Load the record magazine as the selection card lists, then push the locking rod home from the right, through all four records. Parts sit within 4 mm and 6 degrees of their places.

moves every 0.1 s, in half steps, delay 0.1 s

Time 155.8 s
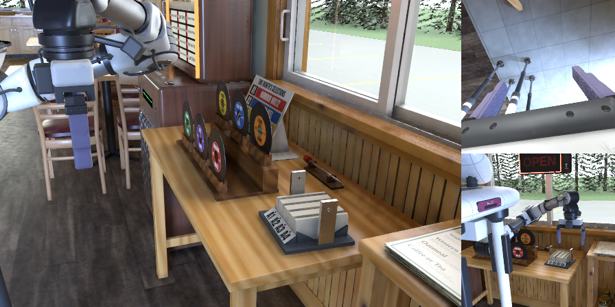C520 R450554389501600500537500407110e461525473

hold
B503502500
B511508499
B521515499
B532522498
B540528498
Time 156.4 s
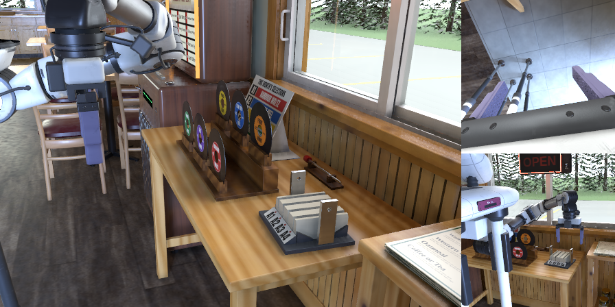C520 R453554395501600501537500407110e464525477

B547533497
B551537497
B553538497
B552537497
B549535497
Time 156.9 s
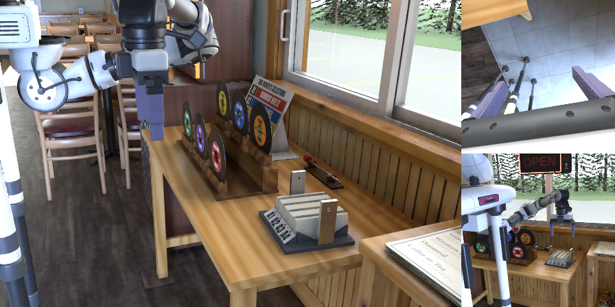C520 R470554421501600500536500407110e481525502

B544531498
B538526498
B529520499
B519514499
hold
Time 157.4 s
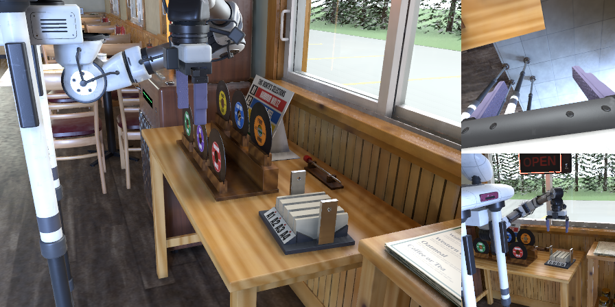C520 R484554440500600500536500407110e496525523

hold
hold
hold
hold
hold
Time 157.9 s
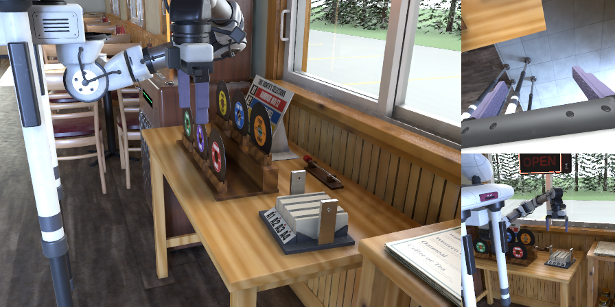C520 R484554441501600500535500406110e497525525

hold
R500506519500510500500e495492525
R504512544500520500500e486484555
R506518571500534500500e476482586
R507524593500544500500e468492607
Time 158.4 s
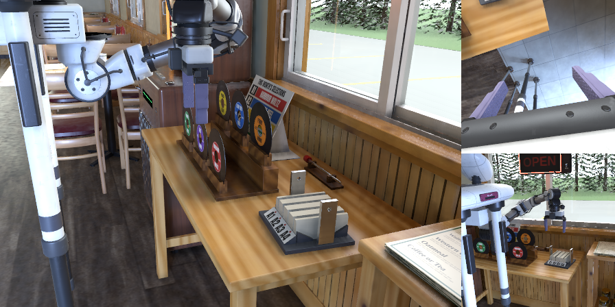C520 R485555447501600500526500403110e496524530

R507528605500550500500e461502616
R508530607500550500500e451504617
R508530607500548500500e448518611
R508530607500546500460e438520607
R508532607502544501460e427512603
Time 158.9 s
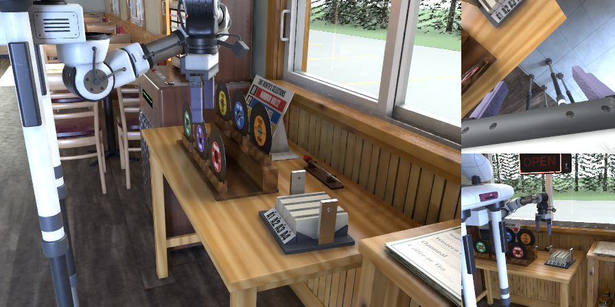C520 R487563475501600500481500402110e485525560

R508532607502540501460e418510598
R506530606500538500500e409508590
R508530607500540500460e408520583
R508532607503540499460e405518573
R509532606501540498472e403524565
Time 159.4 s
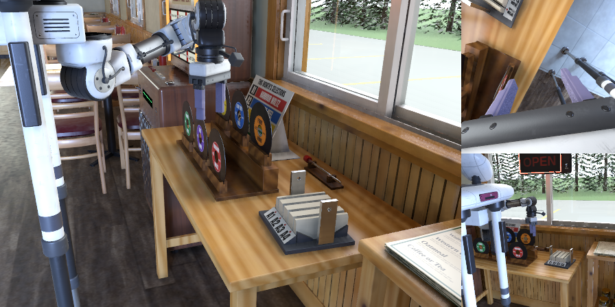C520 R490573507500600500443500418060e458530590

R508530607500542500500e400518554
R508530607500542500500e405528546
R508530607503540499500e408520536
R509530606503540499500e414516527
R509530606501542498500e419526522
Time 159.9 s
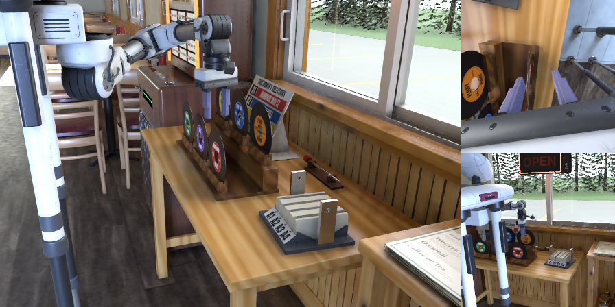C520 R492580533500600500419500441046e437536601

R508528600501540498500e434540516
R507522581500532500500e454534510
R504516556502522501500
R502510527
R502502508501504498500
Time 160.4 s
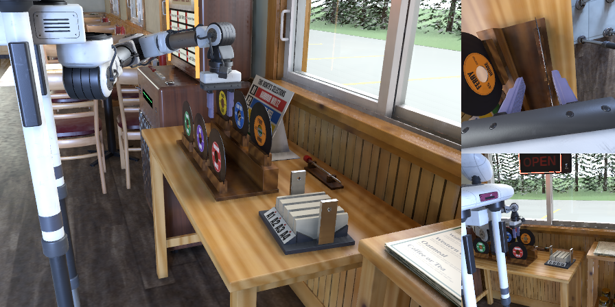C520 R493586554500600500406500466046e421544605

hold
hold
R500500500
hold
R497510493500500500484
R491526483
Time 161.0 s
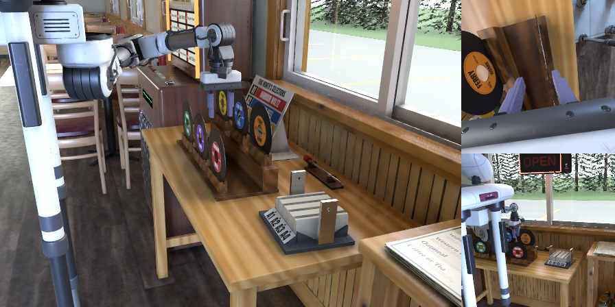C520 R493586554500600500406500467046e421544605

R487544478
R486562477
R490566482e500528500
R495558492500498500500e499520502
R498538499
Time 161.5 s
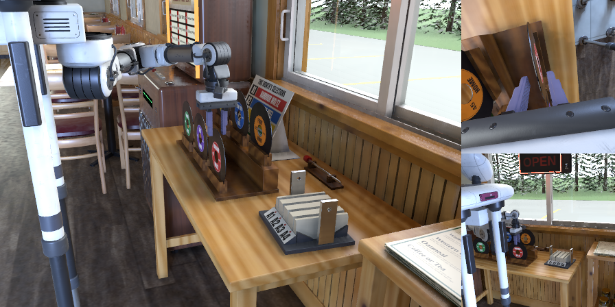C520 R491600549500600500406500467030e421550605

R500516500
R500502500
hold
R500500500500500500470
hold
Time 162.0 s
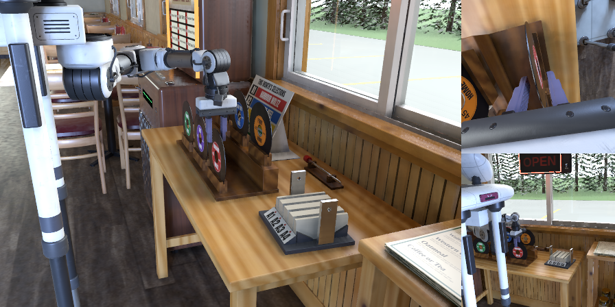C520 R490604549500600500406500466030e420552606

hold
hold
hold
hold
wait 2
R500480500
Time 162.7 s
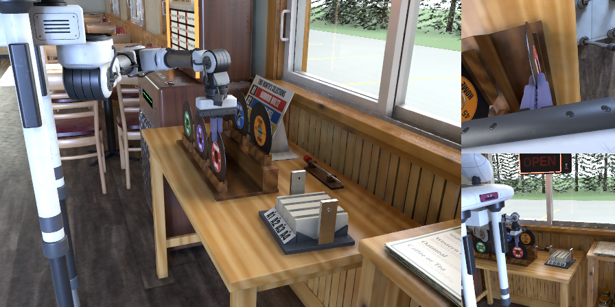C520 R491604549500600500406500466002e420552606

R504458498500498500500
R518442485500486500500
R537442466500472500500
R558460442501454498500
R570478423500446500500e608462471
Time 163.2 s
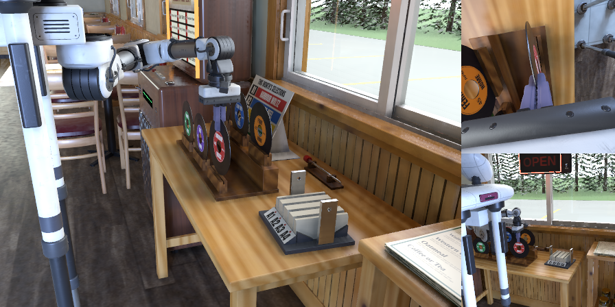C520 R496592544500600500412500453002e432545603

R571484412499444502500e615460459
R567482407500444500500e610464452
R560480403500446500500e603468445
R559478405500448500500e594466440
R564478408498446499500e589470432
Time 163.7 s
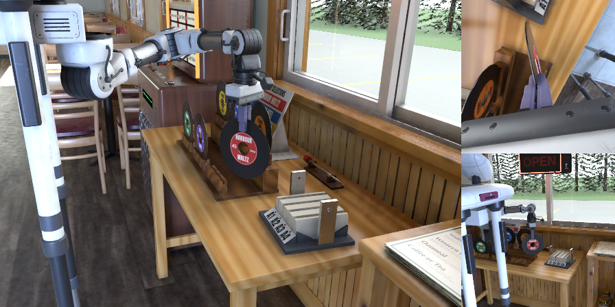C520 R513587520499600501446500416002e461535589

R572478415498444499500e583472428
R586482430500440500500
R598486449500434500500
R607492473499434497500
R604500494499438497500e542496446
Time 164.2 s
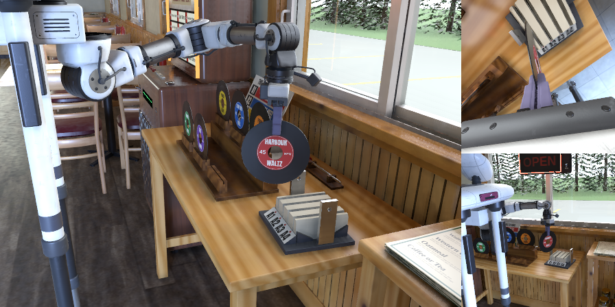C520 R533582502499600500492500400002e478530573

R576514506500456500500e526500464
R543524507501476498500e515510483
R517520506e507514497
R505508503e503506499
R501502503500500500500e499500502
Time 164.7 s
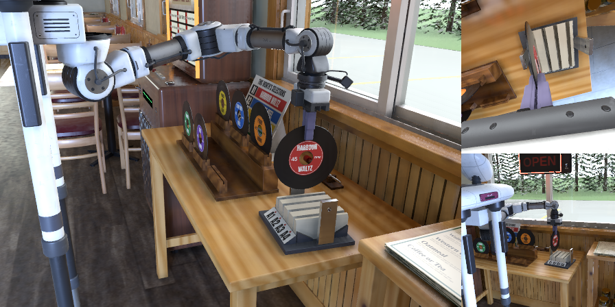C520 R550586501500600500526500403002e485531564

Re500500500
hold
hold
R499508502
R498520503
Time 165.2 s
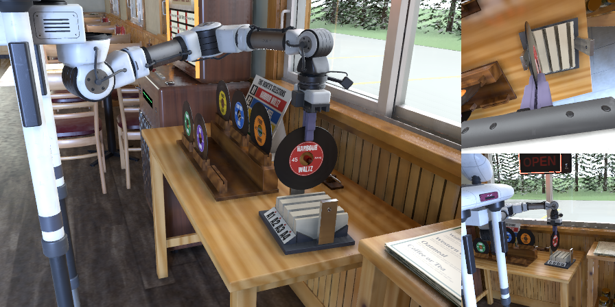C520 R550586502500600500526500403002e485531564

R497528505
R498532503
R500540500e500514504
R500548500
R500548500
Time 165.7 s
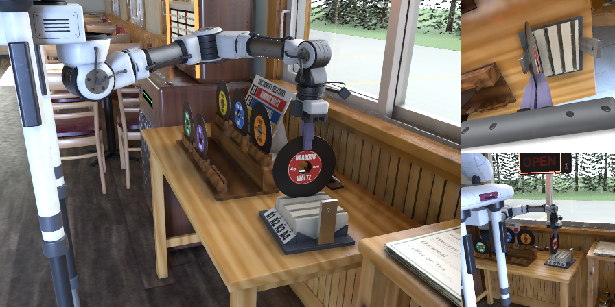C520 R549595502500600500526500403002e485536566

R500540500
R500528500
R500518500500500500519
hold
hold
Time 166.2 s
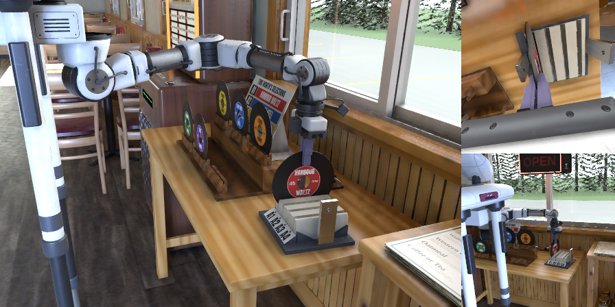C520 R549603502500600500526500403002e485540566

hold
hold
hold
hold
hold
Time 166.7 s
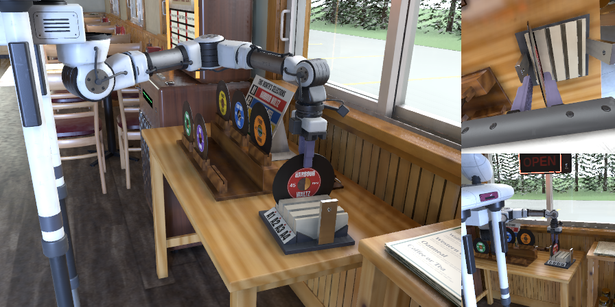C520 R549603502500600500526500403021e485540566

R500480500
R499456502e496472500
R497428510500504500500e488456504
R491414523500510500500
R482428554500522500500
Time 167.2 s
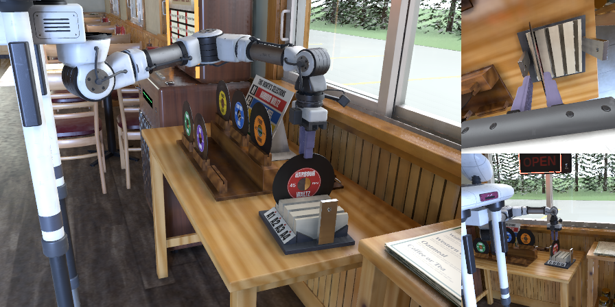C520 R549595503500600500525500403021e484535566

R470452585500532500500
R464466602500538500500e437490567
R462468603500540500525e431488564
R463468601500542500500e434492556
R463470601500542500500e434498551
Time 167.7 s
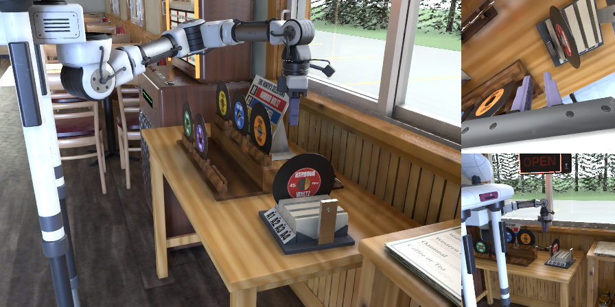C520 R542581525501600500496500400021e471530580

R464470602502540501500e435500547
R462472603502540501500e435500543
R462474603500542500500e435502538
R463476604500542500500e436502534
R463478604500542500500e436500529
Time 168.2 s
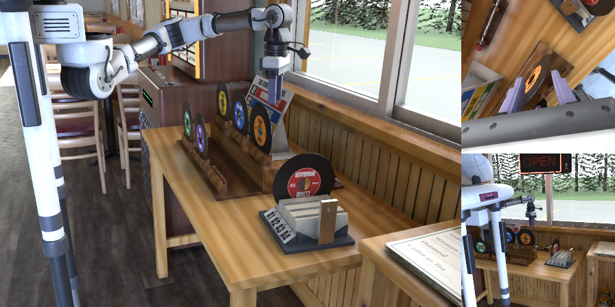C520 R532573552500600500459500409046e453530593

R463484604502542501500e433482523
R461488605503544499500e435484519
R461492605501544498500e439500520
R461498607500542500500e445514518
R462500606502542501500e452510513
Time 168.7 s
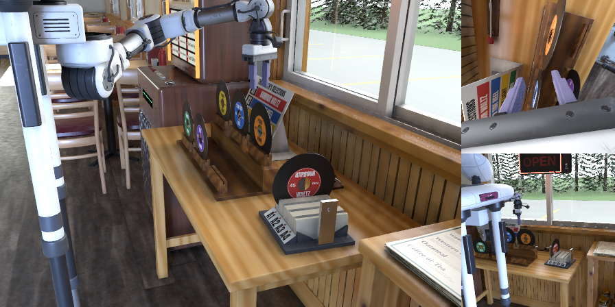C520 R521568583501600500424500434046e432530601

R463502604502542501500e452488506
R464504599500542500500e457488505
R471504580501532498500e469500505
R480506553501522498500e481508505
R491504527502512501500
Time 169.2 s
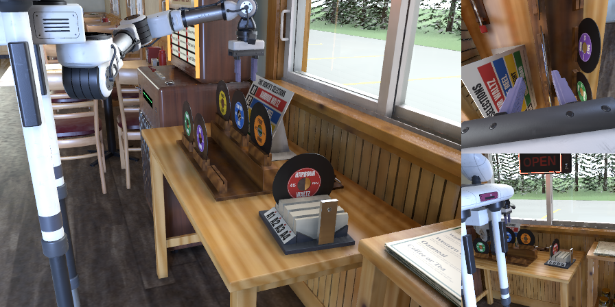C520 R512569606500600499408500462046e424529602

hold
hold
hold
hold
R493514489500500500485
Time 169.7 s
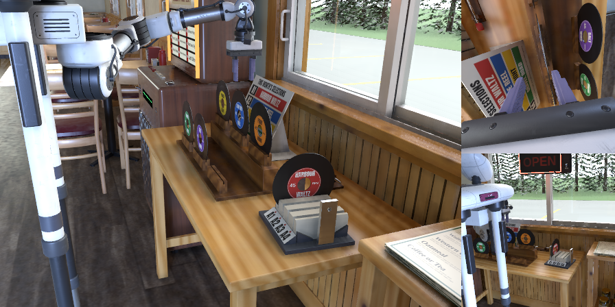C520 R511570610500600500406500467046e423530603

R487532478
R484552476
R486562480e477528507
R492560486e483526506
R496546495e488522504
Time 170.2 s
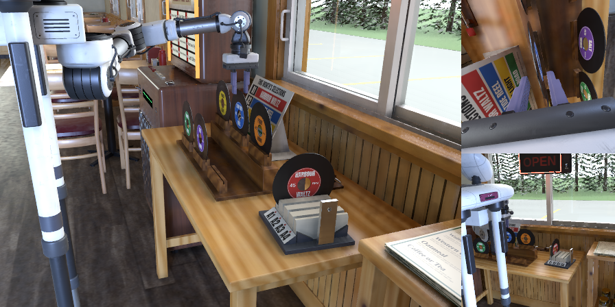C520 R508581605500600500406500467031e419535604

R500526500e496514502
R502510501e497506501
hold
R500500500500500500469
hold
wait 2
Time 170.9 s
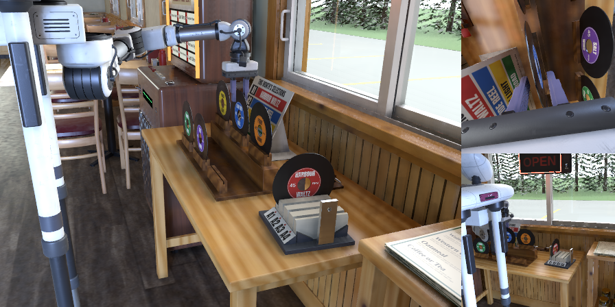C520 R508586605500600500406500467031e418538605

hold
hold
hold
hold
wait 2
R500478500
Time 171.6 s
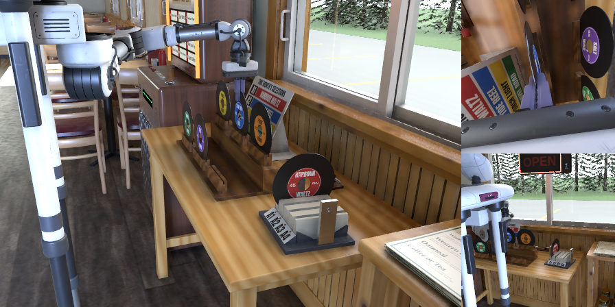C520 R508586605500600500406500467002e418538605

R498456496
R490432482e494464494
R479424462500498500500e484456492
R467430434499494502500e482458491
R472446411499488502500e486466492
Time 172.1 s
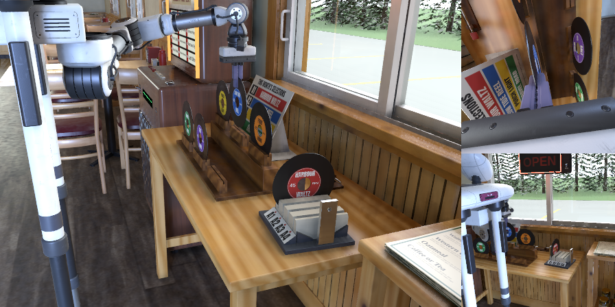C520 R504570597501600501406501465002e415529603

R485458397499480502500e502464489
R498464391499474502500e519462488
R513470389499468502500e535458484
R525476389497464501500e549456480
R534480390497460501500e558456477
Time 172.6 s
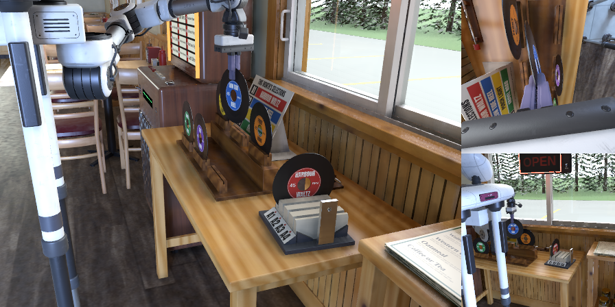C520 R504561572500600501416500445002e418521601

R537482392500460500500e572474478
R542484395500458500500e582488477
R546484397498456499500e591498473
R546484397497456501500e592496467
R547486395500458500500e588488457
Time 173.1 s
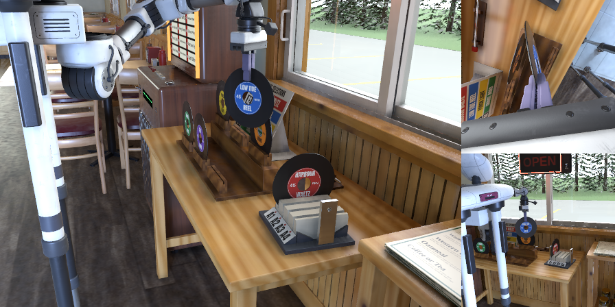C520 R514557543500600500443500418002e438514594

R547486395500456500500e590494451
R546486397498456499500e587498447
R546486397498456499500e588506443
R546488397500456500500e584500434
R550498397500456500500e576490424
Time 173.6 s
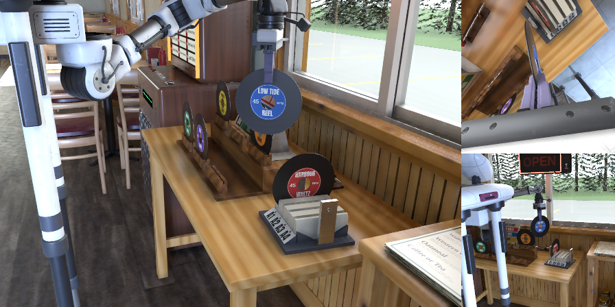C520 R526553515500600500480500402002e462513580

R554508402500456500500e574502423
R559530414498458499500e572526431
R564552429498462499500
R562576455498470499500
R557592483501478498500
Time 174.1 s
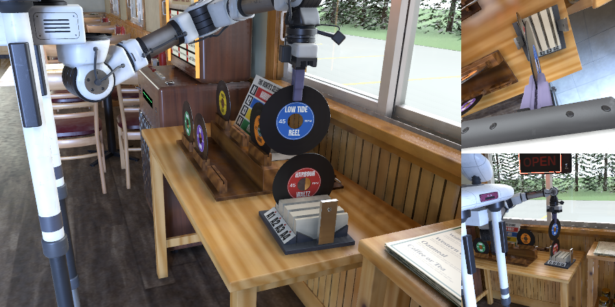C520 R542560492499600500518500402002e482516560

R550602506499486497500e524550496
R540600519e515548507
R524582522e507538511
R512558514500500500500e502524508
R504528505e501510503
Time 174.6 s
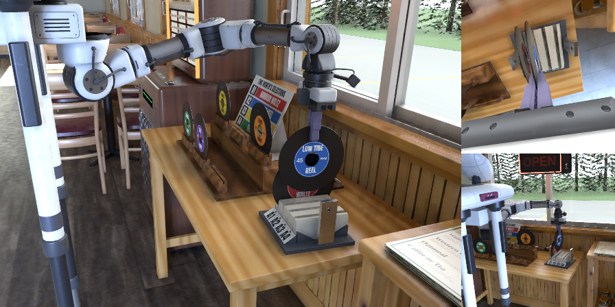C520 R552585494500600500526500403002e488529558

Re502508501
R499500502
R499500502
hold
hold
R500508500
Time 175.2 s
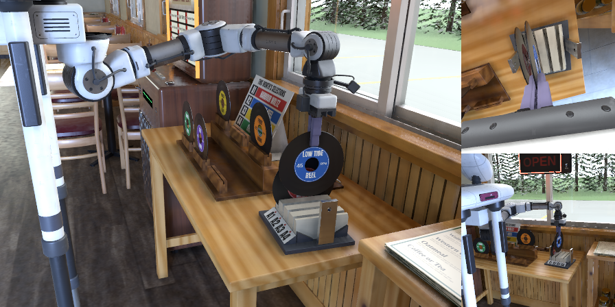C520 R552587494500600500526500403002e488530558

R498518499
R498528499
R500532500
R500540500e501512503
R500546500
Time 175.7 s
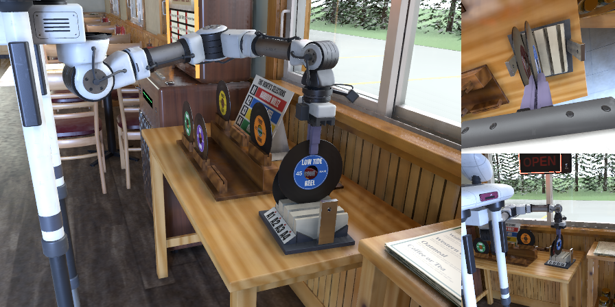C520 R552593494500600500526500403002e489533559

R500544500
R500538500
R500526500
R500514500500500500519
R500506500
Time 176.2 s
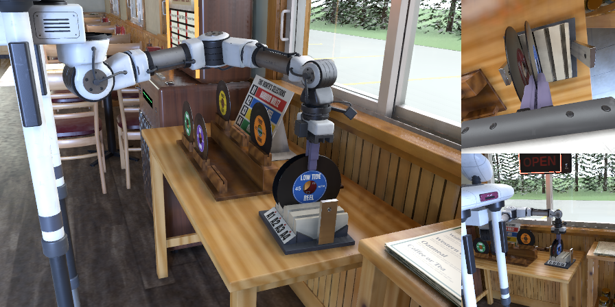C520 R552603494500600500526500403002e489538559

hold
hold
hold
hold
hold
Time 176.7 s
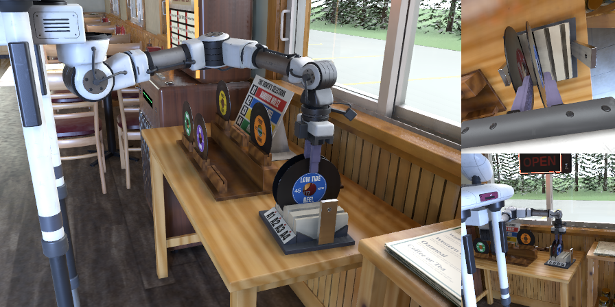C520 R552603494500600500526500403021e489538559

hold
R500480500
R500456500
R498430508500502500500e492464502
R493416519500506500500e481452512
R481430551500514500500
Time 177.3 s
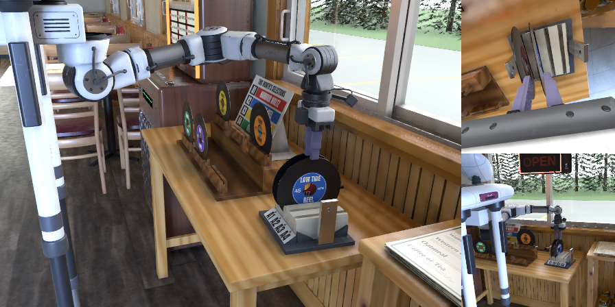C520 R551590496500600500524500403021e487531560

R470458582500522500500
R464474599500528500500e442490573
R463476601500530500525e437488570
R462474598500528500500e436492564
R462474598500528500500e436496560
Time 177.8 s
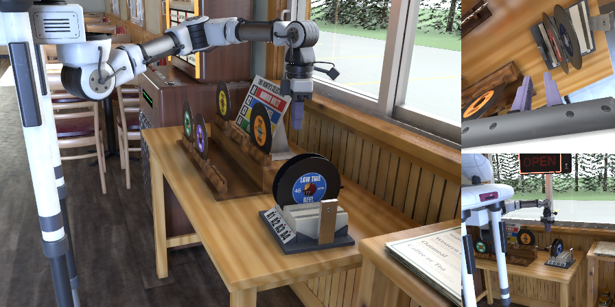C520 R542581520501600500500500400021e472528578

R463476601502528501500e434498556
R463476601502528501500e432498550
R464476599500530500500e434500544
R464476599500530500500e433502542
R463476601502528501500e433504537
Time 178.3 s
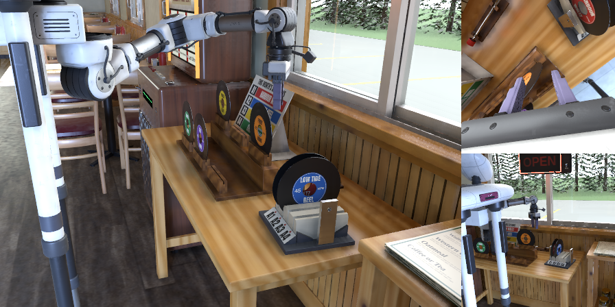C520 R532574547501600500473500404046e454528592

R463478601502528501500e437504532
R463482601500526500500e436506529
R464486602500526500500e438508526
R464492602502526501500e443510522
R464498602502526501500e447512519
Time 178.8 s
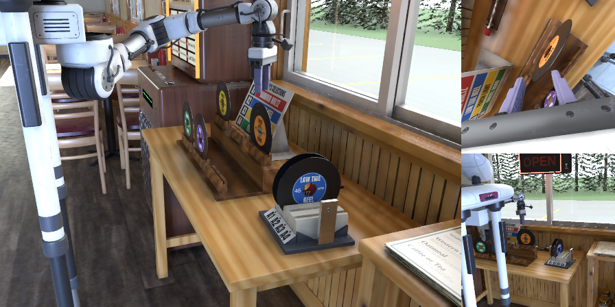C520 R523570572500600500453500412046e440529598

R463500604500526500500e446508516
R463500604501526498500e445488509
R464500602501528498500e450484505
R464500602502528501500e457496505
R463500604502526501500e468508507
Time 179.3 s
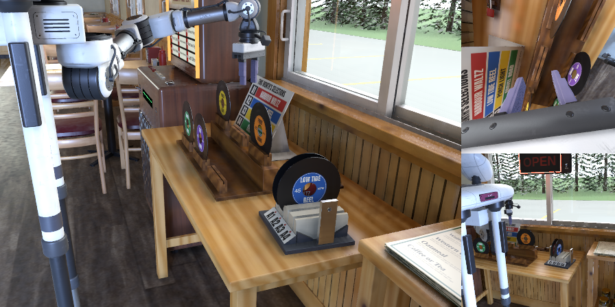C520 R513570602500600500430500428046e424529602

R463500604501526498500e471508506
R463500604501528498500e476510504
R463500604502528501500e485508502
R464502602502526501500e492506502
R463502604501526498500e495504501
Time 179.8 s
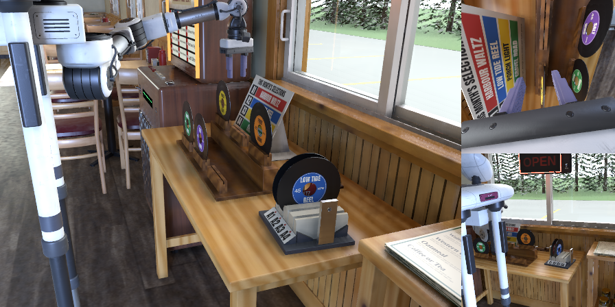C520 R503570630500600500415500447046e419531604

R464502602501526498500e504504500
R466500596502526501500e513504498
R474500575502520501500e517500499
R483500552503514499500
R493500526503508499500
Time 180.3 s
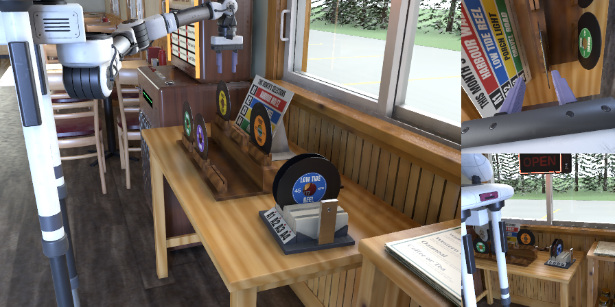C520 R495570651500600499407500464046e421532603

R499500509
hold
hold
R494514487500500500485
R488532477
R485550475
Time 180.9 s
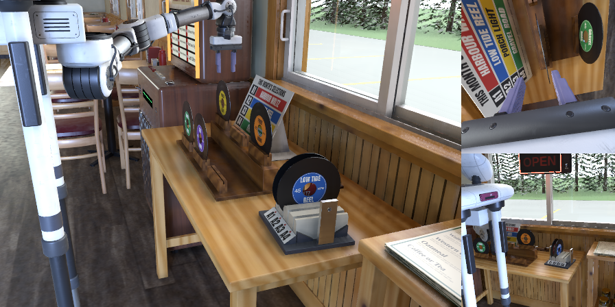C520 R495571652500600500406500467046e421533604

R487558478
R494556487e475526503
R499546495e487516502
R500526500
hold
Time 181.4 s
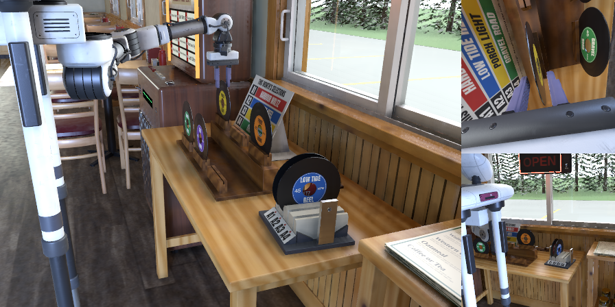C520 R492584648500600500406500467031e413540605

R500500500
R500500500500500500469
hold
hold
hold
hold
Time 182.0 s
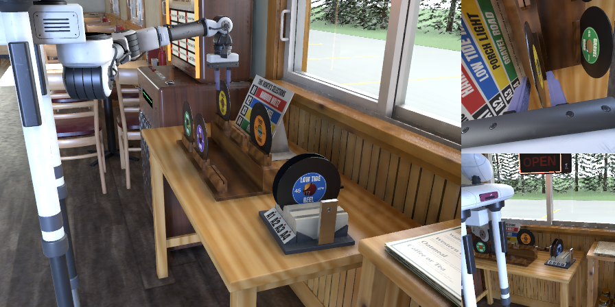C520 R492586648500600500406500467014e413540605

hold
hold
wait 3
R500480500
R500458496
R504438474500498500500
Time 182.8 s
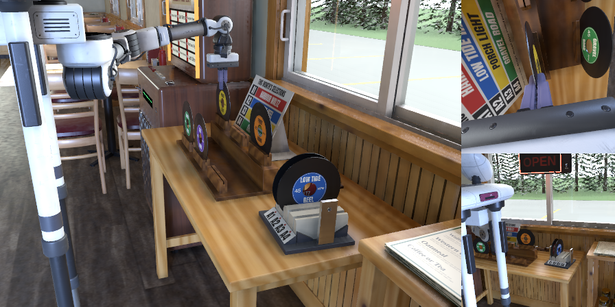C520 R492584648500600500406500467002e414540605

R508436449500494500500
R509450419499492502500e483470494
R514470399499490502500e480478495
R516480388499490502500e480482495
R517482386498490499500e485462491
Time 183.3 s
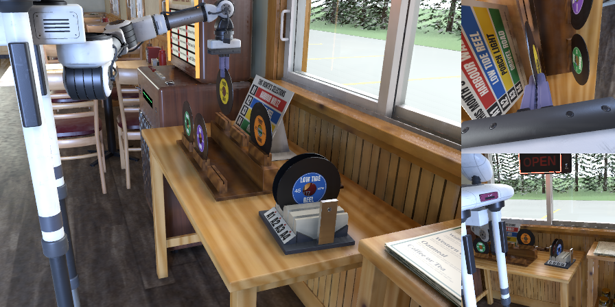C520 R494571632500600501408500461002e411533604

R517482386497490501500e493456489
R517482386497488501500e501466491
R518482385497488501500e509476493
R517482386498490499500e516476493
R517482386500490500500e525480494
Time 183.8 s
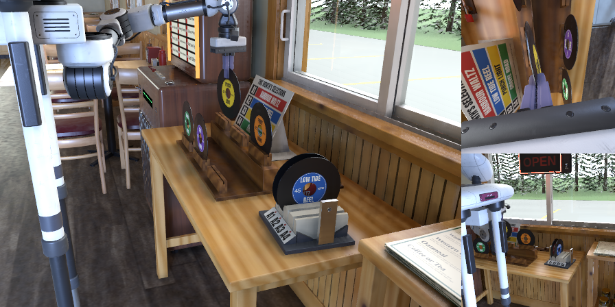C520 R498566602500600500412500452002e409524602

R519482386499488502500e535488496
R521484387497484501500e544486493
R523484388497482501500e547476488
R525484389500480500500e551464481
R527486388500476500500e559468479
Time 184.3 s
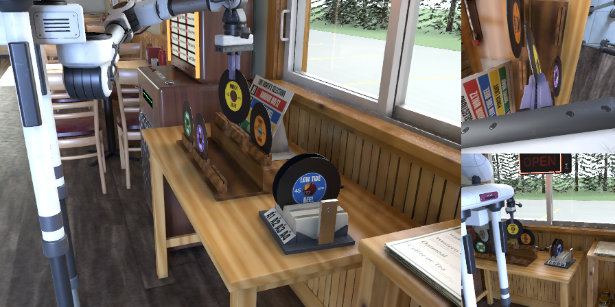C520 R503562572500600500419500441002e419518600

R529488389498474499500e570484481
R531488390497470501500e582504484
R533488391499468502500e589502476
R534490392500466500500e593504469
R539490393500462500500e587492459
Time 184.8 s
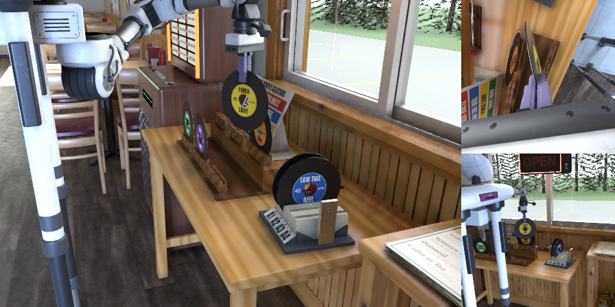C520 R512558540500600500439500421002e443514592

R540492394498460499500e589496453
R540492394498458499500e588498446
R540492394500458500500e589504441
R542492395500458500500e587504433
R543496393500458500500
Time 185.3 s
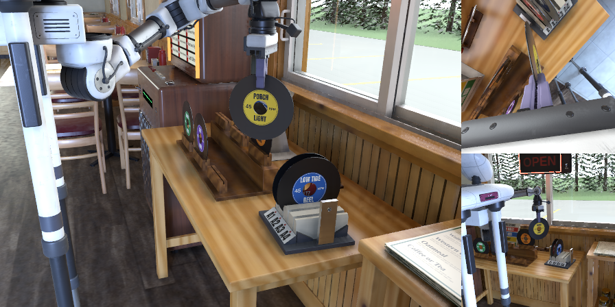C520 R522556514500600500469500405002e462514580

R547502398498456499500e575502421
R552510401498456499500e573516420
R561530413500458500500
R568548429500462500500
R570568458498470499500
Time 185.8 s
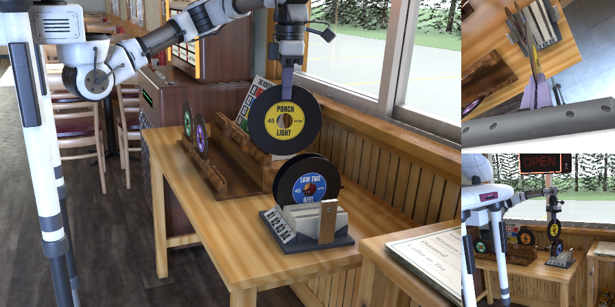C520 R535558487499600501508501400002e483516558

R568584487498478499500e531540472
R563592515499486497500e521544492
R555590528499492497500e514546504
R536576526e509540508
R518556517e505528508
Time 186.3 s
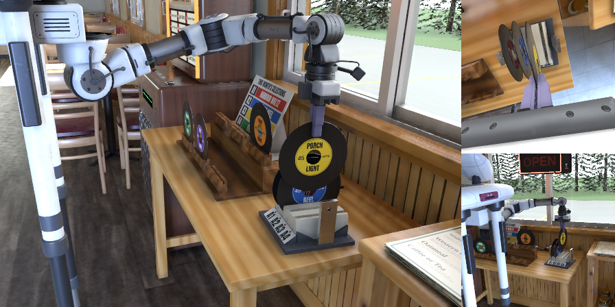C520 R553581484500600500526500404002e491528551

R507530509
hold
hold
hold
R499510502
R499522502502500501500
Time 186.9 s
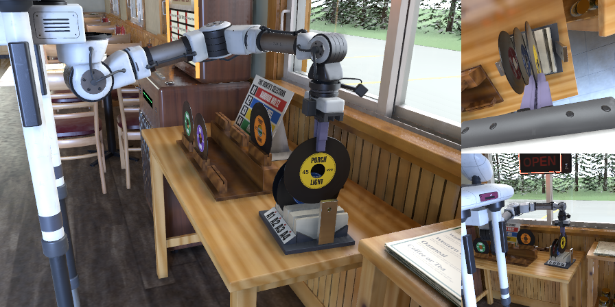C520 R554587486500600500526500404002e492530551

R500528500
R500532500
R500542500
R500548500e503520502
R498542499e502512501
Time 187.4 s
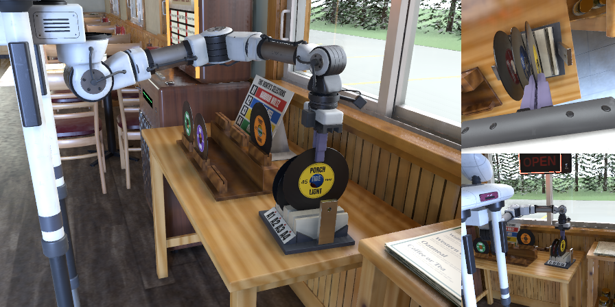C520 R554595486500600501526501403002e492535552

R500532500
R500522500
R500514500500500500519
R500508500
hold
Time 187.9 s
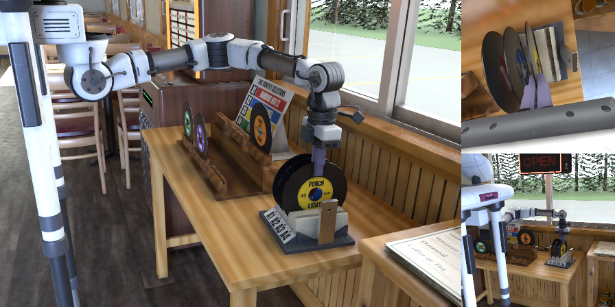C520 R554603486500600501526501403002e493538552

hold
hold
hold
hold
hold
R500478500
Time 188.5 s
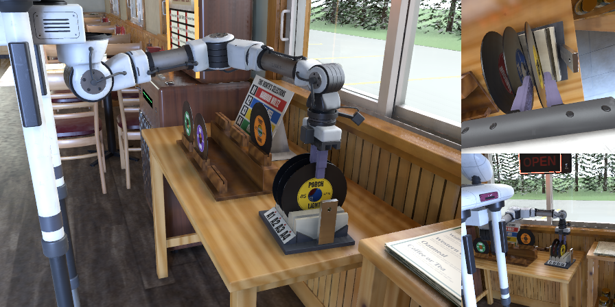C520 R554603486500600501526501403021e493538552

R499454502
R491430511500504500500
R481420524500508500500e479456523
R459444552500516500500e464464553
R439478578500522500500e446480582
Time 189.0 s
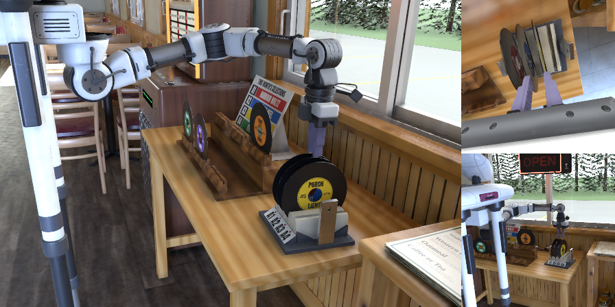C520 R551588489500600500522500402021e491532554

R429496591500526500500e435494594
R427498591500526500525e429498591
R427498591500526500500e424500585
R428498592502526501500e417500581
R430500593501528503500e414506574
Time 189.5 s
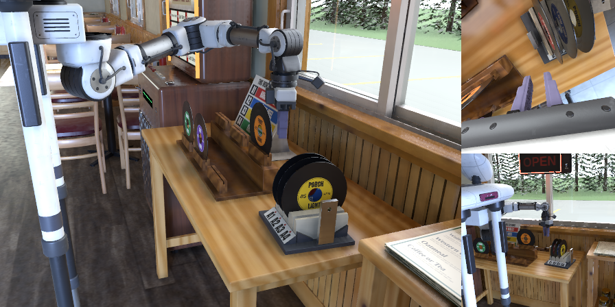C520 R533587513501600501499501400021e473529578

R432500594499528502500e408506568
R435500596500526500500
R437498597502526501500
R439498598502526501500e401518548
R440498599500526500500e396514541
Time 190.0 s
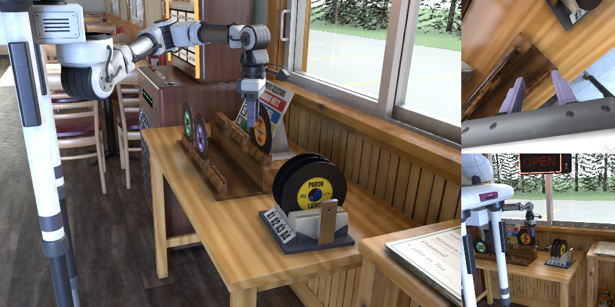C520 R515586539501600501474501403046e449531595

R444500602499528502500e399514533
R447500601499528502500e400520526
R448500602502526501500e404522520
R449500605502526501500e408520513
R452500604500526500500e414518507
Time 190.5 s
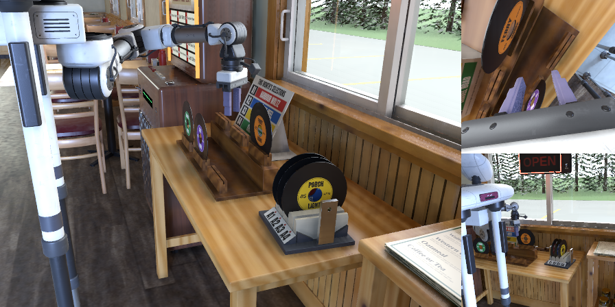C520 R501586566500600500451500413046e421536604

R452498604500526500500e417514502
R450500603503528499500e422514498
R447500604503528499500e429516495
R447500604502528501500e439518494
R448502602500528500500e442512491
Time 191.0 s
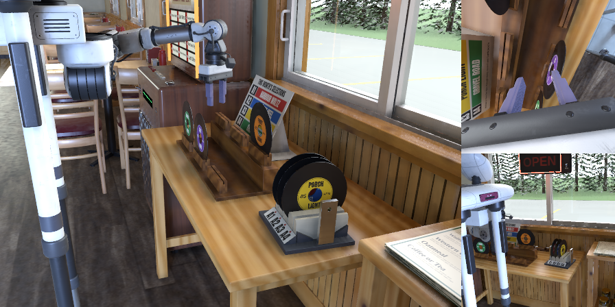C520 R487586594501600500431500428046e400541605

R448502602500528500500
R446502603502528501500
R446502603502530501500e461512491
R447504601503530499500e470502491
R445504600503528499500e476500493
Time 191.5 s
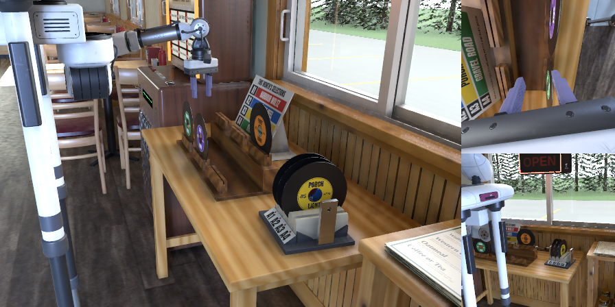C520 R473586622500600500414500448046e387545602

R448502595502528501500e483500494
R459502576500522500500
R471502552500516500500
R486500527
R497498510503502499500
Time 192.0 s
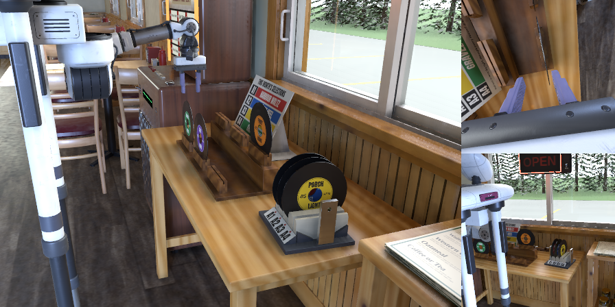C520 R462587641500600499406500466046e383546601

hold
hold
R494516487500500500485
R488536477
R488554474e473528491
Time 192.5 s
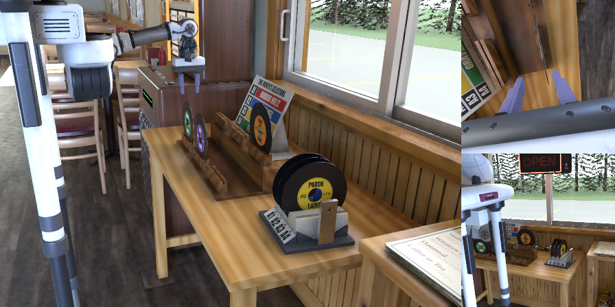C520 R461590639500600500406500467046e380548600

R490562478e476528493
R494560487
R499550495
R500528500
hold
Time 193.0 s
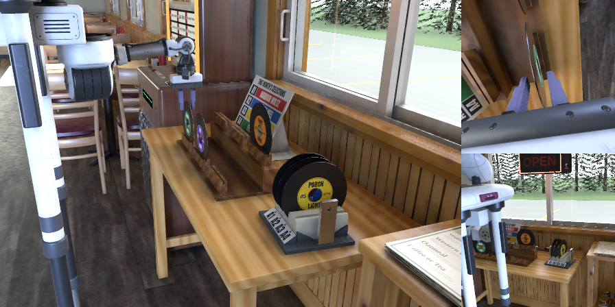C520 R459604636500600500406500467031e377554599

hold
R500498500500500500469
hold
hold
hold
hold
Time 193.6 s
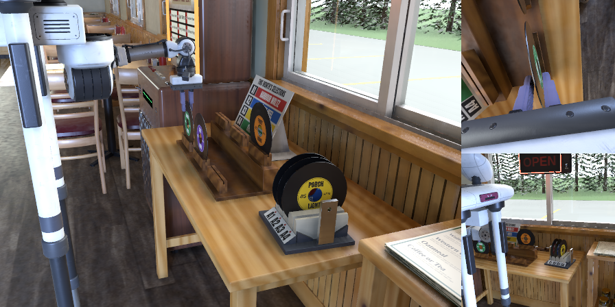C520 R459604636500600500406500467009e377555599

hold
hold
hold
R500480500
R498458496
R486436485
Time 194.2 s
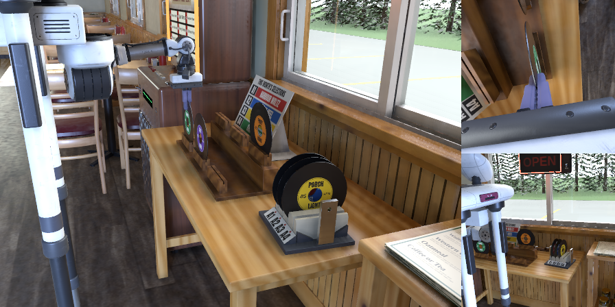C520 R459600636500600500406500467002e377553599

R473426467e469462486
R462434440499496502500e456440476
R464448416499492502500e447436468
R481460400497488501500e456458472
R500462395497486501500e480466483
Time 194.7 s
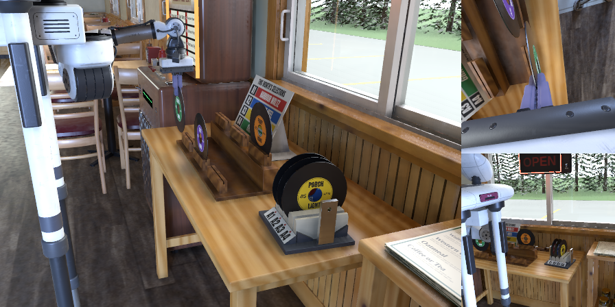C520 R452584619501600501408501462002e366540593

R519470395497484501500e499472495
R532472396499480502500e514468504
R543474397497480501500e532468512
R551476400497480501500e548464517
R557478401498478499500e557460518
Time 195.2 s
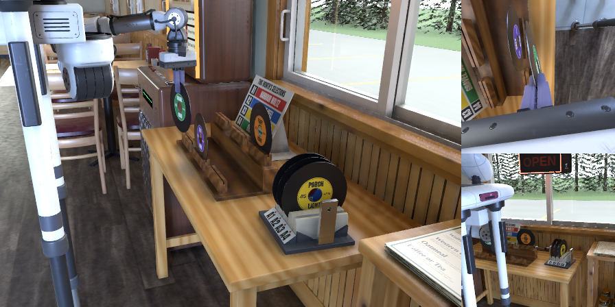C520 R460576592500600500415500447002e371531594

R559480402500478500500e566456518
R559480402498478499500
R558480404498478499500e582468519
R558480404497478501500e590464514
R558480404499478502500e598460507
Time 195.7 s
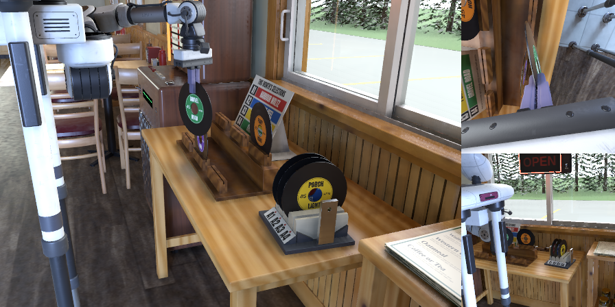C520 R474571569500600501427501432002e386523598

R558480404500478500500e604470506
R558480404498480499500e614492508
R558478404498480499500e622506506
R557480406498478499500e623502492
R557480406500478500500e623496481
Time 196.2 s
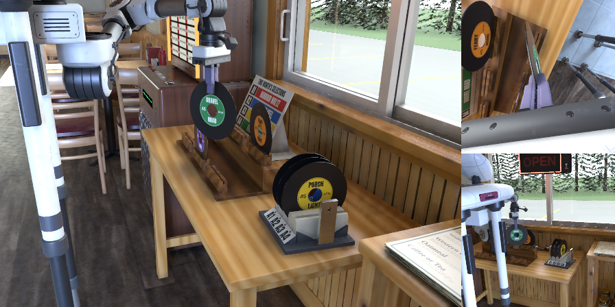C520 R489566543500600500441500419002e416517599

R557480406500478500500e621492470
R558480404500478500500e619496462
R557480406498478499500e612496453
R557480406498480499500e601488444
R557478406498480499500e603496438
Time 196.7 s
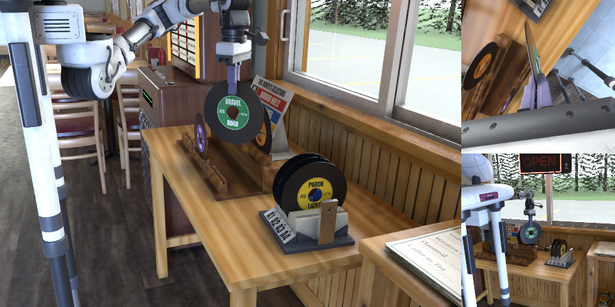C520 R506560515500600500461500408002e453514587

R557478406500478500500e595496431
R558482407500478500500e585488425
R561484406498478499500e585504420
R563488407499476497500e578506416
R569504416500474500500e566500414
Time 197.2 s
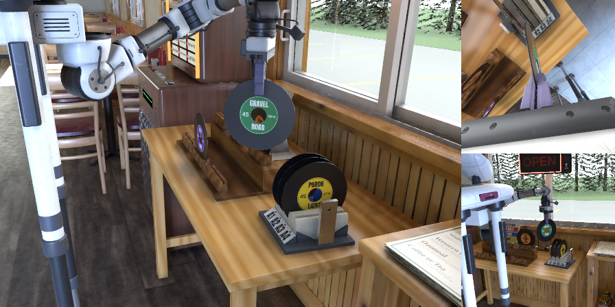C520 R520556492499600500479500402002e473514571

R577516422500472500500
R584534438499470497500
R587552456499468497500
R583568478498468499500
R579580496498470499500e528538468
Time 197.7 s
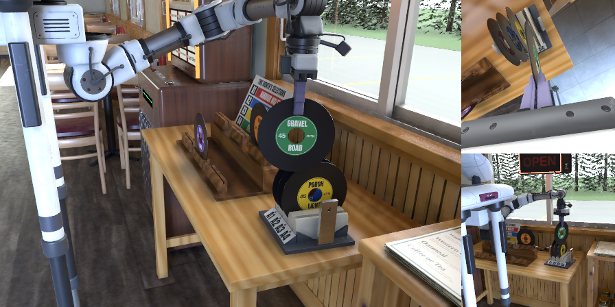C520 R541564475499600500506500400002e488517549

R572586513499474497500e522540483
R562586521501478498500e518542490
R543572519500484500500e510536499
R521554512
R507528509501498498500
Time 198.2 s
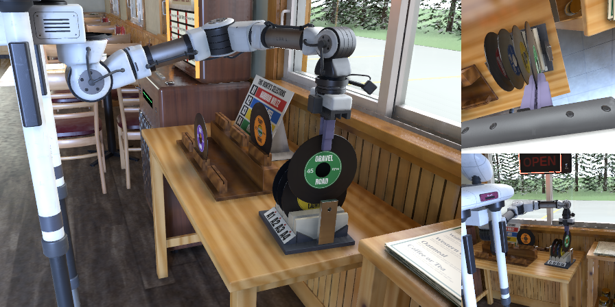C520 R556584477499600500526500403002e494528543

R502510504
hold
hold
R499510502
R499520502
R499528502
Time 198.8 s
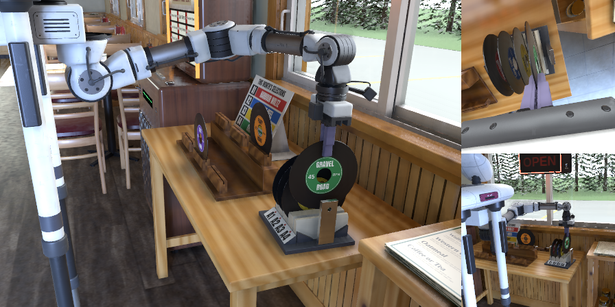C520 R556587478500600500526500403002e495530544

R500532500
R500540500
R500548500e503520502
R500544500e504518500
R500536500e502514501
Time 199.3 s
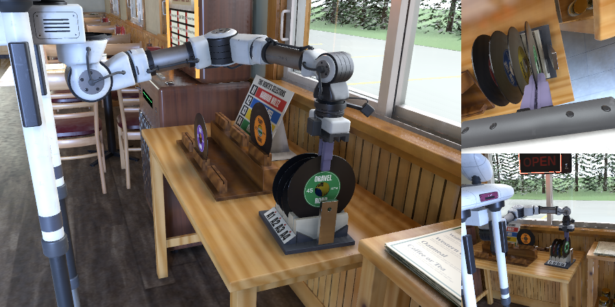C520 R556599478500600500526500403002e495536545

R500524500
R500514500500500500519
hold
R500502500
hold
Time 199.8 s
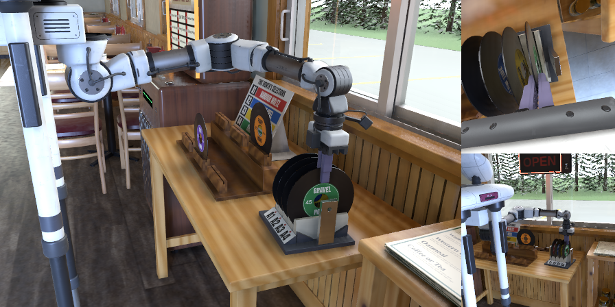C520 R556603478500600500526500403011e496537545

hold
hold
hold
R500480500
R501458503
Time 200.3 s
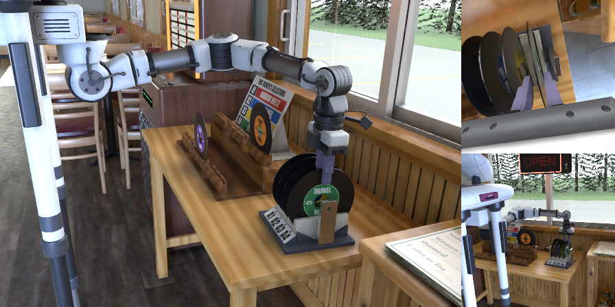C520 R556603478500600500526500403021e496537544

R502430508500498500500
R502416520500494500500e488458509
R505438554497486501500e480466533
R509474590496476500500e470486561
R511500609494468499500e466498573
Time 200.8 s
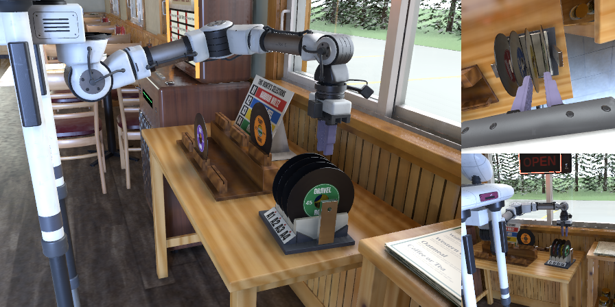C520 R557587486500600499533499406021e493530548

R511510609494464499520e461504572
R511518607494462499500e463510566
R511526607494460499500e463514562
R509534606495458497500e462516559
R508538603495456497500e459518557
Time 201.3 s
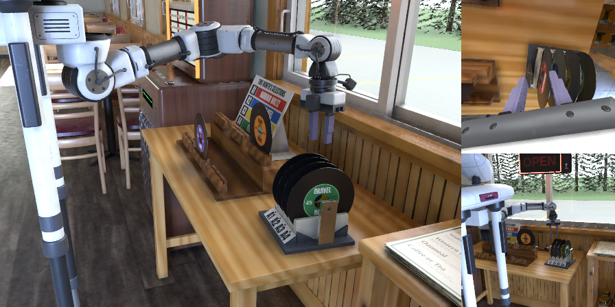C520 R560592518504600494566493425041e481532569

R508542600493456496500e462522552
R509544601494456494500e462522547
R508546600496454495500e463524543
R508546600496454495500e466524538
R509544601497456493500e462522536
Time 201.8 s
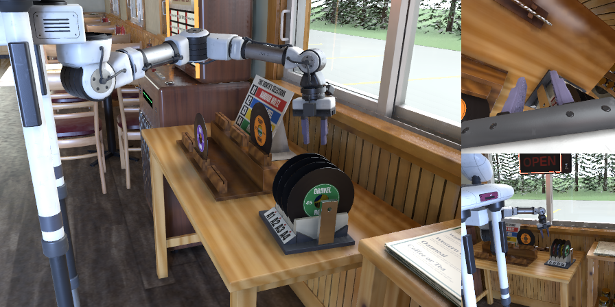C520 R563604545511599492590486459041e472538582

R507544602497456493500e464522532
R506544604497456493500e469524528
R507544602497456493500e475522522
R508544603500456493500
R507544605500456493500
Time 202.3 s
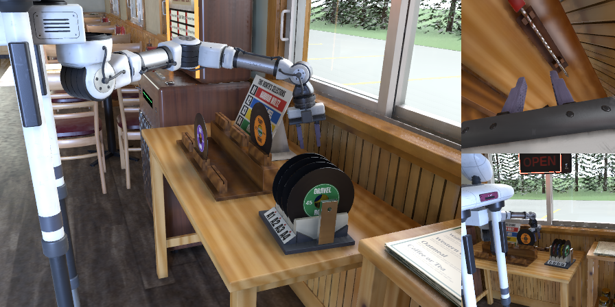C520 R564615569519598495598480495041e465543588

R505546601500456493500
R504542598500458493500e488522509
R505532578501468494500
R503522553502478497500
R502512524501488498500
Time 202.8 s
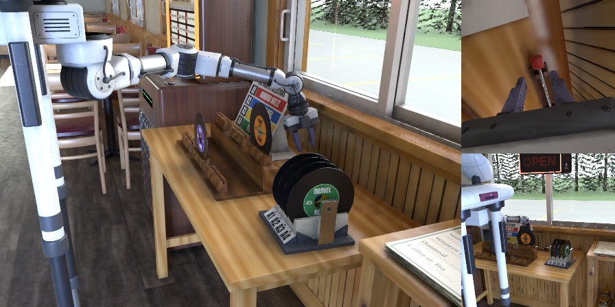C520 R566625593526597502592475529041e462550590

R500504507
hold
hold
R503516502500502500494
R507534504
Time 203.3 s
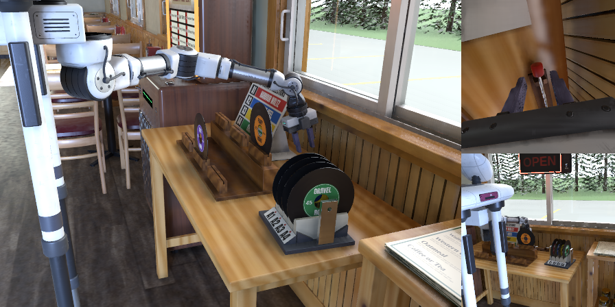C520 R566626595526596504591474532041e462551590

R510544503500502500500
R511544502500502500504
R510540499501502498515
R508532498
R505518499500500500491
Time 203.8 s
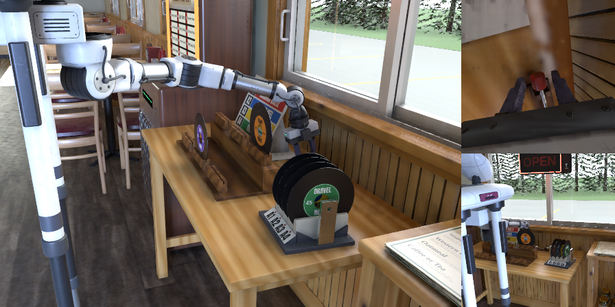C520 R568637596526596503592474530050e465558588

hold
hold
R499498502500500500460
R499500502500500500462
Re500492500
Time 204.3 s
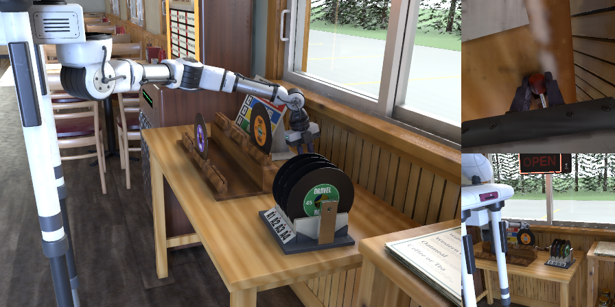C520 R569639596526596503592474530023e466560587

hold
hold
hold
hold
R500480500
R499458497
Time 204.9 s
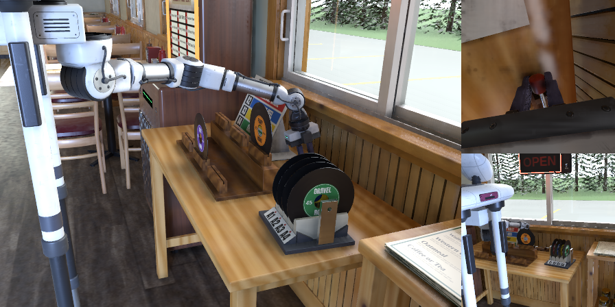C520 R569637596526597503592474530023e466558587

R501434482500504500500
R502422462499508502500
R504414439500512504500
R505414426499516506500e511442490
R506416420499518506500
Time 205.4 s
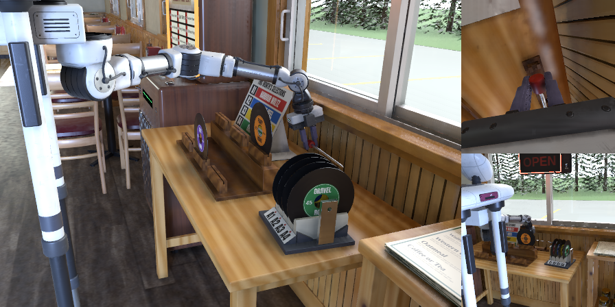C520 R569617584524597501595476523023e466547588

R504418419499518506500
R504422416499522506500
R502426410499526506500e522458476
R501434405499532509500e528462468
R501440401500536512500e535472461
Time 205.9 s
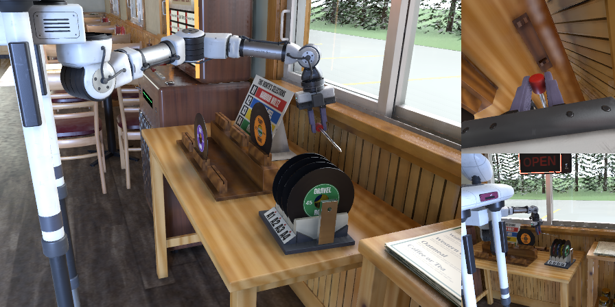C520 R570597561518598496598482501023e471535581

R499450397502542513500e541478455
R498460394503548514500e546480446
R498468391505552515500e551486438
R497476389507556516500e551490430
R495486387510560515500e552496424
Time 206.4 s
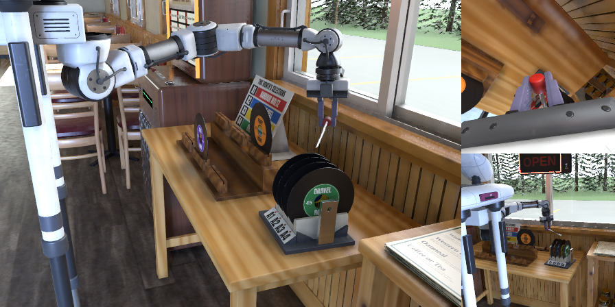C520 R569587536504600495592495462023e480531570

R495494387512564514500e549498418
R497498389513564513500e546496411
R498500391514564511500
R498502391517564510500
R498502391518566509500
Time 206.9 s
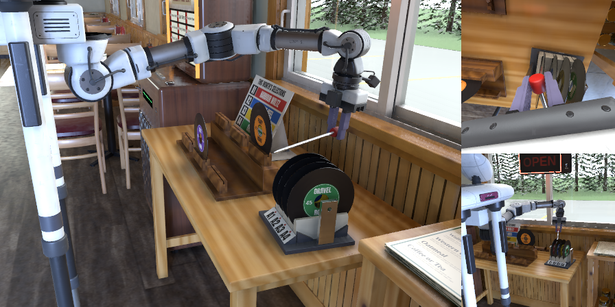C520 R568586506492599509555512417023e493530548

R500500391519566504500e526498399
R502500392520566502500e517494398
R503498390519566500500e511496399
R503500390520564498500e505500403
R505500391519564495500e500498407
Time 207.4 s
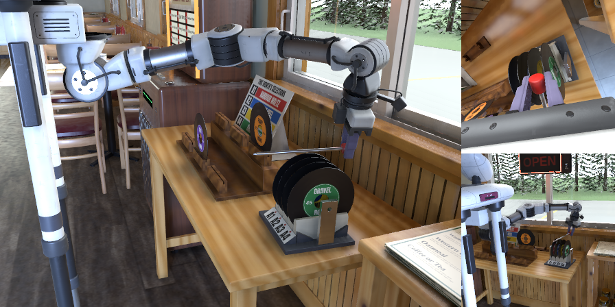C520 R568586474503595532492532406023e499531515

R506500389517566494500e496500414
R507498387517566491500e492500420
R508500386516564489500e489502426
R509502384515564486500e487504432
R507508383514564485500e485502440
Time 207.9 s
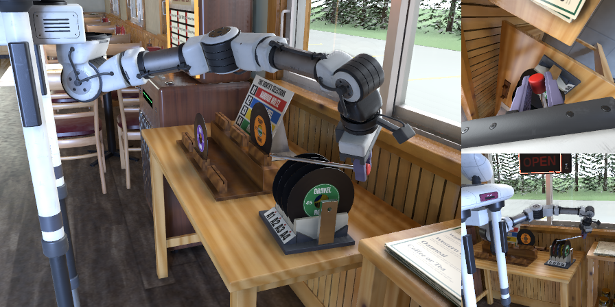C520 R570586443532587537445549432023e497531494

R509520384510564483500
R510532387508562484500
R508552397507554485500
R509570412504546486500
R509590435502534489500e497548475
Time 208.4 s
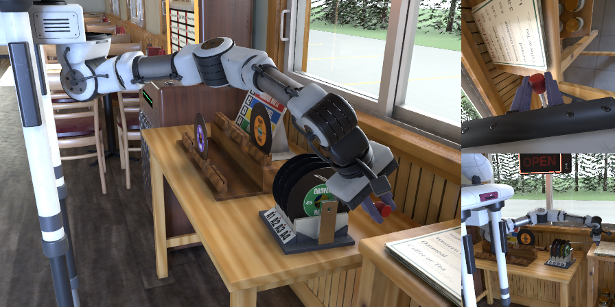C520 R572595417557579522427561469023e494535483

R508598460500522493500e497546482
R504582486
R500556504498502499500
R499526509
hold
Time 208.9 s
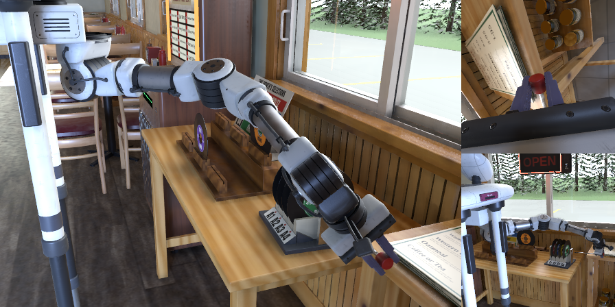C520 R573614410563576513426564479023e494546479

R499500502
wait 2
R501498503
R499496506502502501500
R499496509
R498496511
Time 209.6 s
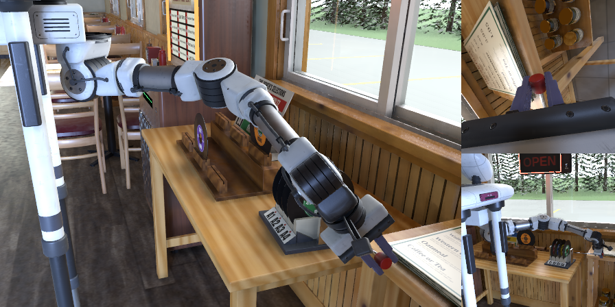C520 R573614412563577513426564480023e495546481

R498498511
R497498510
R497498510
R498498511
R498500511
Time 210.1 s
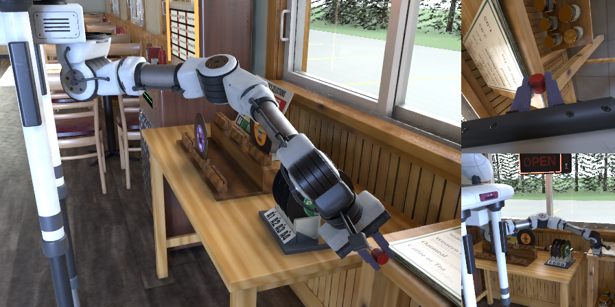C520 R572614415563577513426564480023e496545485

R497500510
R497500510
R498500511
R498500511
R498500511
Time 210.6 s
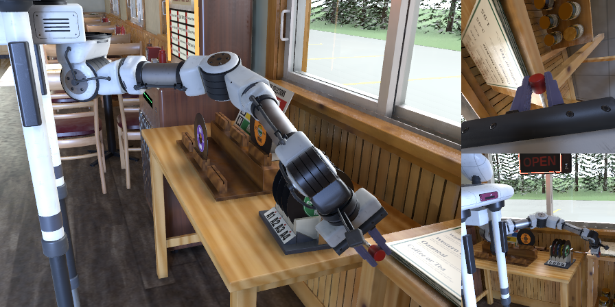C520 R572614417563577513426564480023e497544487

R497502510
R498502508
R500500507
R501500503
hold
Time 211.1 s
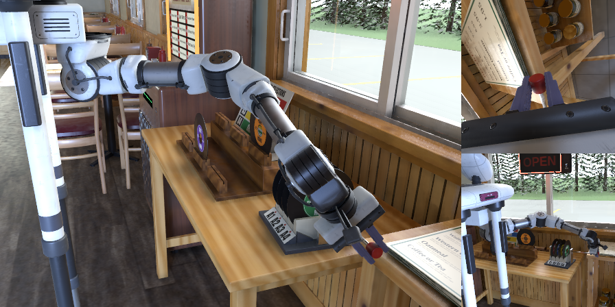C520 R571614419563577513426564480023e497543490

hold
hold
R496500511e502488508
R493500524
R492502540
R491504550
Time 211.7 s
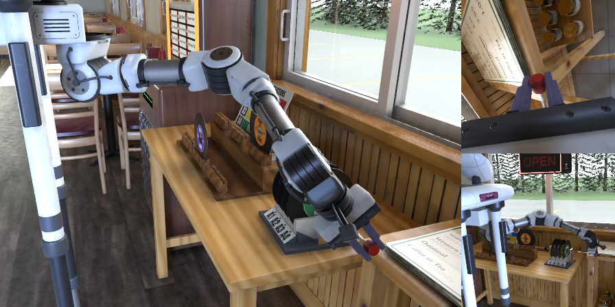C520 R570614422563577513426564480023e498541492

R487504557
R486502559e506476557
R489502554500500500500e502478550
R491504546e500484542
R491504542e500488539
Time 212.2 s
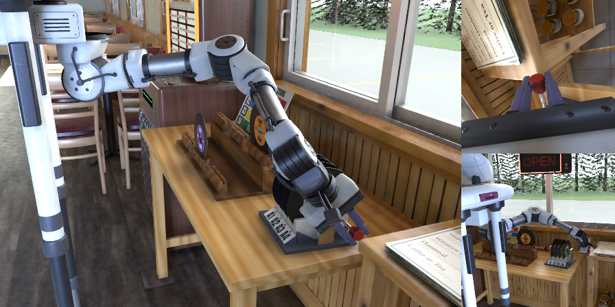C520 R567615437563577512426564480023e500536506

R491502542e500488535
R491504542503498502500e499490529
R493506543506496501500e498492522
R495506544508496502500e500494516
R493506543510494503500e499494513
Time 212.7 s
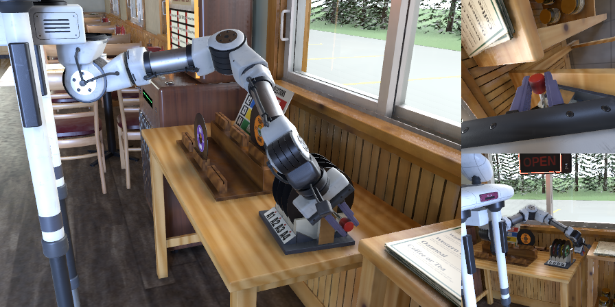C520 R565617448562577515426564480023e500534515

R492504540508494502500e499494513
R494502534508496502500
R496500519
R499500506
hold
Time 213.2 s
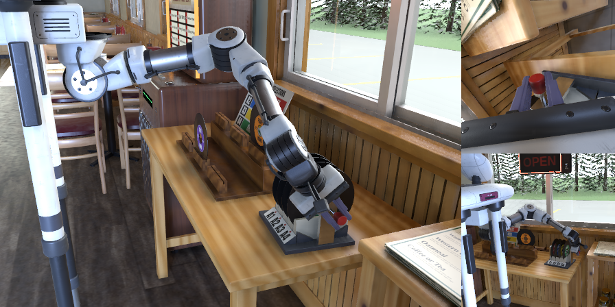C520 R564618456560577521425563481023e500533519

hold
R499500502503500499500
R499502506504498500500
R497502510503498502500
R496502511
R497500512
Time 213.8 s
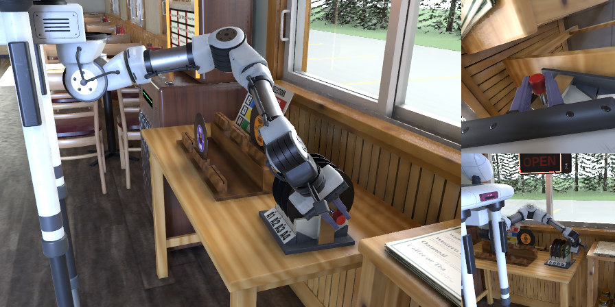C520 R564618457559577524425563481023e500533519

R498500511
R497500510
R497500510
R497500512
R497500512
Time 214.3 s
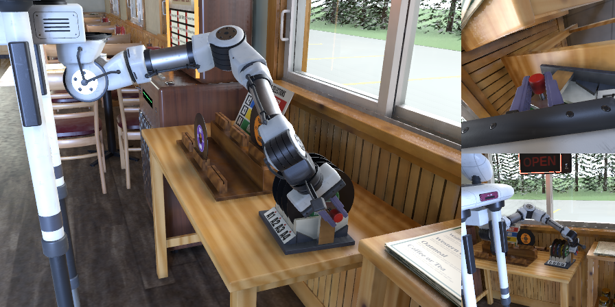C520 R563618461559577524425563481023e499532522

R498500511
R498498511
R497498512
R496500511e497490505
R497500510
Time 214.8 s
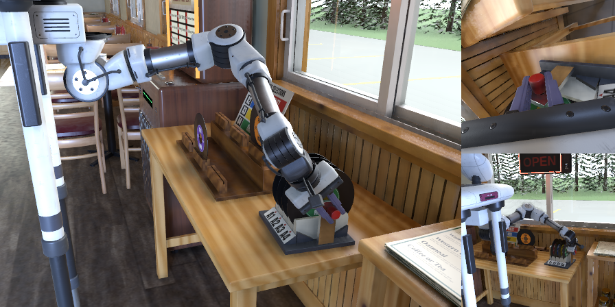C520 R562618464559577524425563481023e499531524

R497500510
R498500511
hold
hold
R500500500
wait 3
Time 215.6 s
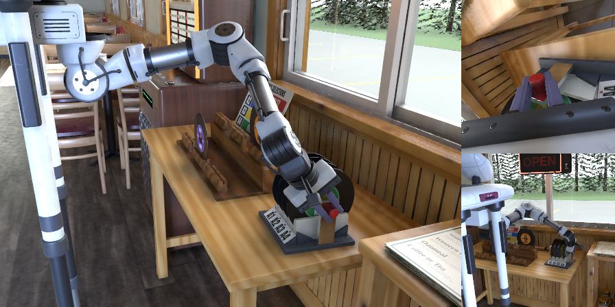C520 R562618465559577524425563481023e499530525

R500500500500500500522
hold
hold
hold
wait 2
R498496496
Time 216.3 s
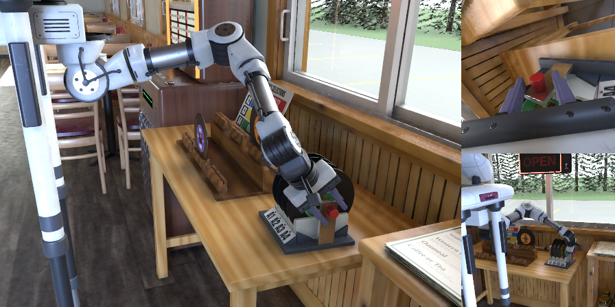C520 R562618465559577524425563481045e499530525

R495488485
R488478469
R483464450
R477452437
R475448433e496476453
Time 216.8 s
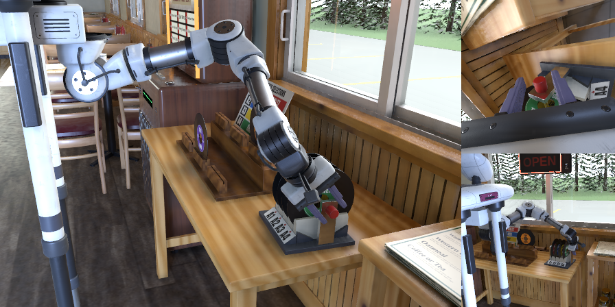C520 R559612457559577523425563481045e499529522

R478454440e494478455
R483466455e496486467
R490478471e498492480
hold
R499498497
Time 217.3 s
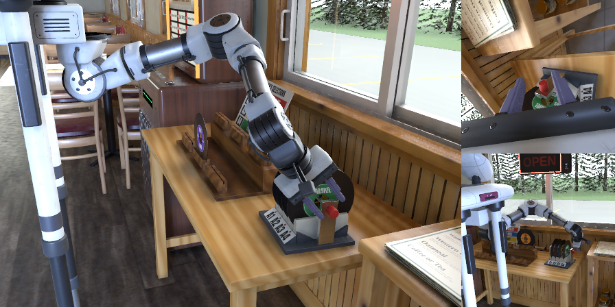C520 R554603445559577523425563481045e498524512

hold
hold
hold
hold
hold
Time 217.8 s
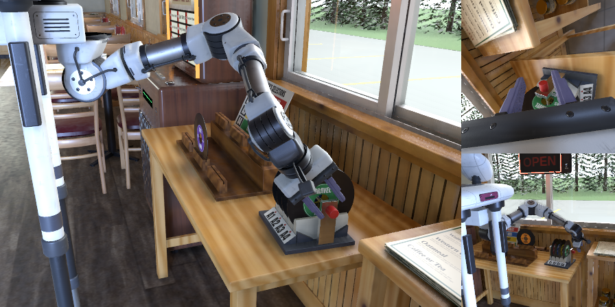C520 R554603445559577524425563481045e498524512

hold
hold
hold
hold
hold
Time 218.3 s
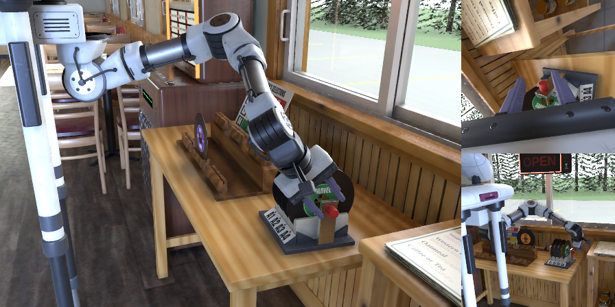C520 R554603445559577524425563481045e498524512

done
